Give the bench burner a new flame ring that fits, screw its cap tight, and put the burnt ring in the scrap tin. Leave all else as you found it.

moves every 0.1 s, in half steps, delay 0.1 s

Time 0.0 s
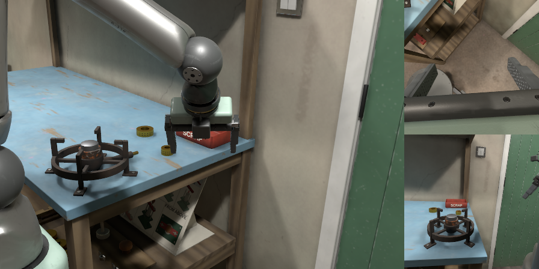C521 R502585444506588548600495496110e420490410

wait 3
R500498500e494510500
Re490518499
Re487522499
Re487524499
Re487528499
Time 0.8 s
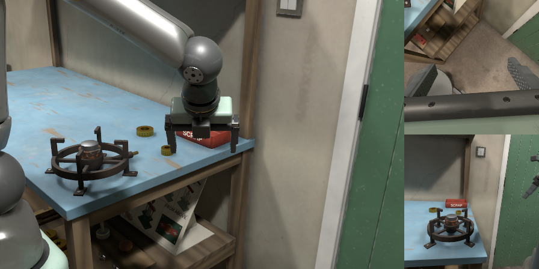C521 R502585444506588548600495496110e418493409

Re486532500
Re484536499
Re484538499
Re484540499
Re487540499
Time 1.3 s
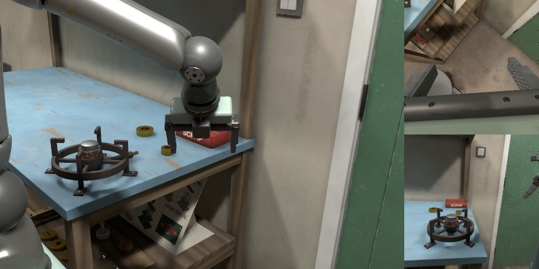C521 R502585444506588548600495496110e414502409

Re487540499
Re489540500
Re490540499
Re493540499
Re493540499
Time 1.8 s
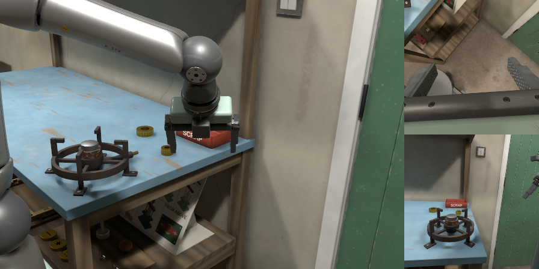C521 R502585444506588548600495496110e411514409

Re494540500
Re494540500
Re494538500
R500500500e497530500
R500502500e497524500
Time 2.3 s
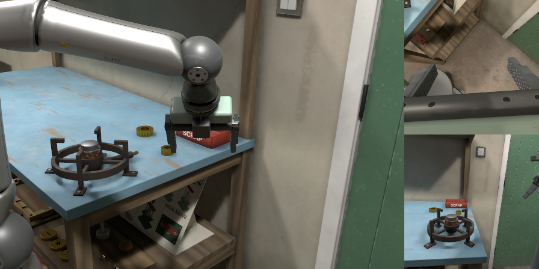C521 R502585444506588548600495496110e409524409

Re500520500
hold
Re500510500
hold
hold
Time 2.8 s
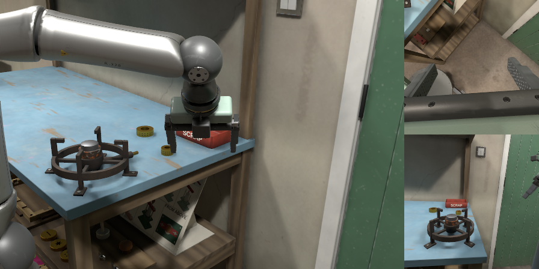C521 R502585444506588548600495496110e409529409

hold
hold
R490504507497498500500
R476506518496498499494
R455506534492494497500
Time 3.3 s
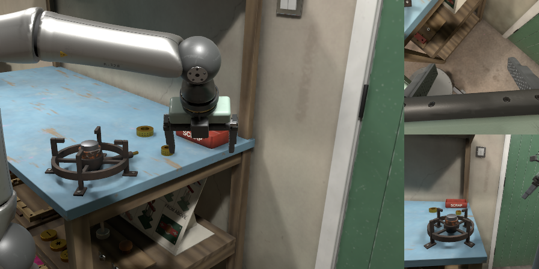C521 R501586445506588547600495497109e408530409

R435508548486492497495
R418512562483490497500
R408514569482488499494
R404516571482486499500
R405516569482486499494
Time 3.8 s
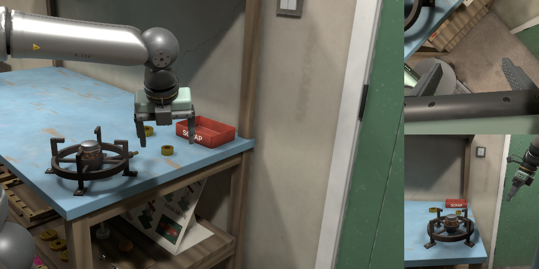C521 R480589461504594534600493507093e395531408

R404514571482488499500
R404514571482488499494
R404514571480486500500
R405514572482486501495
R405516572482486501500
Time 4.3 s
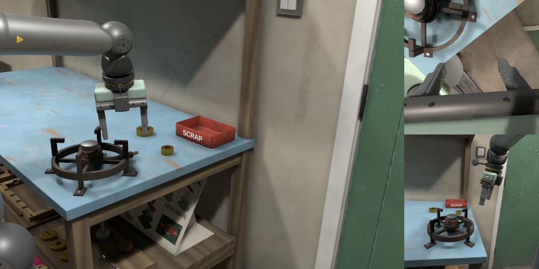C521 R454593480502599516598494521076e388532407

R405514569482486501495
R414512564484488501500
R428510555487490501500
R449508540492492503500
R470506524496496501500
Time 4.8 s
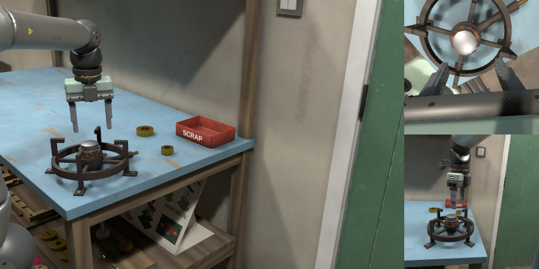C521 R431596498501600501595499532071e398530411

R487502510499498501500
R496500504
R500500500
hold
R500502500500500500497
R500510500500496500500
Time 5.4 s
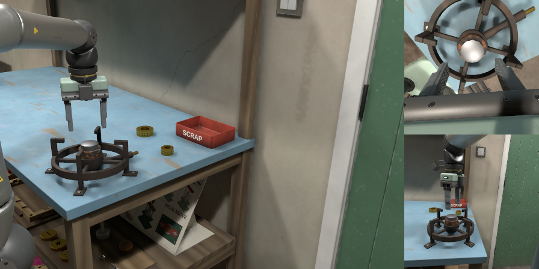C521 R428597500500600500594500533071e402530413

R500520503500492500500
R500534506500486500497
R500546508500482500496
R500546506500484500500
R500540503500490500500
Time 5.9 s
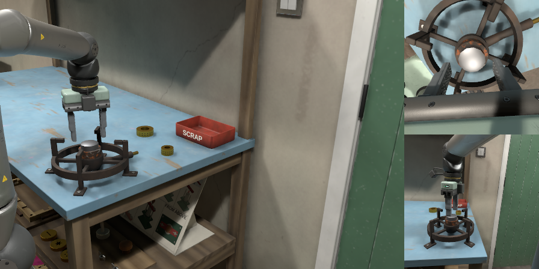C521 R428605501500600500590500544064e405530415

R499528501501494499500
R500516500500498500460
R500506500500500500460
R500504500500500500490
R500504500500500500490
R500504500500496500490
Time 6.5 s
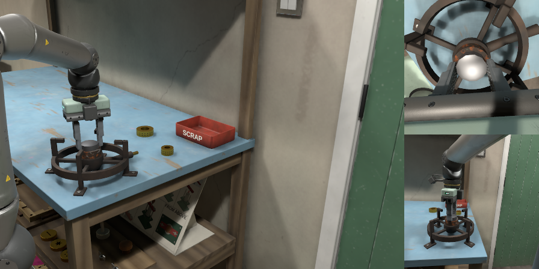C521 R428610501500600500588500547045e407530416

R500502500500476500500
R500502500500450500500
R500502500500420500500
R500502500500398500500
R500502500500388500500
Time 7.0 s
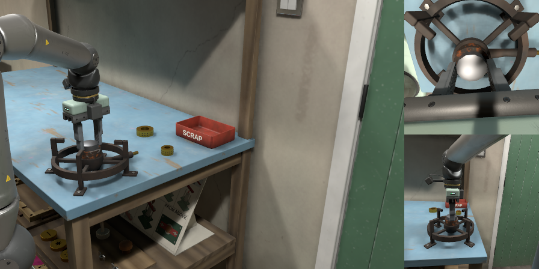C521 R428610501500600500557500582045e407530416

R500502500500384500500
R499502499500384500500
R499500499500384500500
R499500499500384500500
R499500499500384500500
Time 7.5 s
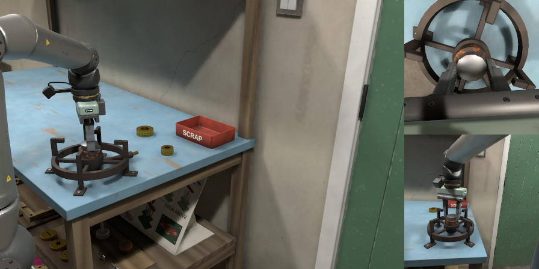C521 R428610501500600500455500589045e408530416

R499500499500384500500
R500500497500384500500
R500500497500384500500
R500498497499384499500
R500498497499384499500
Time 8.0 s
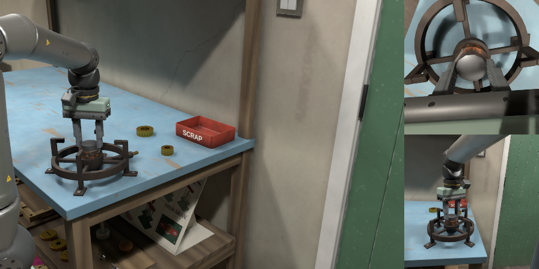C521 R428610502500600501400500501045e408530416

R500498497499384499500
R500498497499384499500
R501498499499384499500
R501498499500384500500
R501496499500384500500
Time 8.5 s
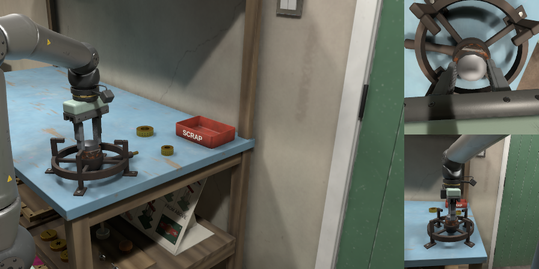C521 R428610501500600500454500411045e409530416

R501496499500386500500
R501496499500386500500
R501496499500386500500
R501496499500390500500
R501496499500410500500
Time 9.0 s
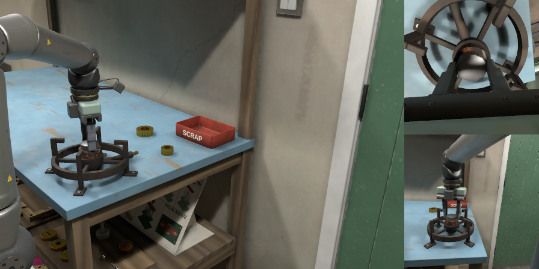C521 R428610501500600500557500418045e409530416

R501496499500434500500
R500496500500464500500
hold
hold
R500496500500500500514
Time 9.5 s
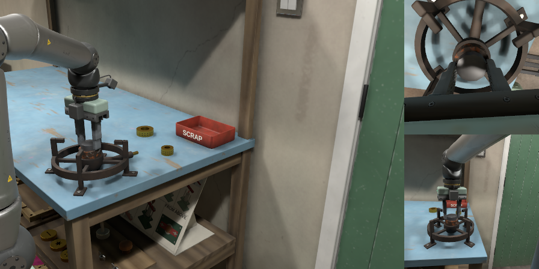C521 R428610501500600500585500447045e409530416

hold
hold
hold
R501500499500504500500
R500500500500524500500
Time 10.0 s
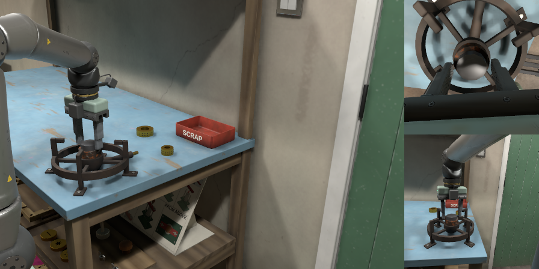C521 R428609501500600500585500447059e409530415

R500500500500550500500
R500502500500580500500
R500502500500602500500
R500500500500612500500
R500500500500614500500
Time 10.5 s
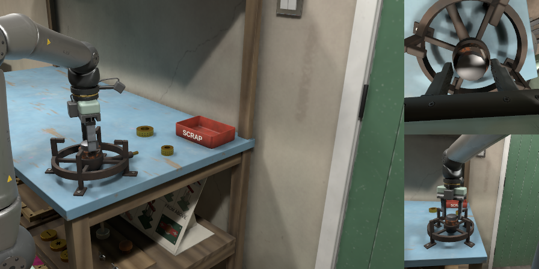C521 R428609501500600500533500406059e409530415

R500500500500616500500
R500502500500616500500
R500500500500614500500
R500500500500614500500
R500500500500616500500
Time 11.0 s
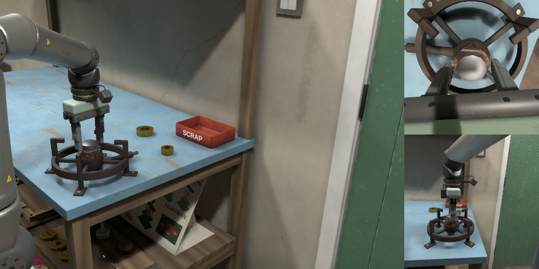C521 R428609501500600500431500427059e408530415

R500502500500616500500
R500502500500614500500
R500500500500614500500
R500500500500614500500
R500500500500614500500
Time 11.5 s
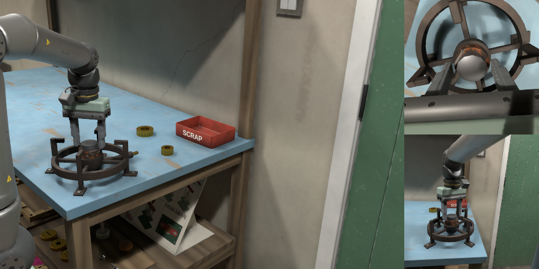C521 R428610501500600500404500528059e408530415

R500502500500614500500
R500502500500614500500
R500500500500616500500
R500500500501616501500
R500500500501614501500
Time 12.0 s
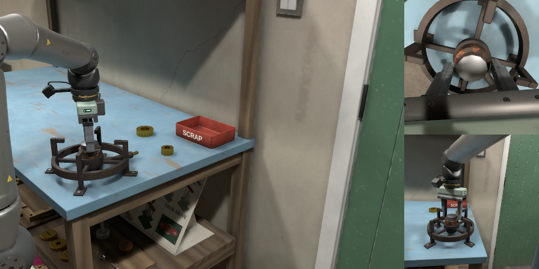C521 R428610501500600500481500598059e408530416

R500500500500614500500
R500500500500614500500
R500502500500610500500
R500502500500590500500
R500500500500566500460
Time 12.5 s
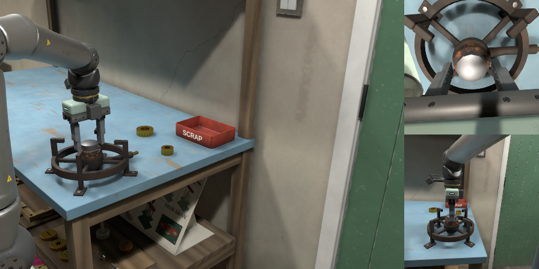C521 R428610501500600500575500566059e408530416

R500500500500536500460
R500500500500510500460
R500500500500500500490
R500500500500496500490
R500500500500476500490
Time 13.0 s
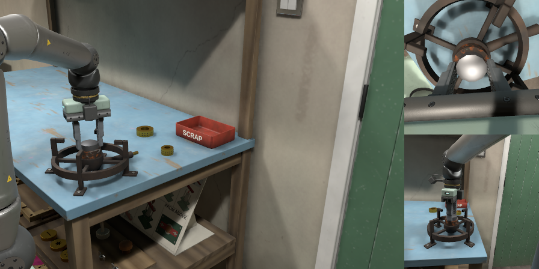C521 R428610501500600500588500547045e408530416

R500500500500450500500
R500500500500420500500
R500498500500396500500
R500498500500388500500
R500498500500386500500
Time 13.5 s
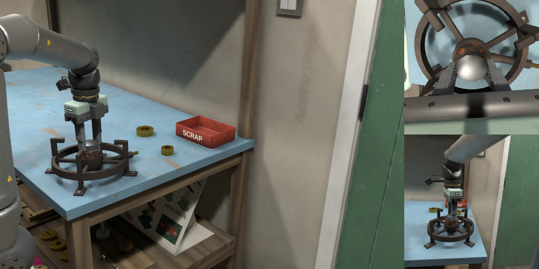C521 R428610501500600500538500592045e409530416

R499498499500384500500
R499498499500384500500
R499498499500386500500
R499496499500386500500
R499496499500386500500
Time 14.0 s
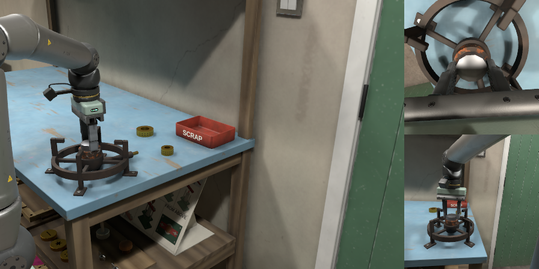C521 R428610502500600500436500577045e409530416

R500496497500384500500
R500496497500386500500
R500496497500386500500
R500496497500386500500
R500494497500384500500
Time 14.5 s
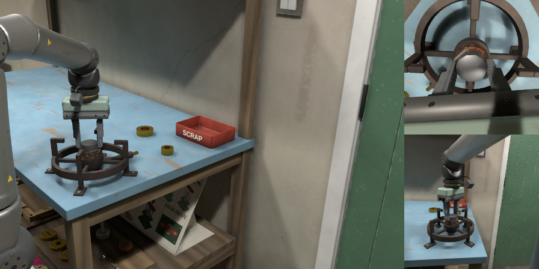C521 R428610502500600500402500479045e409530416

R500494497500384500500
R501494499500386500500
R501494499500386500500
R501494499500386500500
R501494499500386500500
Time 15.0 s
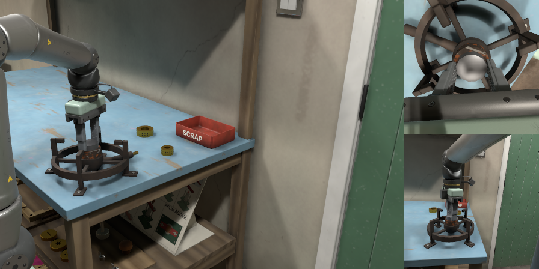C521 R428610501500600500474500403045e409530415

R501494499500386500500
R501492499500384500500
R503492500500388500500
R503492500500410500500
R503492500500436500500
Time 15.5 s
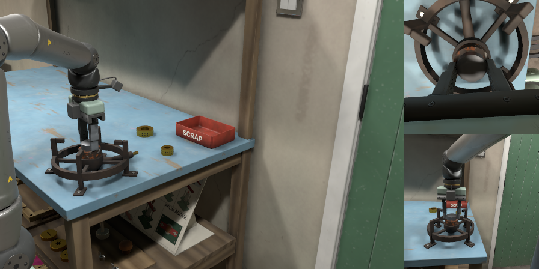C521 R428610501500600500571500430045e409530415

R501492501501466499500
R501492501501488499500
hold
hold
R501492501501500499514
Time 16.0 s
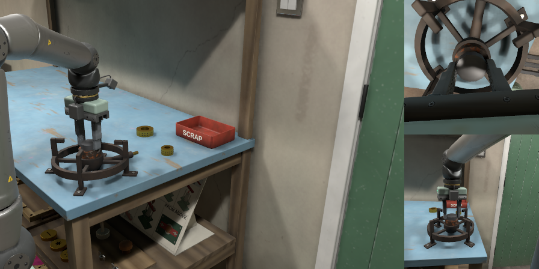C521 R428610501500600500585500448045e409530415

hold
hold
R500500500500502500500
R500502500500506500500
R499502499500524500500
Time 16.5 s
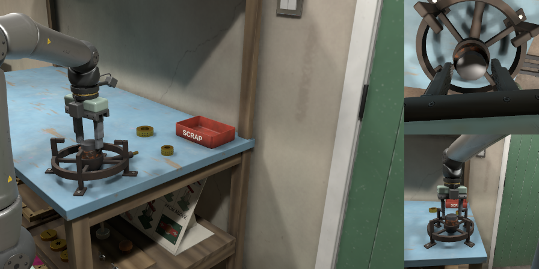C521 R428609501500600500585500447059e409530415

R499500499500550500500
R500500500500580500500
R500500500500602500500
R500500500500612500500
R500500500500614500500
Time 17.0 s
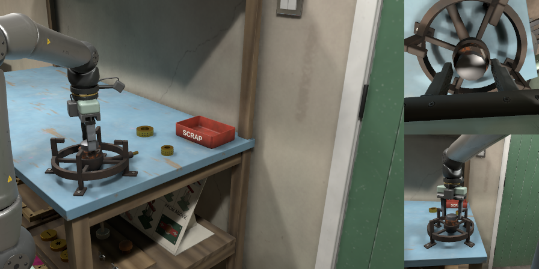C521 R428609501500600500532500405059e409530415

R501502501500614500500
R500502500500614500500
R500500500500616500500
R500500500500616500500
R500500500500614500500
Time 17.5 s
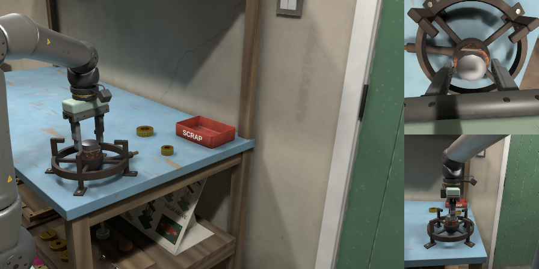C521 R428609501500600500431500428059e409530415

R500500500500614500500
R500500500500614500500
R500502500500614500500
R500500500500614500500
R500500500501616501500
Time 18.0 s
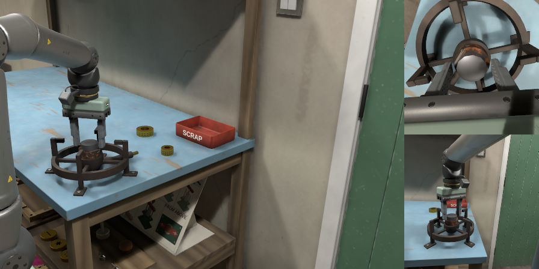C521 R428610501500600500404500527059e409530415

R500500500501614501500
R500500500500614500500
R500502500500616500500
R500502500500616500500
R500500500500614500500
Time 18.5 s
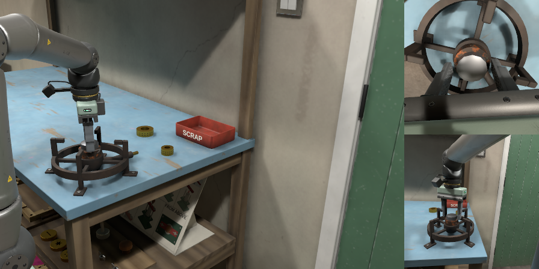C521 R428610501500600500481500598059e409530415

R500500500500614500500
R500500500500614500500
R500500500500610500500
R500500500500590500500
R500500500500566500460
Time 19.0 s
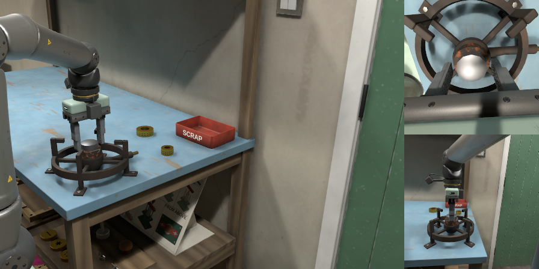C521 R428610501500600500575500566059e409530416

R500500500500536500460
R500500500500510500460
R500500500500500500490
R500500500500496500490
R500500500500476500490
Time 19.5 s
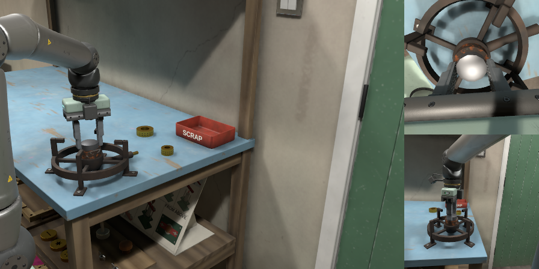C521 R428610501500600500588500547045e409530416

R500500500500450500500
R500500500500420500500
R500500500500396500500
R500500500500388500500
R500498500500386500500
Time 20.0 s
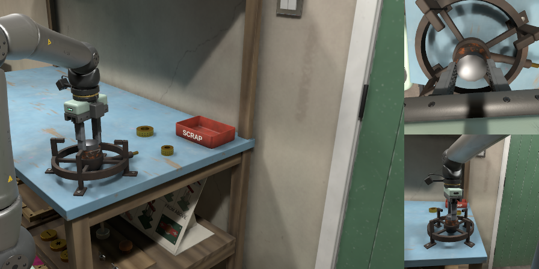C521 R428610501500600500539500592045e409530416

R499498499500384500500
R499498499500386500500
R499498499500386500500
R499498499500384500500
R499498499500384500500
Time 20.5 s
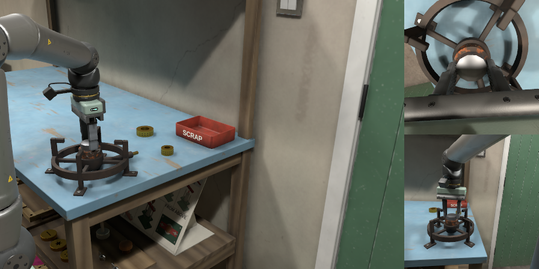C521 R428610501500600500436500577045e409530415

R500498497500386500500
R500496497500386500500
R500496497500384500500
R500496497500386500500
R500496497500386500500
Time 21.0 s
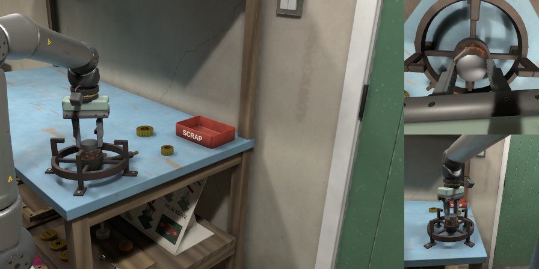C521 R428610502500600500402500478045e409530415

R500496497500386500500
R501496499500384500500
R501494499499384499500
R501494499499386499500
R501494499500386500500
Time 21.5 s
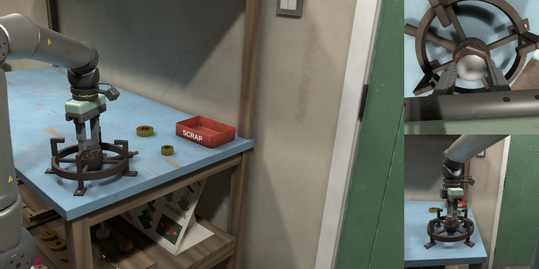C521 R428610501500600500474500403045e409530415

R501494499500386500500
R501494499500386500500
R501494499500390500500
R501494499500410500500
R501494499500434500500
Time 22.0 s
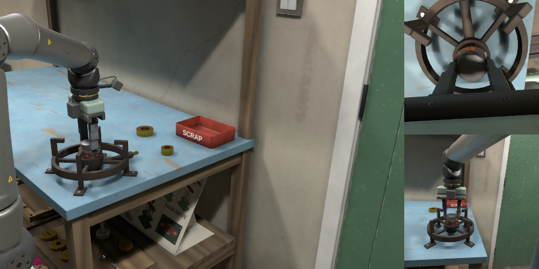C521 R428610501500600500571500429045e409530415

R501494499500464500500
hold
hold
R500494500500500500514
hold
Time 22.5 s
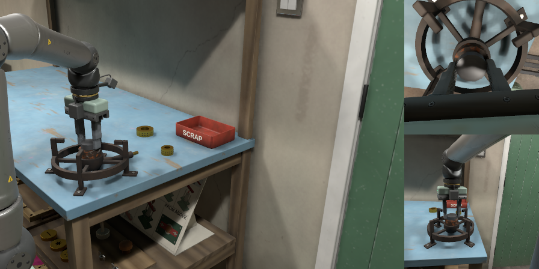C521 R428609501500600500585500447046e409530415

R500496500
hold
R500500500500504500500
R500500500500524500500
R500500500500550500500
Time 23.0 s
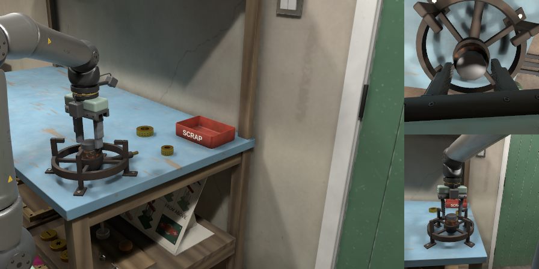C521 R428609501500600500583500445059e409530415

R500500500500580500500
R500502500500604500500
R500502500500614500500
R500500500500614500500
R500500500500614500500
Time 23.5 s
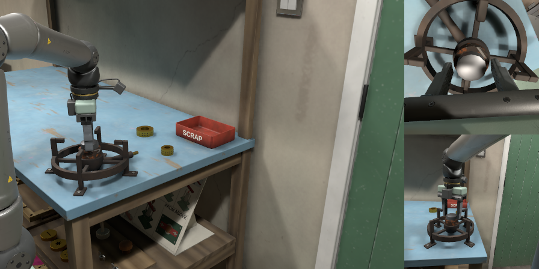C521 R428609501500600500511500401059e409530415

R500500500500614500500
R500500500500614500500
R500500500500616500500
R500502500500614500500
R500502500500614500500
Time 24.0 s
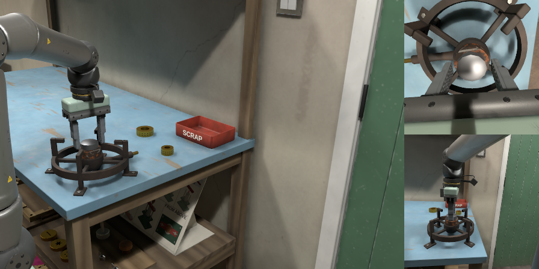C521 R428609501500600500417500444059e409530415

R500500500500616500500
R500500500500616500500
R500500500501614501500
R500500500501614501500
R500500500500614500500
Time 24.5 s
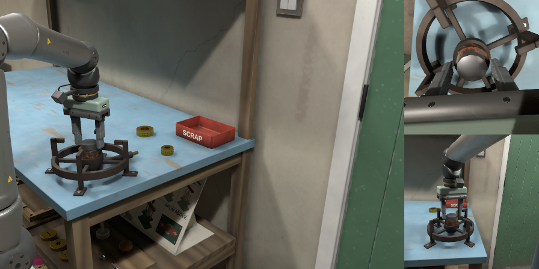C521 R428609501500600500412500548059e409530415

R500502500499614501500
R500502500500614500500
R500500500500614500500
R500500500500614500500
R500500500500616500500
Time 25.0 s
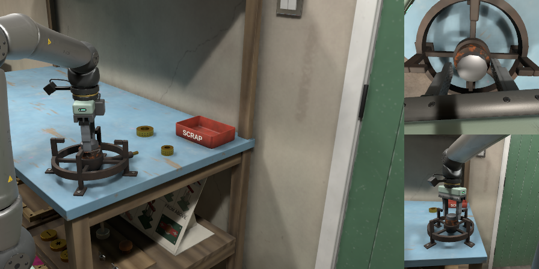C521 R428609501500600500502500600059e409530415

R500500500500614500500
R500500500500610500500
R500500500500592500500
R500500500501566499460
R500500500501534499460
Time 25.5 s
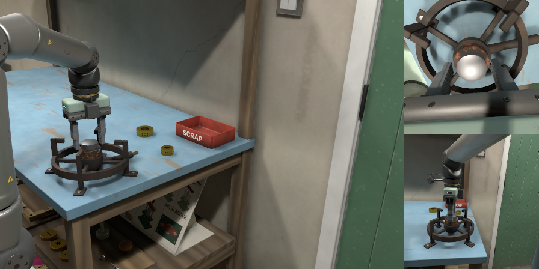C521 R428609501500600500583500555056e409530415

R500500500500510500460
R500500500500502500490
R500500500500496500490
R500500500500474500490
R500500500500450500500
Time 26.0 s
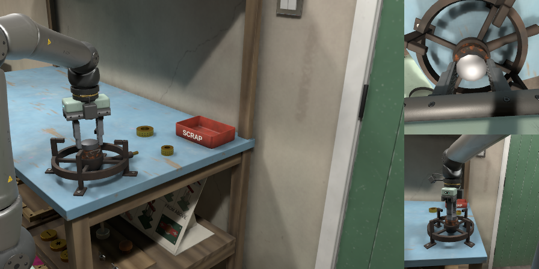C521 R428609501500600500586500550045e409530415

R500500500500420500500
R500500500500396500500
R500500500500388500500
R500498500500386500500
R499498499500386500500
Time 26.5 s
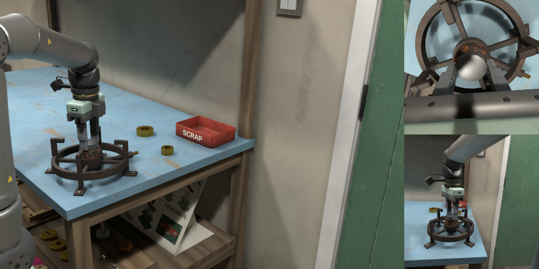C521 R428609501500600500517500598045e409530415

R499498499500386500500
R499498499500384500500
R499498499500384500500
R499498499500386500500
R500498497500386500500
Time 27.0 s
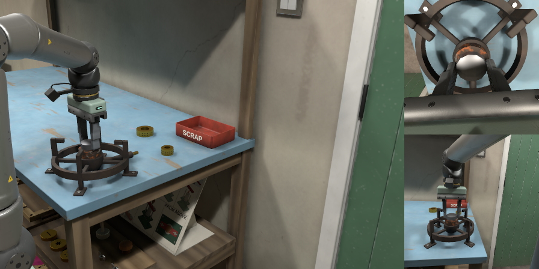C521 R428609502500600500421500561045e409530415

R500496497500386500500
R500496497500386500500
R500496497500384500500
R500496497500386500500
R500496497499386499500
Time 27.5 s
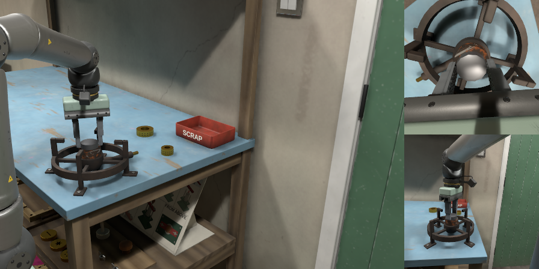C521 R428609502500600500409500458045e409530415

R501496499499384499500
R501494499500386500500
R501494499500386500500
R501494499500386500500
R501494499500386500500
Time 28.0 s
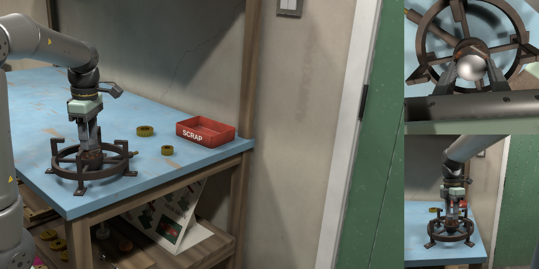C521 R428609501500600500495500400045e409530415

R501494499500384500500
R501494499500388500500
R501494499500410500500
R503494500500436500500
R503494500500464500500
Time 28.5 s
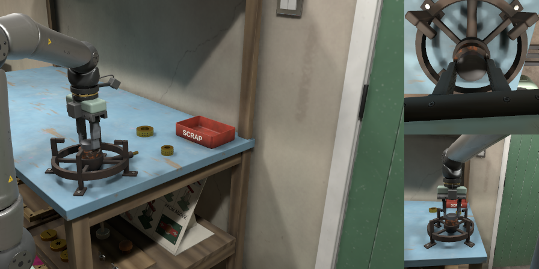C521 R428609501500600500579500439045e409530415

hold
hold
R500494500500502500514
hold
R500494500
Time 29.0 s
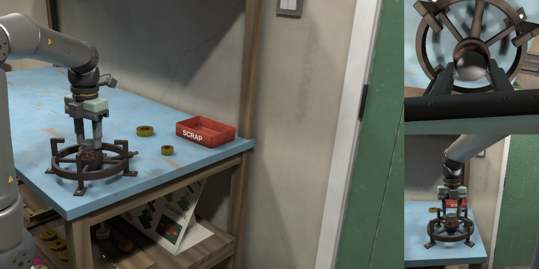C521 R428609501500600500585500447059e410530415

R500500500500500500500
R500502500500504500500
R500500500500524500500
R500500500500548500500
R500500500500578500500
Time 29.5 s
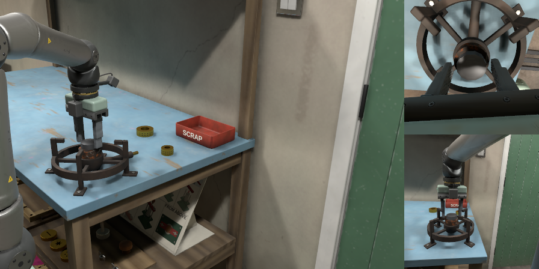C521 R428608501500600500578500437059e409530415

R500502500500602500500
R500502500500610500500
R500500500500612500500
R500500500500614500500
R500500500500612500500
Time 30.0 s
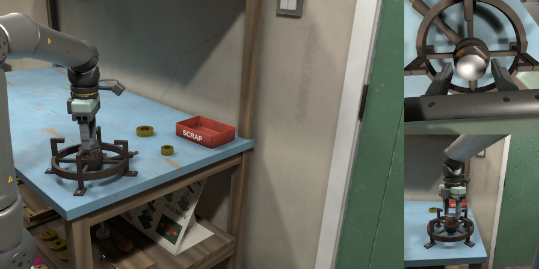C521 R428608501500600500491500400059e409530415

R500500500500612500500
R500500500500612500500
R500502500500612500500
R500502500500614500500
R500500500500614500500
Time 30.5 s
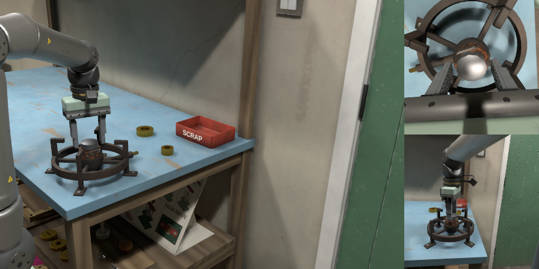C521 R428609501500600500408500460059e409530415

R500500500500612500500
R500500500500612500500
R500500500500612500500
R500500500500612500500
R500502500500612500500
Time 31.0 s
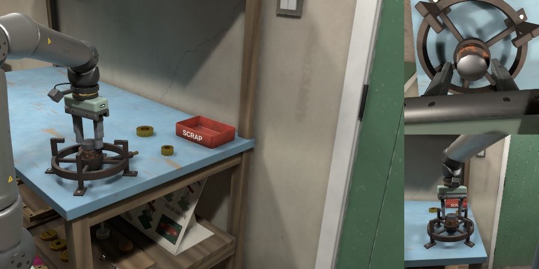C521 R428609501500600500421500561059e409530415

R500502500501612501500
R500500500501614501500
R500500500500614500500
R500500500500608500500
R500500500500588500500
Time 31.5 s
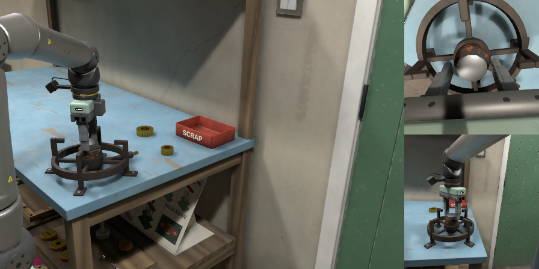C521 R428609501500600500516500599059e409530415

R500500500500564500460
R500500500500534500460
R500500500500510500460
R500500500500500500490
R500500500500496500490
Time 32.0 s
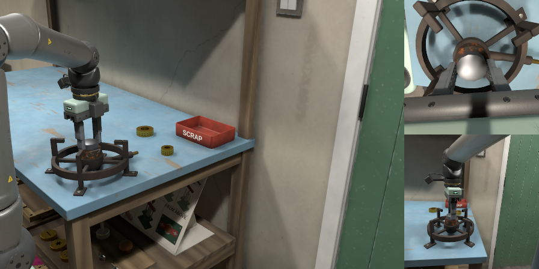C521 R428609501500600500553500585045e409530415

R500500500500476500490
R500500500500450500500
R500500500500420500500
R499500499500398500500
R499498499500388500500
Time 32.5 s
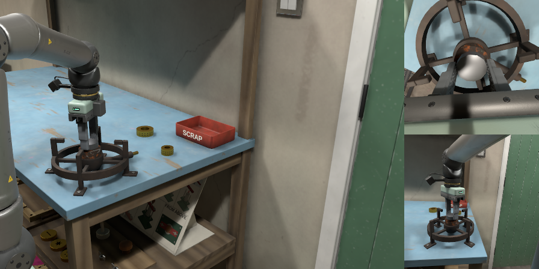C521 R428609501500600500509500600045e409530415

R499498499500386500500
R499498499500388500500
R499498499500386500500
R499498499500386500500
R500498497500386500500
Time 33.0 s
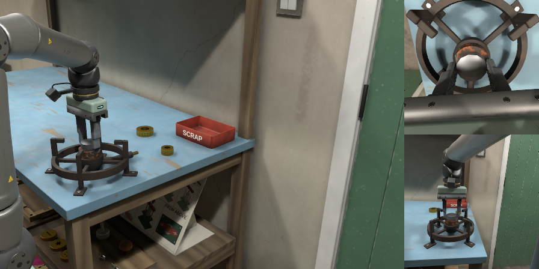C521 R428609502500600500417500555045e409530415

R500498497500386500500
R500496497500386500500
R500496497500386500500
R500496497500386500500
R500496497500386500500
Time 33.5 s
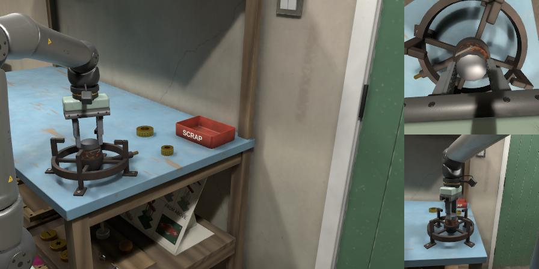C521 R428609502500600500412500452045e409530415

R501496499500386500500
R501496499500386500500
R501494499500388500500
R501494499500386500500
R501494499500386500500
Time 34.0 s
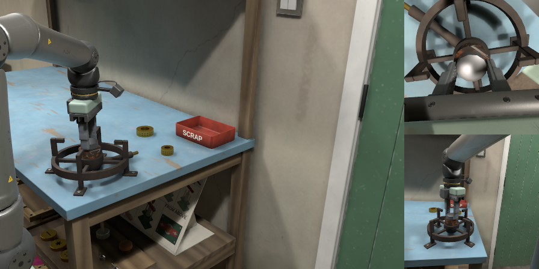C521 R428609501500600500501500400045e409530415

R501494499500386500500
R501494499500390500500
R501494499500410500500
R500496500500436500500
R500498500500466500500
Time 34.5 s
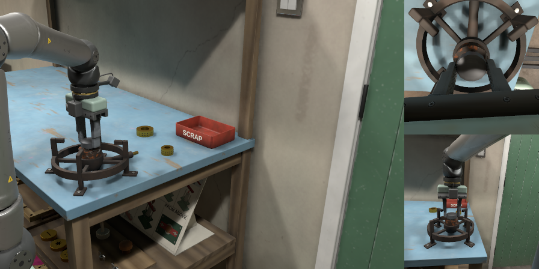C521 R428608501500600500582500443045e409530415

hold
R500500500500498500500
hold
hold
R500484500
R499468501
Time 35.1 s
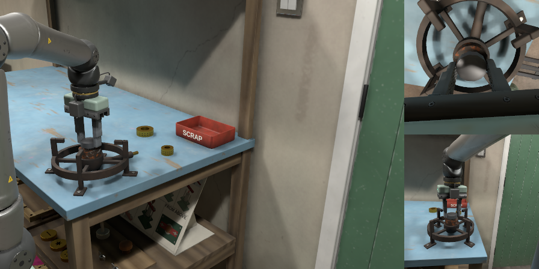C521 R428608501500600500587500452045e409530415

R492448511
R483438528
R469452551
R455474574
R445490592
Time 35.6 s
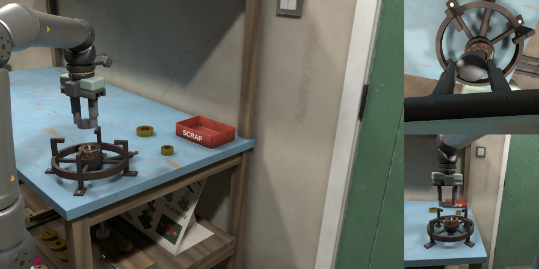C521 R425596507500600500587500451045e411530418

R441498599
R442506592
R451516578
R465534555
R480556534
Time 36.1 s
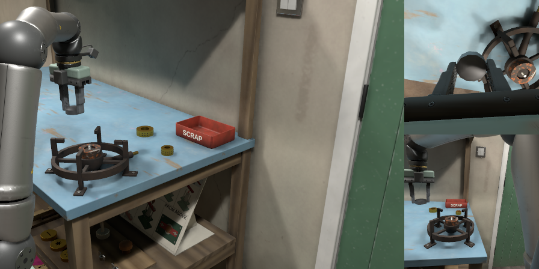C521 R410596532500600500587500451045e417536442

R492576514
R499588504
R500584500
R501572499
R501554499
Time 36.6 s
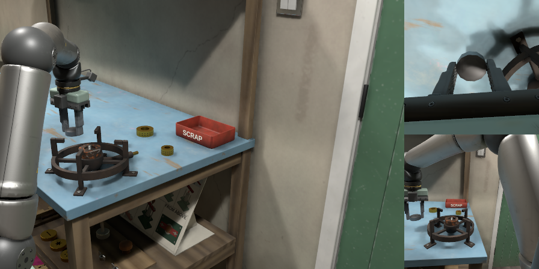C521 R407617537500600500587500451045e418539449

R501540499
R500528500
R500520500
R499514499
R500510500500500500521
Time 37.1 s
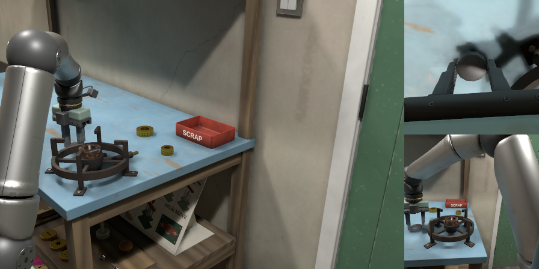C521 R407628537500600500587500451045e419540451

hold
hold
hold
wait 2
R500490500
R500476500
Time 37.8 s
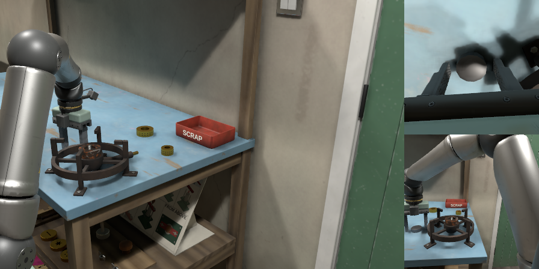C521 R407629537500600500587500451066e419540452

R500456500
R500436497
R507420487504504496500
R517414472508508492503
R531420449516514484500
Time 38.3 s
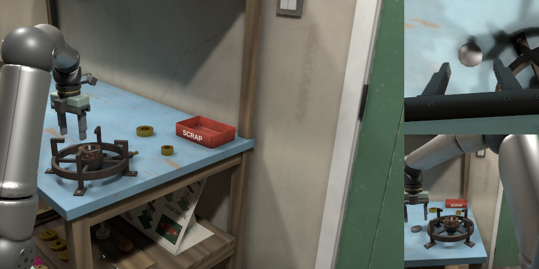C521 R407615535501600501587500450066e418538447

R544436431523520477500
R551458418527522473500
R557478412530524473503
R555492414533524476500
R551504421531520477500
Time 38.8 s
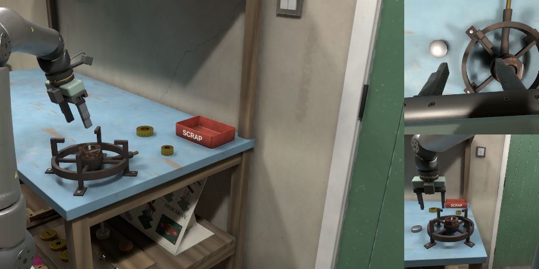C521 R419600516523595521576496435072e408530415

R538530439523516483500
R525550460516510490500
R513548482508504494500
R504534493
R501528501
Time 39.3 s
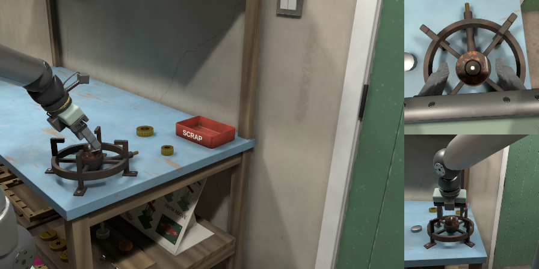C521 R429608502539585536567500425072e399531395

R503524503
R503516503
R501510501500502500460
R500506500500500500460
R500502500500500500460
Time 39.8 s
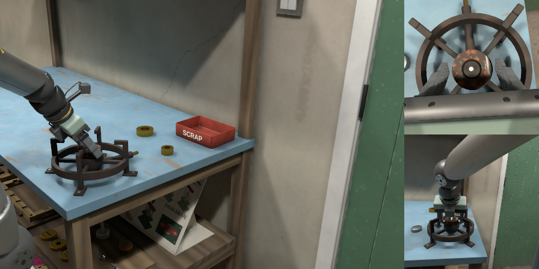C521 R429614502540585535566500425058e400531398

R500502500500500500490
R500502500500500500490
R500502500500500500490
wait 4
R500492500
R500478500
R500452500
R500434503500500500500
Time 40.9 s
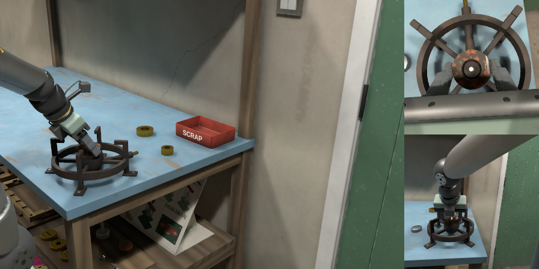C521 R429612502539585535566500425058e400531397

R503430511
R510438527500498500500
R523458551500494500500
R531478576500492500500
R540490596500490500500
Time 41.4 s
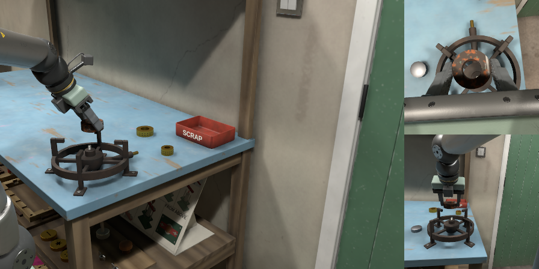C521 R432596508538585536568500426058e401530399

R545496607500488500500
R547500612501488499500
R545500613501488499500
R543502607501488499500
R540508596503490500500
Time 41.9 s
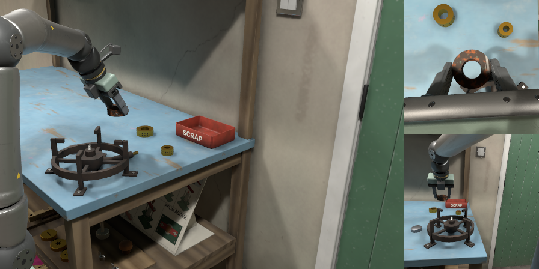C521 R444595537535585539575500434058e414531426

R528526571503492500500
R518546544
R509570523501498499500
R501584507
R499584499
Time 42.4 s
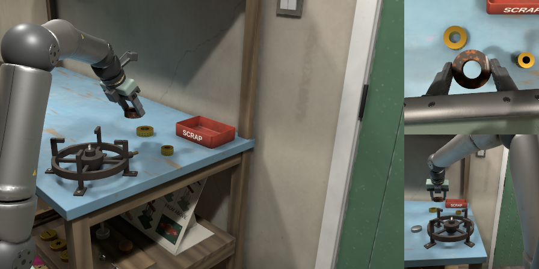C521 R451606554532585541579500438058e421536442

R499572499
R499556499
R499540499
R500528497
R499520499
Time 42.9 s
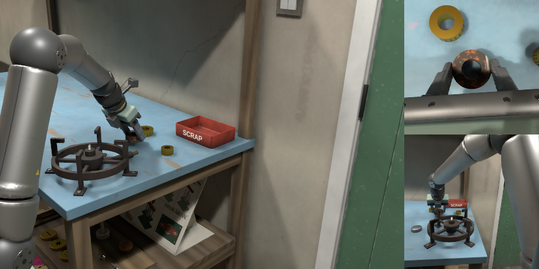C521 R451624554533585542579500439058e423539447

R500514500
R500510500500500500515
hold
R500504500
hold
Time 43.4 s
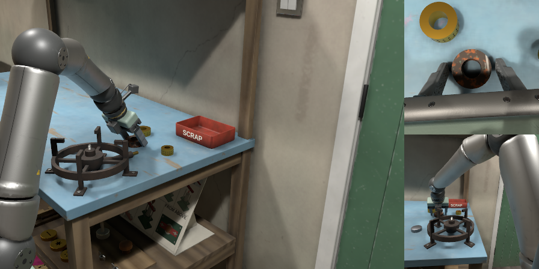C521 R451628554532585542579500439073e423539448

hold
hold
R497482500
R493462501500498500500
R482452516501496499500
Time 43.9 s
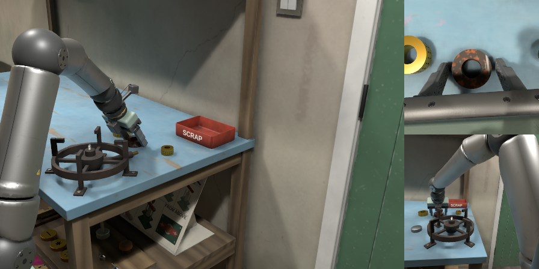C521 R450627554532585542579500439073e423539448

R469454537503494497503
R458466557503492497500
R455480568504490499500
R463490557504492499500
R476494535503494497500
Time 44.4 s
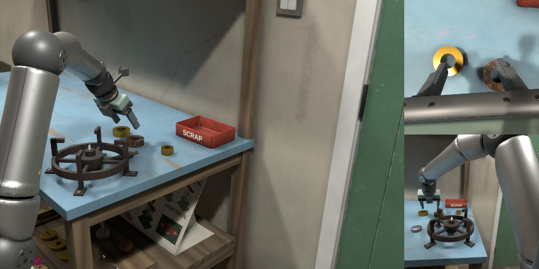C521 R442617566531583546583500444076e422541452

R489496517
hold
hold
hold
R490500499500498500500
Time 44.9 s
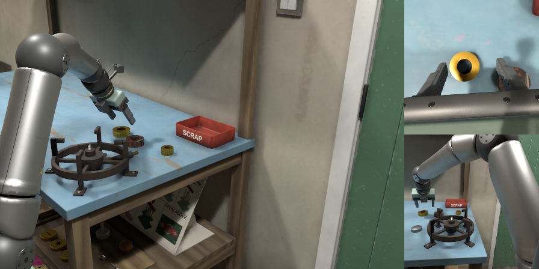C521 R438616571531582547584500446076e421543456

R480500497
R476498496503496500500
R482500496
R489500497500498500500
hold
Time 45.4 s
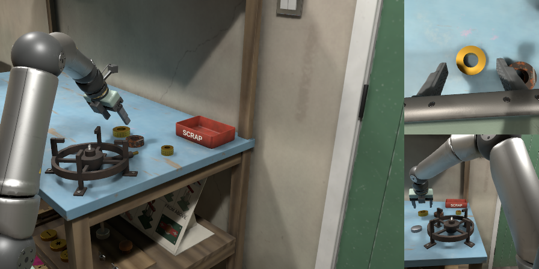C521 R434616570530582549585500448076e420542454

hold
hold
R501508504
R503518508
R507534516
R510542518
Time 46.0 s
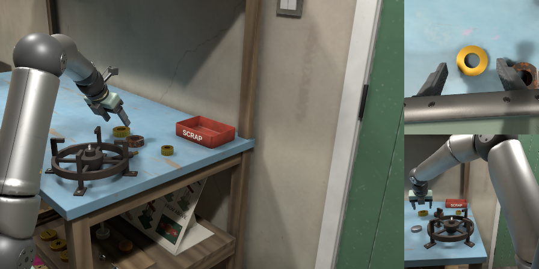C521 R434618571529582549586500448076e420542456

R511542517
R507532513
R503522508
R503512506
hold
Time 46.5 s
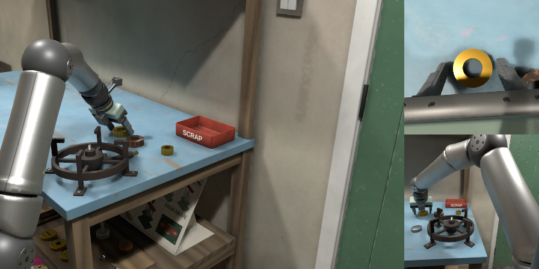C521 R436627575529582549586500448076e421546461

hold
R501500499500500500460
R500500500500500500460
R500500500500500500460
R500500500500500500490
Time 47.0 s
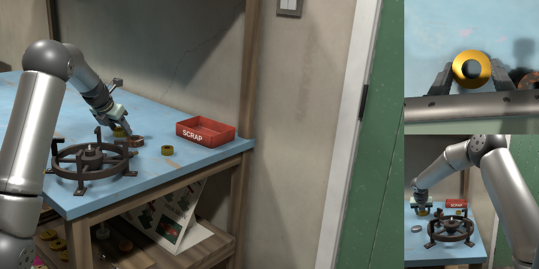C521 R436628575530582549586500448055e421547462

R500500500500500500490
R500500500500500500490
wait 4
R500492500
R499480499
R499460490
R497444477500502500500
R494426455500506500500
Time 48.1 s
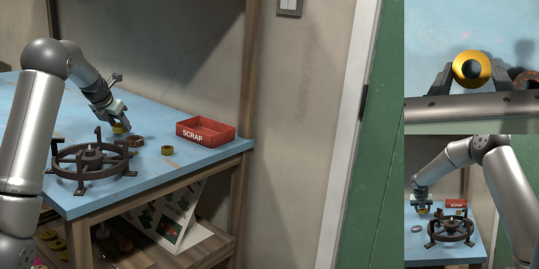C521 R436622573530582549585500448055e421545460

R493416434500508500490
R491414409501510501490
R490422394499512501490
R489432387499514501500
R490450385500514500500
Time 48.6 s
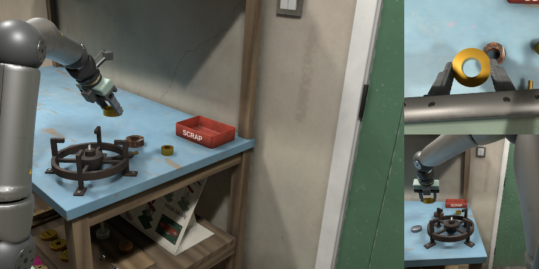C521 R434600551533582546580500441054e416535438

R490470385499514499500
R489484384499516499500
R490494385500516500500
R489502387500514500500
R490516400500512500500
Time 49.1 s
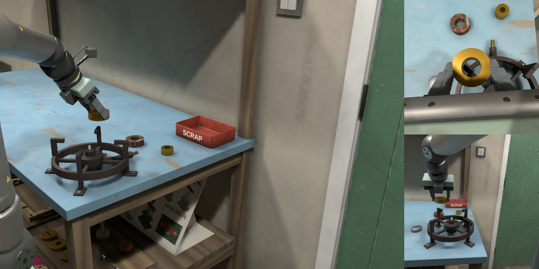C521 R431595520540582541572501430054e406530409

R493532417499510501500
R496542442499508501500
R496544465
R499528484499502499500
R500508494
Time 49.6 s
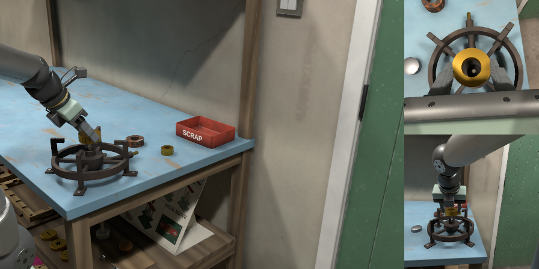C521 R429604503542582538567500425054e400531393

hold
hold
R499510501
R497524500
R499528499
R500526497
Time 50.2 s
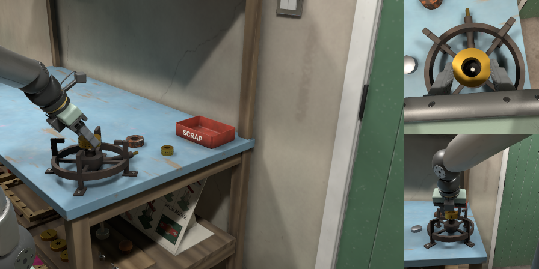C521 R429607502542582538566500425054e400531394

R499524499
R499520499
R500512500
R500506500
hold
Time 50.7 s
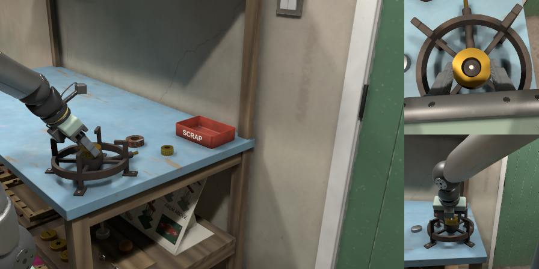C521 R429613502542582538566500425054e400531396

hold
R500502500500500500519
hold
hold
R500500500
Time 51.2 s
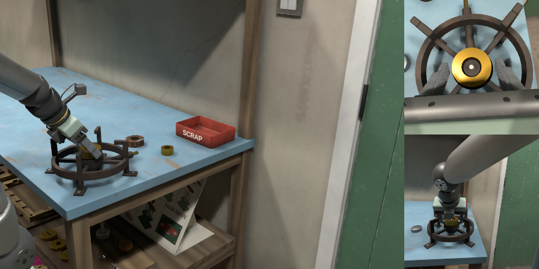C521 R429614502543582538566500425072e400531396

R496484501499500501500
R493458504497500503500
R486440514493498507500
R476436533486496511500
R465452555479492518497
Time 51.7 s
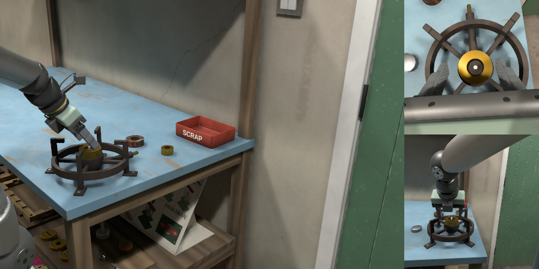C521 R427606504540584536567500426072e401531396

R455480574473490524500
R451508583470490527500
R448532586470488530500
R451554581472488528500
R455572574476490527500
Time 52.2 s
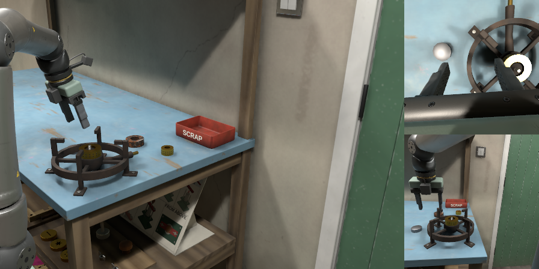C521 R415603523517597515574498432069e411531425

R465570558482492521500
R479550535489494514500
R487528518496496507500
hold
hold
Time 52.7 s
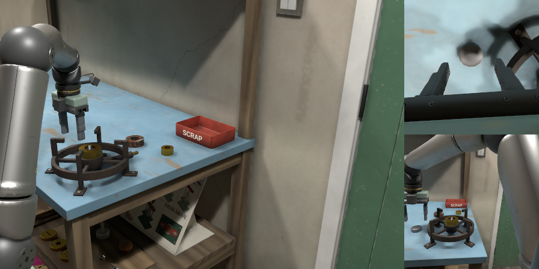C521 R407618536500600500578500438069e417539449

R500498500
hold
R500508500500502500500
R500520500500506500500
R501534501500508500500
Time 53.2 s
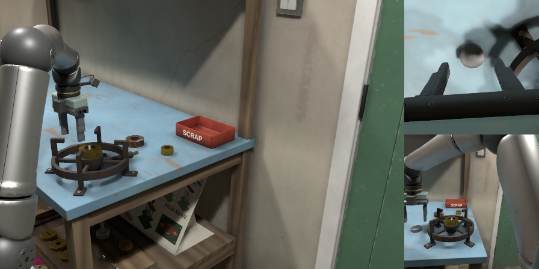C521 R407619537500600500578500437069e417539449

R503548500499510501500
R501548499499510501500
R500530500
R500512500
hold
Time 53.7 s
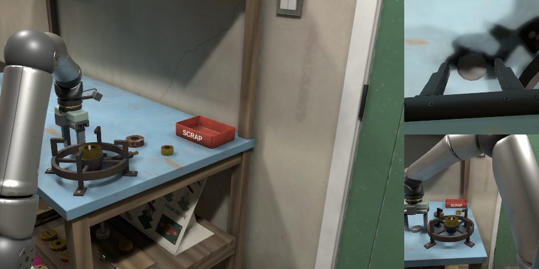C521 R407629537500600500573500432069e417540452

hold
R500500500500500500460
R500500500500500500460
R500500500500500500460
R500500500500500500490
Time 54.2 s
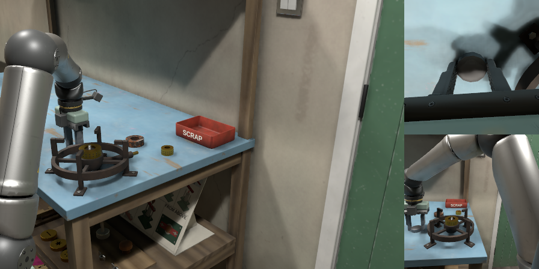C521 R407629537500600500573500432045e418540452

R500500500500500500490
R500500500500500500490
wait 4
R500492500
R500480500
R501462499
R504446493
R513430479
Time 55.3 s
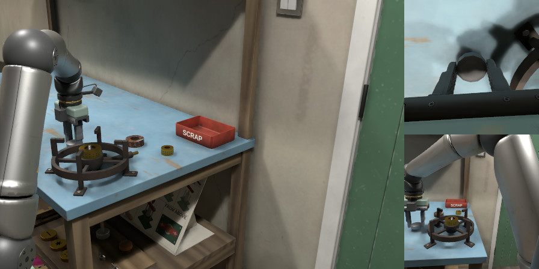C521 R407623536500600500573500432045e417540451

R523420460
R535420439
R548430421
R555446411500500500500
R556464407
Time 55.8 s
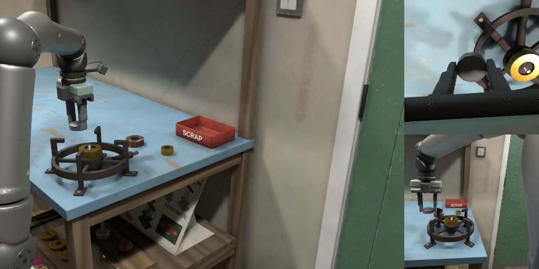C521 R416603521500600500573501432045e415533434

R552486417
R544506431
R531522452
R518528470
R508520486
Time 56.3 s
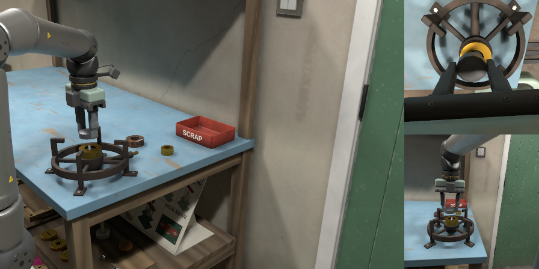C521 R428603502499600500573501432045e410530415

hold
hold
hold
R499504501
R499510501
R500514503
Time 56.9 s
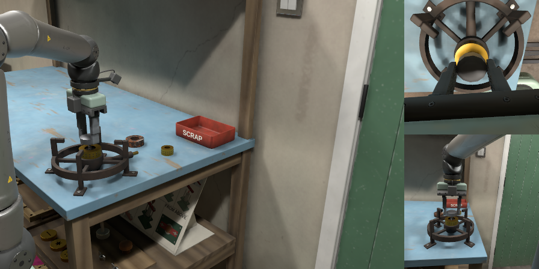C521 R428606501500600500573500432045e409530415

R501516501
R500514500
R500510500500504500500
R499504501500524500500
R499504501500550500500
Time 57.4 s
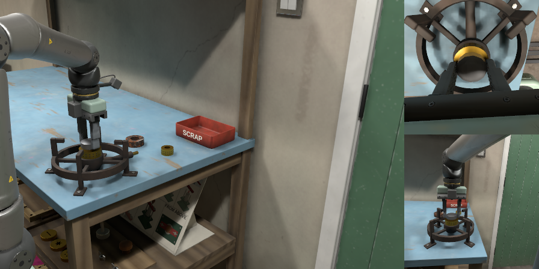C521 R428609502500600500571500429045e410530415

R499504501500580500500
R500504500500604500500
R500504500500614500500
R500504500500616500500
R499504501500616500500
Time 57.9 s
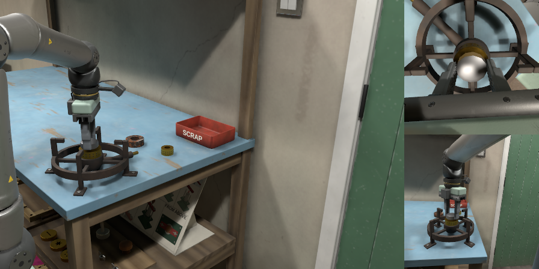C521 R428609501500600500493500400045e410530415

R499504501500616500500
R499504501500616500500
R499504501500616500500
R499504501500616500500
R499504501500616500500
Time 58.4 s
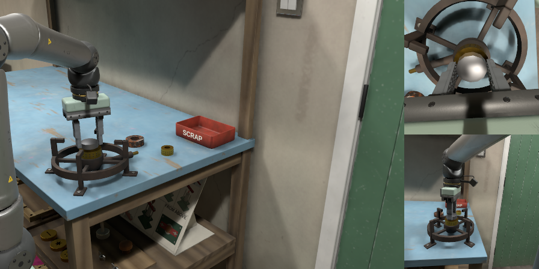C521 R428609501500600500408500461045e409530415

R499504501500616500500
R499504501500616500500
R499504501500616500500
R499504501500616500500
R499504501500616500500
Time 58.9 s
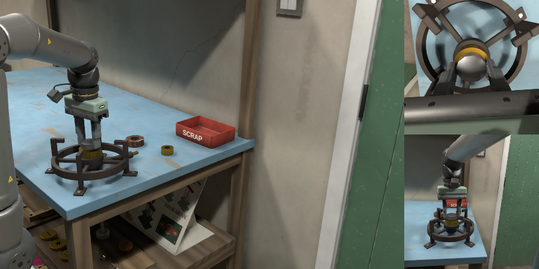C521 R428609501500600500423500563045e409530415

R499504501501616501500
R499504501501616501500
R499504501500616500500
R499504501500618500500
R499504501501616501500
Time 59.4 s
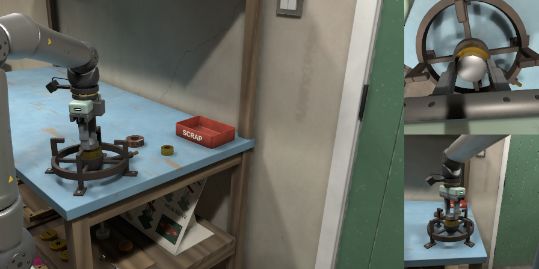C521 R428609501500600500520500598045e409530415

R499504501501616501500
R499504501500612500500
R499504501500592500500
R499504501500566500500
R499504501500536500500
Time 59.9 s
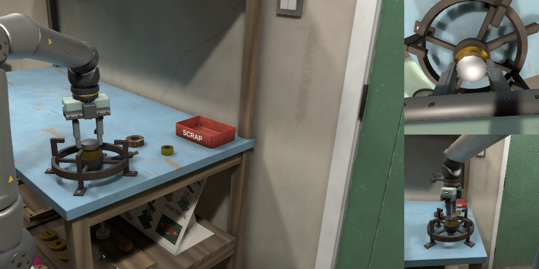C521 R428609502500600500592500539045e410530416

hold
R499504501500504500500
hold
hold
R499504501500500500514
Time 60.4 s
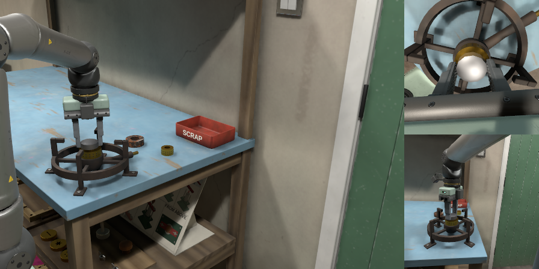C521 R428609502500600500596500529045e410530416

hold
hold
hold
R500500500500496500500
R500500500500476500500
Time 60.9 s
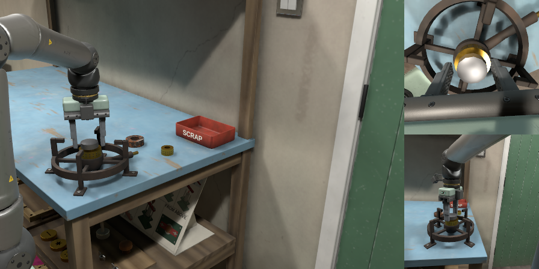C521 R428610502500600500596500530059e410530416

R500500500500450500500
R500500500500420500500
R500500500500398500500
R500500500501388501500
R500500500501384501500
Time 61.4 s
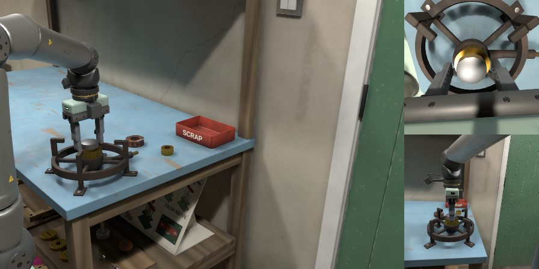C521 R428610502500600500556500583059e410530416

R501498499500386500500
R501498499500386500500
R500500500500384500500
R499500501500384500500
R500500500500386500500
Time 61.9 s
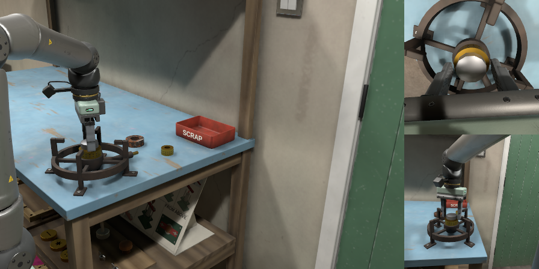C521 R428610502499600500451500587059e410530415

R500500500501386499500
R500500500501386499500
R500500500500386500500
R500500500500386500500
R500500500500386500500
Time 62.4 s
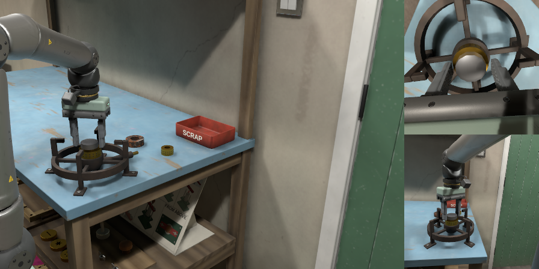C521 R428610502500600500400500498059e410530415

R500498500500386500500
R500500500500386500500
R500500500501384499500
R500500500501384499500
R500498500500386500500
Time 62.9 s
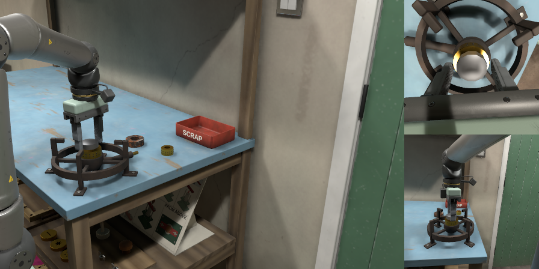C521 R428609502500600500456500410059e410530415

R501500499500386500500
R500500500500386500500
R500500500500390500500
R501500501500410500500
R500500500501434499460
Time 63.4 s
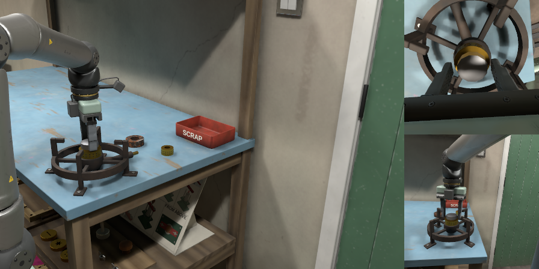C521 R428609502499600500556500417059e410530416

R500500500501464499460
R500500500500488500460
R499498501500500500490
R499498501500506500490
R499498501501526501490
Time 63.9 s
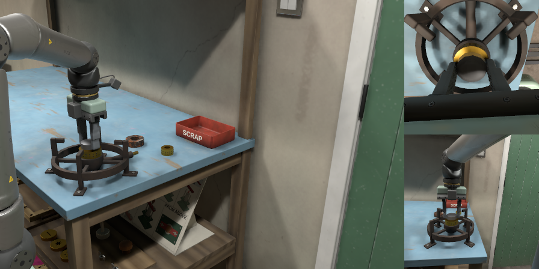C521 R428609501500600500573500432045e410530415

R499498501501550501500
R499500501500580500500
R499500501500604500500
R499500501501614501500
R499500501500616500500
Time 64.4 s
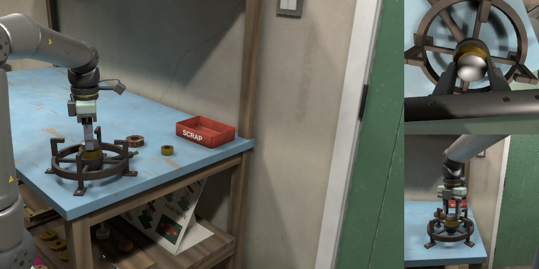C521 R428609501500600500514500401045e410530415

R499500501500616500500
R499500501501614501500
R499500501500614500500
R499500501500616500500
R499500501500616500500
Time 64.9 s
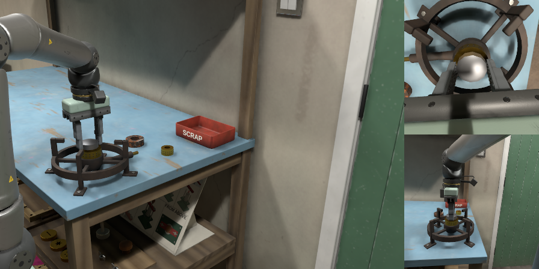C521 R428609501500600500419500442045e410530415

R499500501500614500500
R499500501500614500500
R499500501500616500500
R499500501500616500500
R499500501500616500500
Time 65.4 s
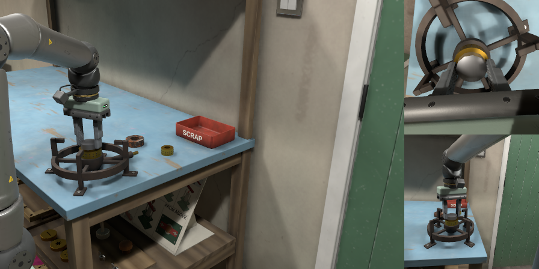C521 R428609501500600500411500546045e410530415

R499500501500614500500
R499500501500614500500
R499500501500616500500
R499500501500616500500
R499500501500616500500
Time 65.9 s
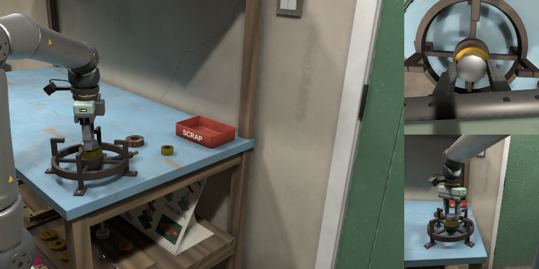C521 R428610501500600500499500600045e410530415

R499500501500616500500
R499500501500614500500
R499500501500610500500
R499500501500592500500
R499500501500566500500
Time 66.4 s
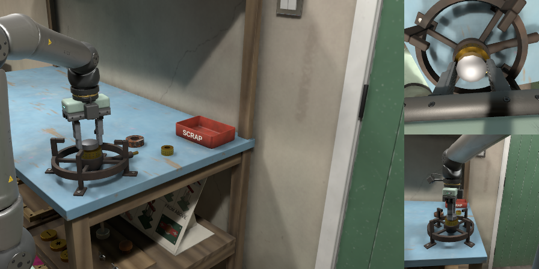C521 R428610501500600500586500550045e409530415

R499500501500536500500
hold
hold
R499500501500500500514
hold
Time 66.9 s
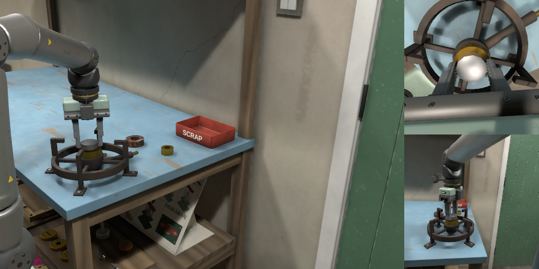C521 R428610501500600500596500529045e409530415

hold
hold
R501500499500496500500
R500500500500476500500
R500500500500450500500
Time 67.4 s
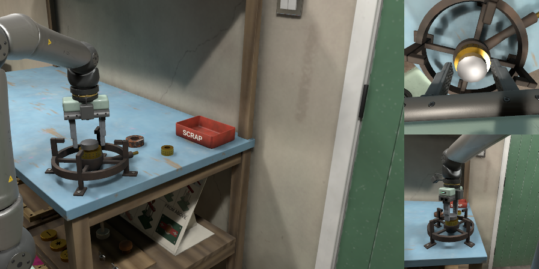C521 R428610502500600500595500533059e409530415

R500500500500420500500
R500500500500396500500
R500500500500386500500
R500500500500386500500
R500500500500386500500
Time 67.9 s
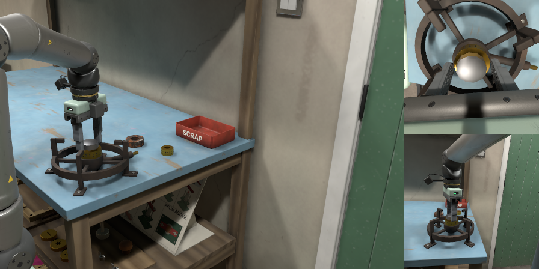C521 R428610502500600500536500593059e410530415

R500500500500386500500
R500500500500386500500
R500500500500386500500
R500500500500386500500
R500500500500386500500
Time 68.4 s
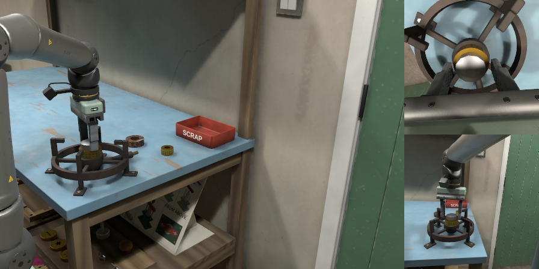C521 R428610502500600500434499575059e410530415

R500500500500384500500
R500500500500384500500
R500500500501386499500
R500500500501386499500
R500498500500386500500
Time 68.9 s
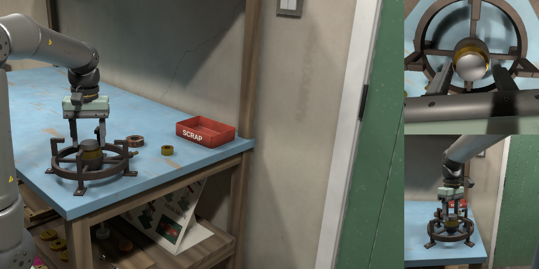C521 R428610502500600501403500476059e410530415

R500500500500384500500
R500500500500384500500
R500500500500386500500
R501500501501386499500
R500500500501386499500
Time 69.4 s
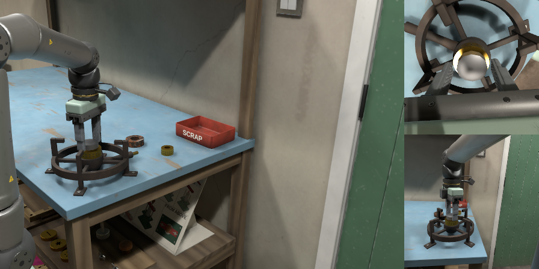C521 R428610502499600500476500403059e410530416

R499500499500386500500
R500500500500390500500
R500500500500410500500
R500500500500434500460
R500500500500466500460
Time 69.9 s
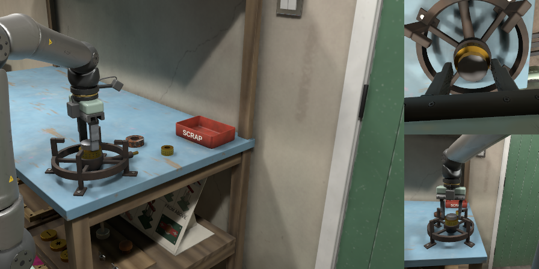C521 R428610502500600500566500425059e410530415

R500500500500490500460
R499500501501498501490
R499500501501504501490
R499500501500526500490
R499500501500550500500
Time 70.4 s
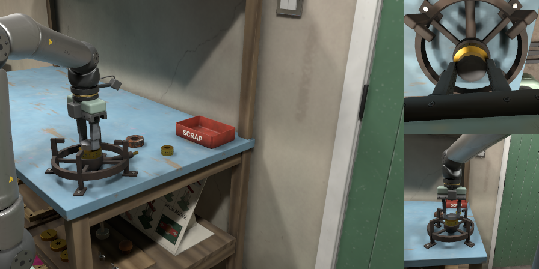C521 R428610501500600500571500430045e410530415

R499500501500580500500
R499500501500604500500
R499500501500614500500
R499500501500618500500
R499500501500618500500
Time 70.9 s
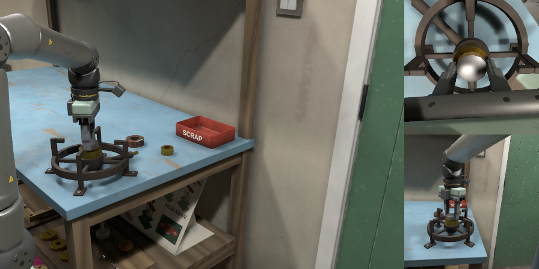C521 R428610501500600500493500400045e410530415

R499500501500616500500
R499500501500616500500
R499500501500618500500
R499500501500618500500
R499500501500616500500
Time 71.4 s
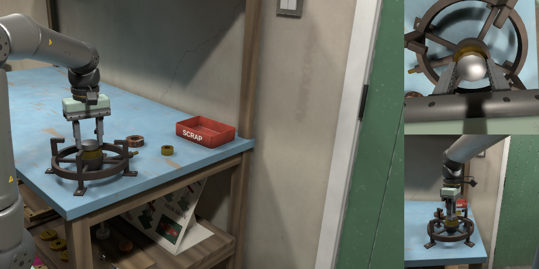C521 R428610501500600500408500461045e410530415

R499500501500616500500
R499500501500618500500
R499500501500616500500
R499500501500616500500
R499500501499616501500
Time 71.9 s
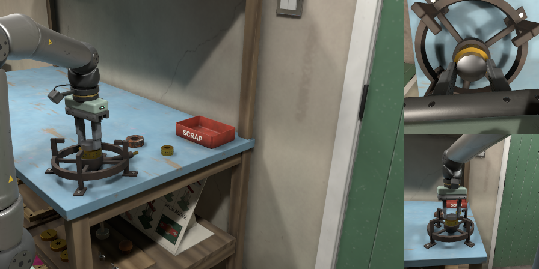C521 R428610501500600500422500563045e410530415

R499500501499618501500
R499500501500618500500
R499500501500618500500
R499500501500616500500
R499500501500616500500
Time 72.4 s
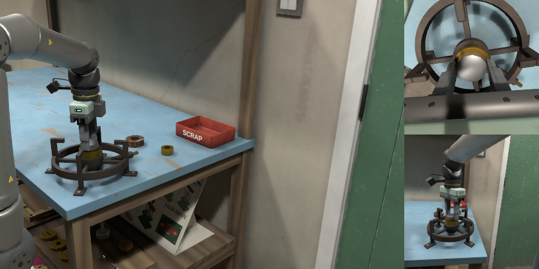C521 R428610501500600500521500598045e410530415

R499500501500616500500
R499500501500612500500
R499500501500592500500
R499500501500568500500
R499500501500538500500
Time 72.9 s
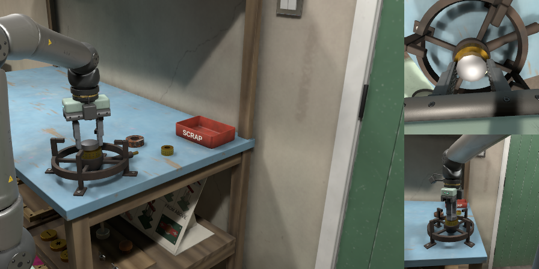C521 R428610501500600500592500540045e409530415

hold
hold
R499500501500502500514
hold
hold
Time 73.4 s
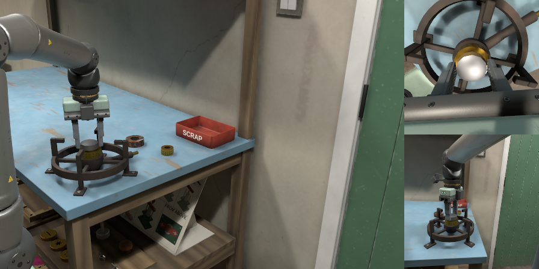C521 R428610501500600500596500529059e409530415

hold
R500500500500496500500
R500500500500476500500
R500500500500450500500
R500500500500420500500
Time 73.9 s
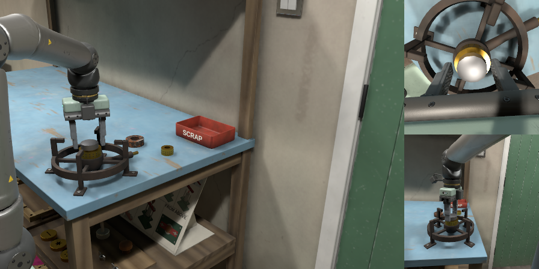C521 R428610502500600500591500541059e410530415

R500500500500398500500
R500500500500388500500
R500500500500386500500
R500500500500384500500
R500500500500384500500
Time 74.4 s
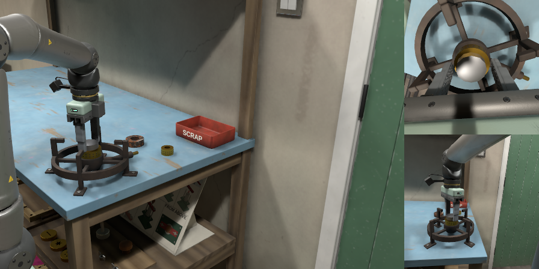C521 R428610502500600500515500599059e410530415

R500500500500386500500
R500500500500386500500
R500500500500386500500
R500500500500384500500
R500500500500384500500
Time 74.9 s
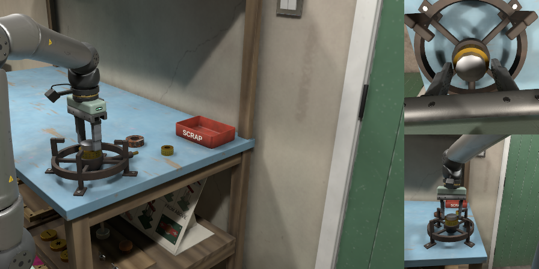C521 R428610502499600500419499559059e410530415

R500500500500386500500
R500500500500386500500
R500500500501386499500
R500500500501386499500
R500500500500386500500
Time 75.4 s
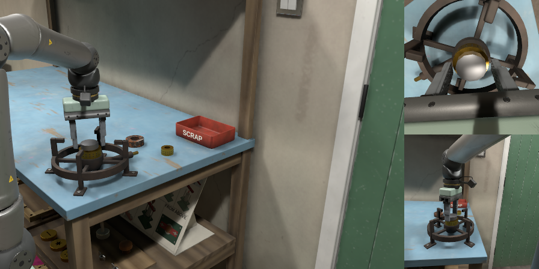C521 R428610502500600500410500456059e410530415

R500500500500384500500
R500500500500386500500
R500500500500386500500
R501500501500386500500
R500500500501384499500
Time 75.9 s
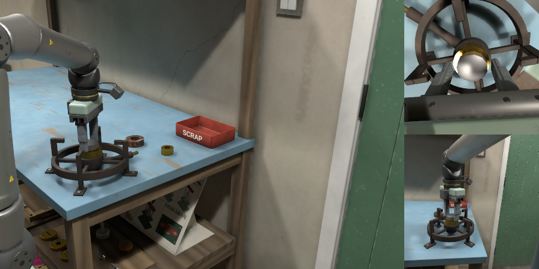C521 R428610502499600500498500400059e410530416

R500500500501388499500
R500500500500410500500
R500500500500436500460
R500500500500466500460
R499498501501488501460
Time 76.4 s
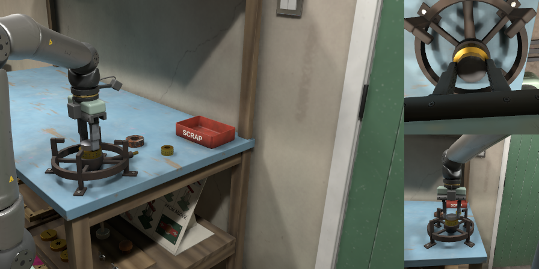C521 R428610501500600500572500431045e410530416

R499498501501500501490
R499498501501506501490
R499498501501524501490
R499498501501550501500
R499498501501580501500
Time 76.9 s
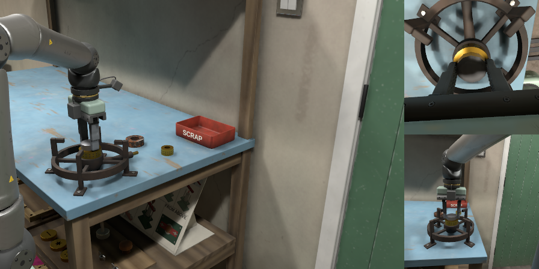C521 R428610501500600500564500423045e410530416

R499498501501604501500
R499500501501614501500
R499500501500616500500
R499500501500616500500
R499500501500616500500
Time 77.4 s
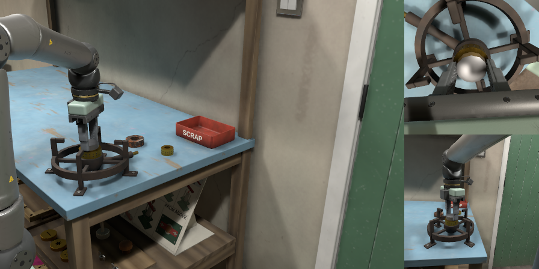C521 R428610501500600500471500404045e410530416

R499500501500616500500
R499500501500616500500
R499500501500616500500
R499500501500616500500
R499500501500616500500
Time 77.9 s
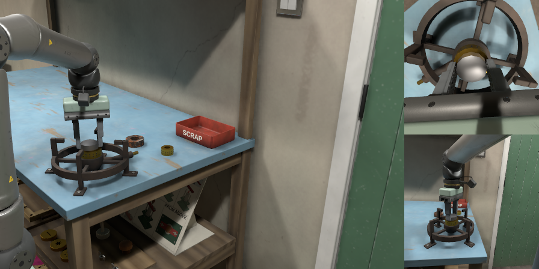C521 R428610501500600500402500481045e410530415

R500500503500618500500
R500500503500616500500
R500500503500616500500
R500500503500616500500
R500500503500616500500
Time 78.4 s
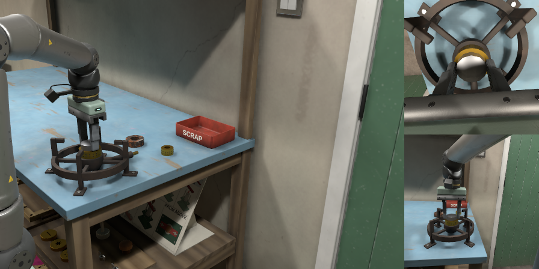C521 R428610501500600500438500579045e410530415

R500500503500616500500
R500500503500616500500
R500500503500616500500
R499500501500618500500
R499500501500618500500
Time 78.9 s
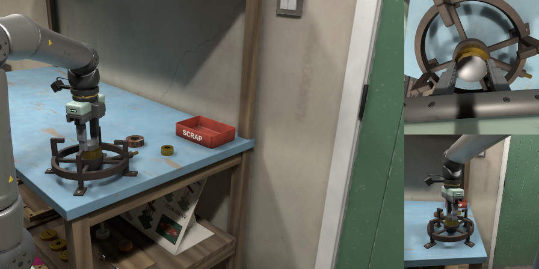C521 R428610501500600500541500591045e410530415

R499500501499612501500
R499500501499590501500
R499500501500566500500
R499500501500538500500
hold
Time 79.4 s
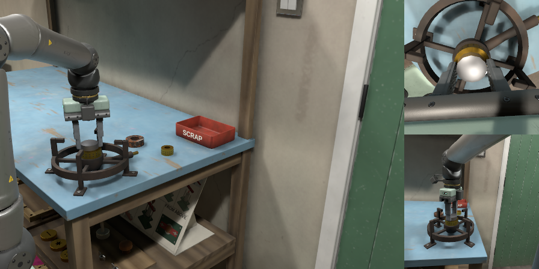C521 R428610502500600500595500532045e410530415

hold
R499500501500500500514
hold
R500500500
hold
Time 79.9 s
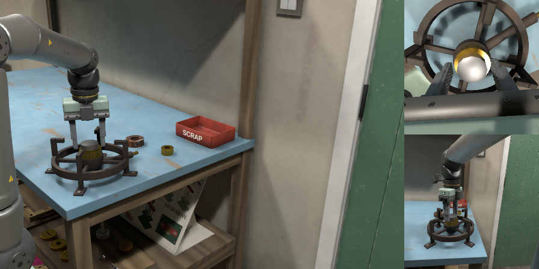C521 R428610502500600500596500530059e410530416

R500500500500496500500
R500500500500476500500
R500500500500452500500
R500500500500422500500
R500500500500400500500
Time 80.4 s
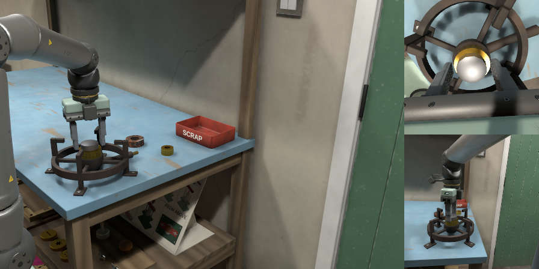C521 R428610502500600500584500554059e410530416

R500500500500390500500
R501500499500388500500
R501500499500388500500
R500500500500388500500
R500500500500388500500
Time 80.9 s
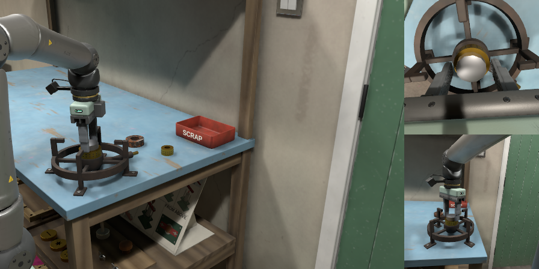C521 R428610502500600501496499600059e410530415

R500500500500386500500
R500500500500386500500
R500500500500388500500
R500500500500388500500
R500500500500388500500
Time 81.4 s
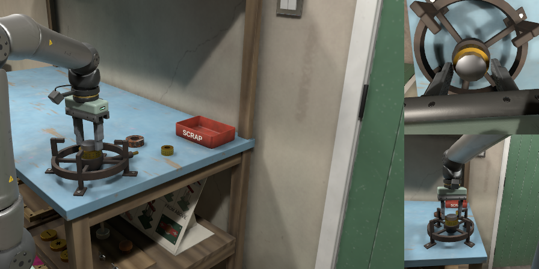C521 R428610502499600500410499544059e410530415

R500500500501388499500
R500500500501388499500
R500500500499386499500
R500500500499386499500
R500500500500388500500
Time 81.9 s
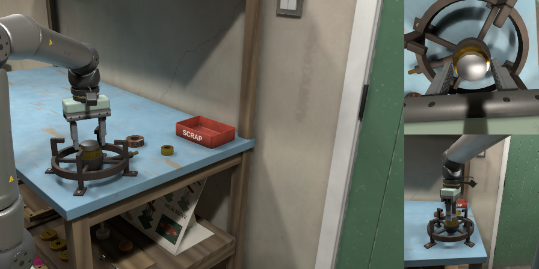C521 R428610502500600500418500442059e410530416

R500500500501388501500
R500500500500388500500
R500500500500392500500
R500500500500412500500
R500500500500436500460
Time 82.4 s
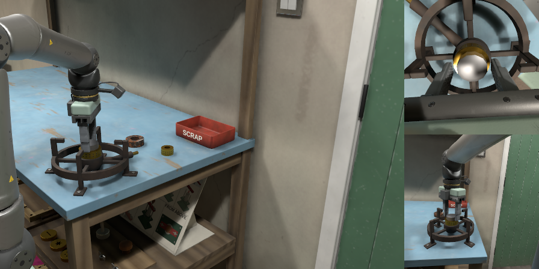C521 R428610502499600500508500400059e410530416

R500500500501466499460
R500500500500490500460
R500500503501498501490
R500500503501504501490
R500500503503526500490
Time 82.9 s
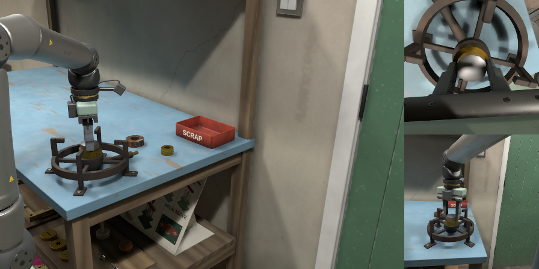C521 R428610501500600499530499405045e410530416

R500500503501552499500
R500500503501582499500
R500500503501604499500
R500500503500614500500
R500500503500618500500
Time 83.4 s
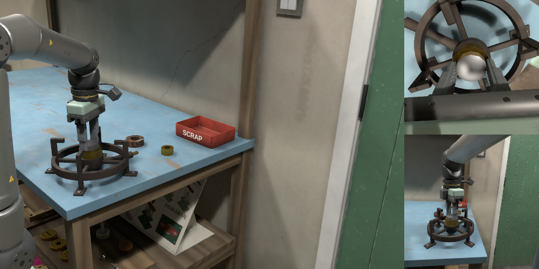C521 R428610501500600500463499407045e410530416

R499500501501618499500
R500500500500616500500
R500500500500616500500
R499500501500616500500
R499500501500616500500
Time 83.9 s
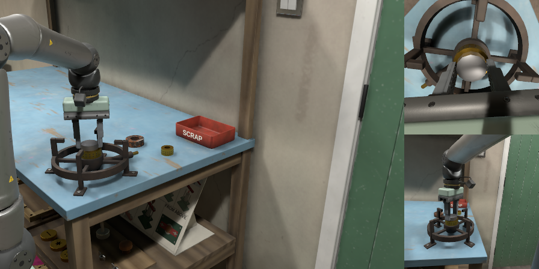C521 R428610502499600500400499491045e410530416

R499500501500616500500
R499500501500616500500
R499500501500616500500
R499500501500616500500
R499500501500616500500
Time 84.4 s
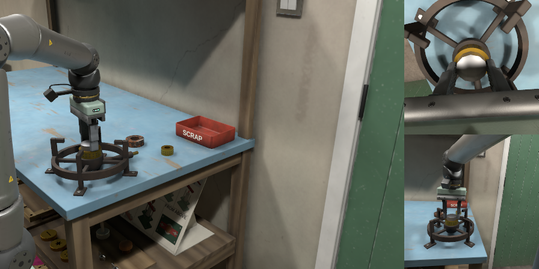C521 R428610501500600501447499585045e410530415

R499500501499614501500
R499500501499614501500
R499500501499616501500
R499500501499616501500
R499500501499616501500
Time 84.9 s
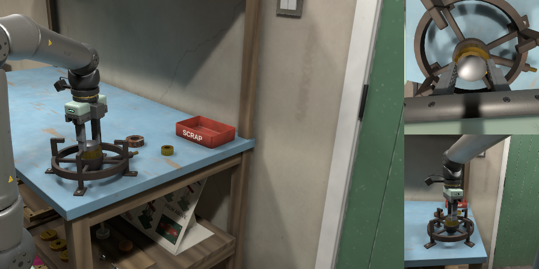C521 R428610501500600501551499586045e410530415

R497500503499612501500
R497500503499590501500
R497500503499566501500
R500500500501542501500
hold
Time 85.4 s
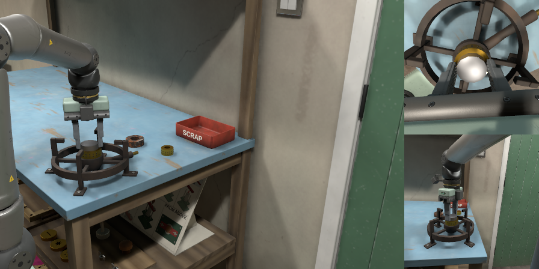C521 R428610502500600500597500523046e410530416

R499500499500508500500
hold
hold
R500500500500504500517
hold
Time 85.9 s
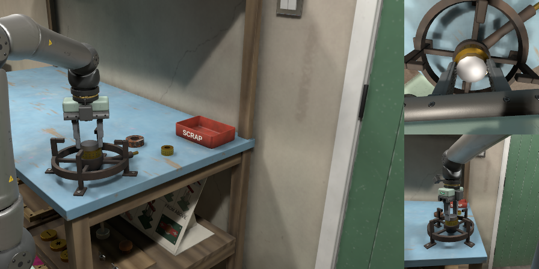C521 R428610502500600500598500520046e410530415

hold
hold
R501498501
R506486511504500501500
R511472528510500501505
R524450555518502501500
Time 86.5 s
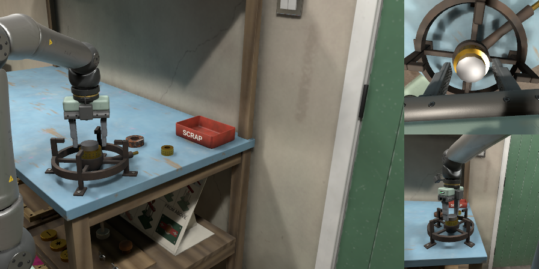C521 R429609503499600502598500518063e410530416

R537436579527504504503
R547448598534504506500
R551476610540504506503
R552518615542506506500
R552552612542506506500
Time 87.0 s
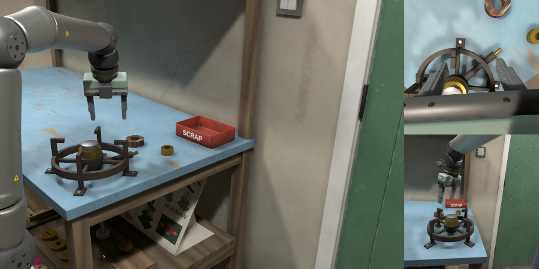C521 R439597525496596528599500515074e415531423

R545572596535504504500
R534578576527504504500
R521562549520502503500
R511540523
R504518507
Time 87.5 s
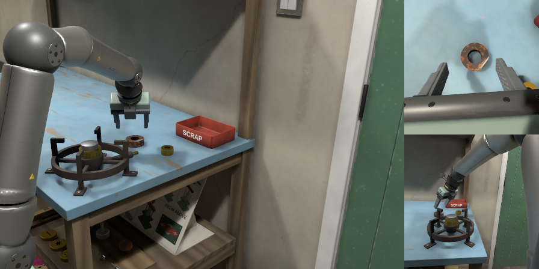C521 R450613549494584554599500511074e426535435

R500506503503500500500
hold
R499500499500500500500
hold
R499502501
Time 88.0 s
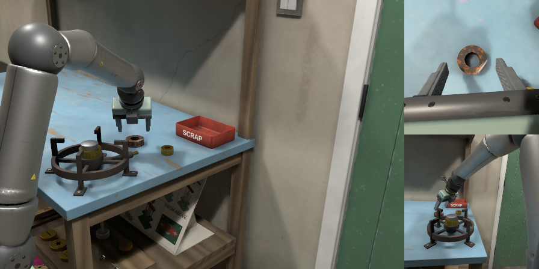C521 R450616549494583556599500511074e427535436

R499510504
R499518507
R499534513
R499544518
R499542518
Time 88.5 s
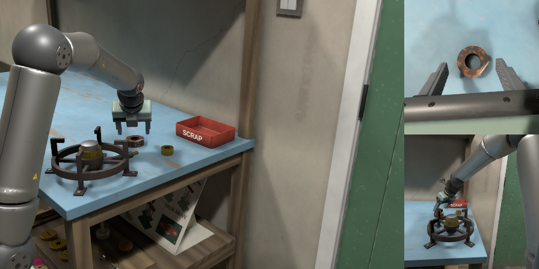C521 R450620551494583556599500511074e428536439

R500532514
R499522510
R500512506
R499504501
R500502500
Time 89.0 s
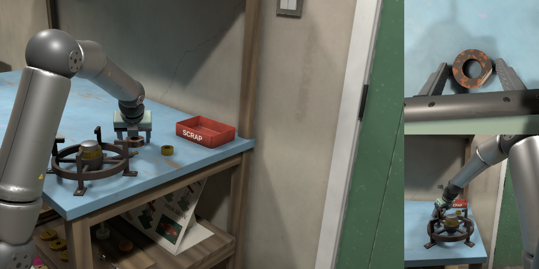C521 R450628555494583556599500511074e431539444

R500500500500500500460
R500500500500500500460
R500500500500500500460
R500500500500500500490
R500500500500500500490
R500500500500500500490
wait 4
R500492500
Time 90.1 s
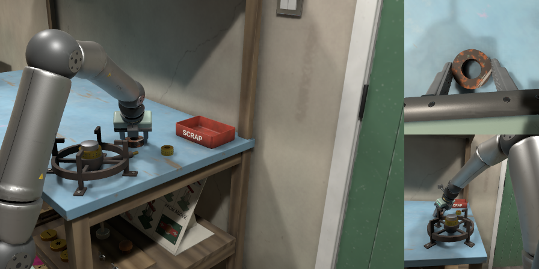C521 R450628555494583556599500511058e431539444

R501480501
R508458503500502500500
R521442507500506500500
R545430514500510500500
R568430523500512500500
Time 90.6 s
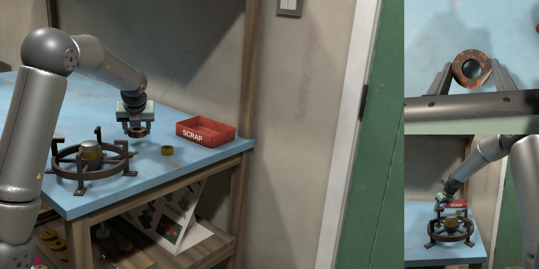C521 R453618556495583555600500508058e429538443

R588446531500516500500
R602464537500520500500
R610480540500522500500
R612492538500522500500
R609498538501522499500e548548551
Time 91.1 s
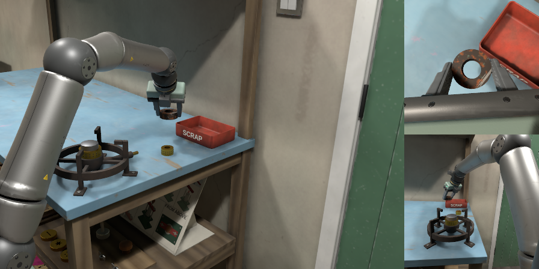C521 R480607565504584554600501491058e436544451

R608500537501522499500
R598504532501520499500
R582512528501516499500
R557520520504512499500
R534528511503508500500
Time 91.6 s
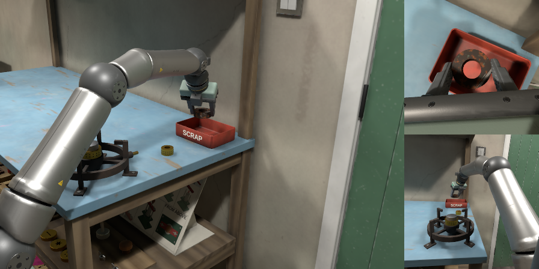C521 R505610574515584553596500473058e448559465

R513518504
hold
R499496499501500499500
hold
R500498500
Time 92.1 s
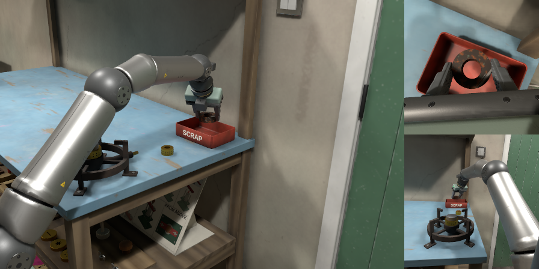C521 R508613575516583554596500471058e450562467

R500502500
R500514500
R500530500
R500550500
R499558499
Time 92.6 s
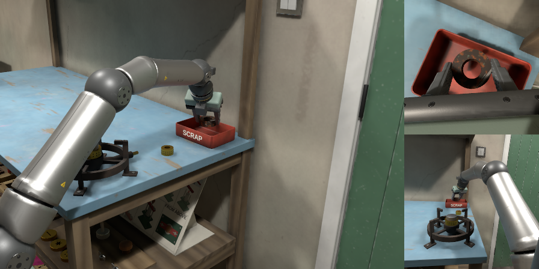C521 R508618575516583554596500471058e450562467

R499544499
R500524500500500500510
R500510500
hold
hold
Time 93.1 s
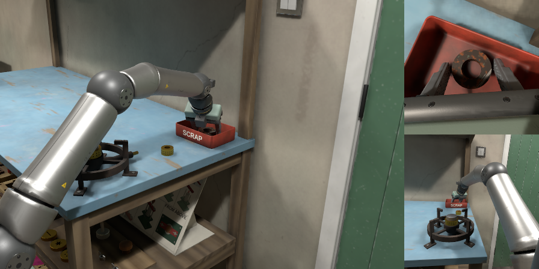C521 R508627575516583554596500471068e451563468

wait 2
R500486497
R497468494
R497444492
R497426489500500500514
R497416486
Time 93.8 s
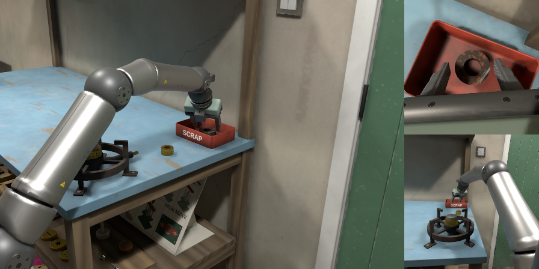C521 R508620574516583554596500471068e450561467

R496412484500500500521
R494406483
R494406480500500500507
R496426484
R497454492
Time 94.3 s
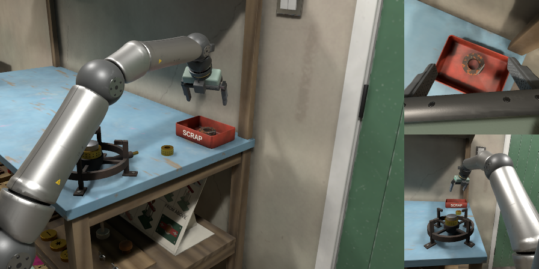C521 R507595569516583554596500471110e447556463

R500480497
hold
hold
hold
hold
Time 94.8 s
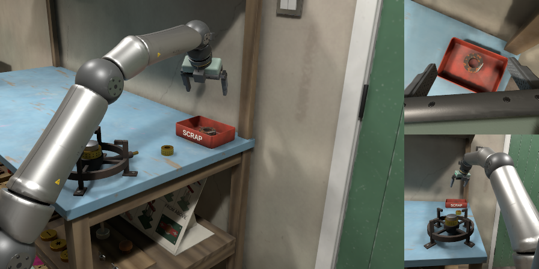C521 R506589568516583554596500471110e447556463

hold
hold
hold
hold
hold
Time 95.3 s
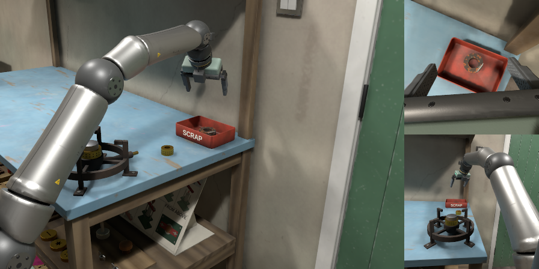C521 R506589568516583554596500471110e447556463

done
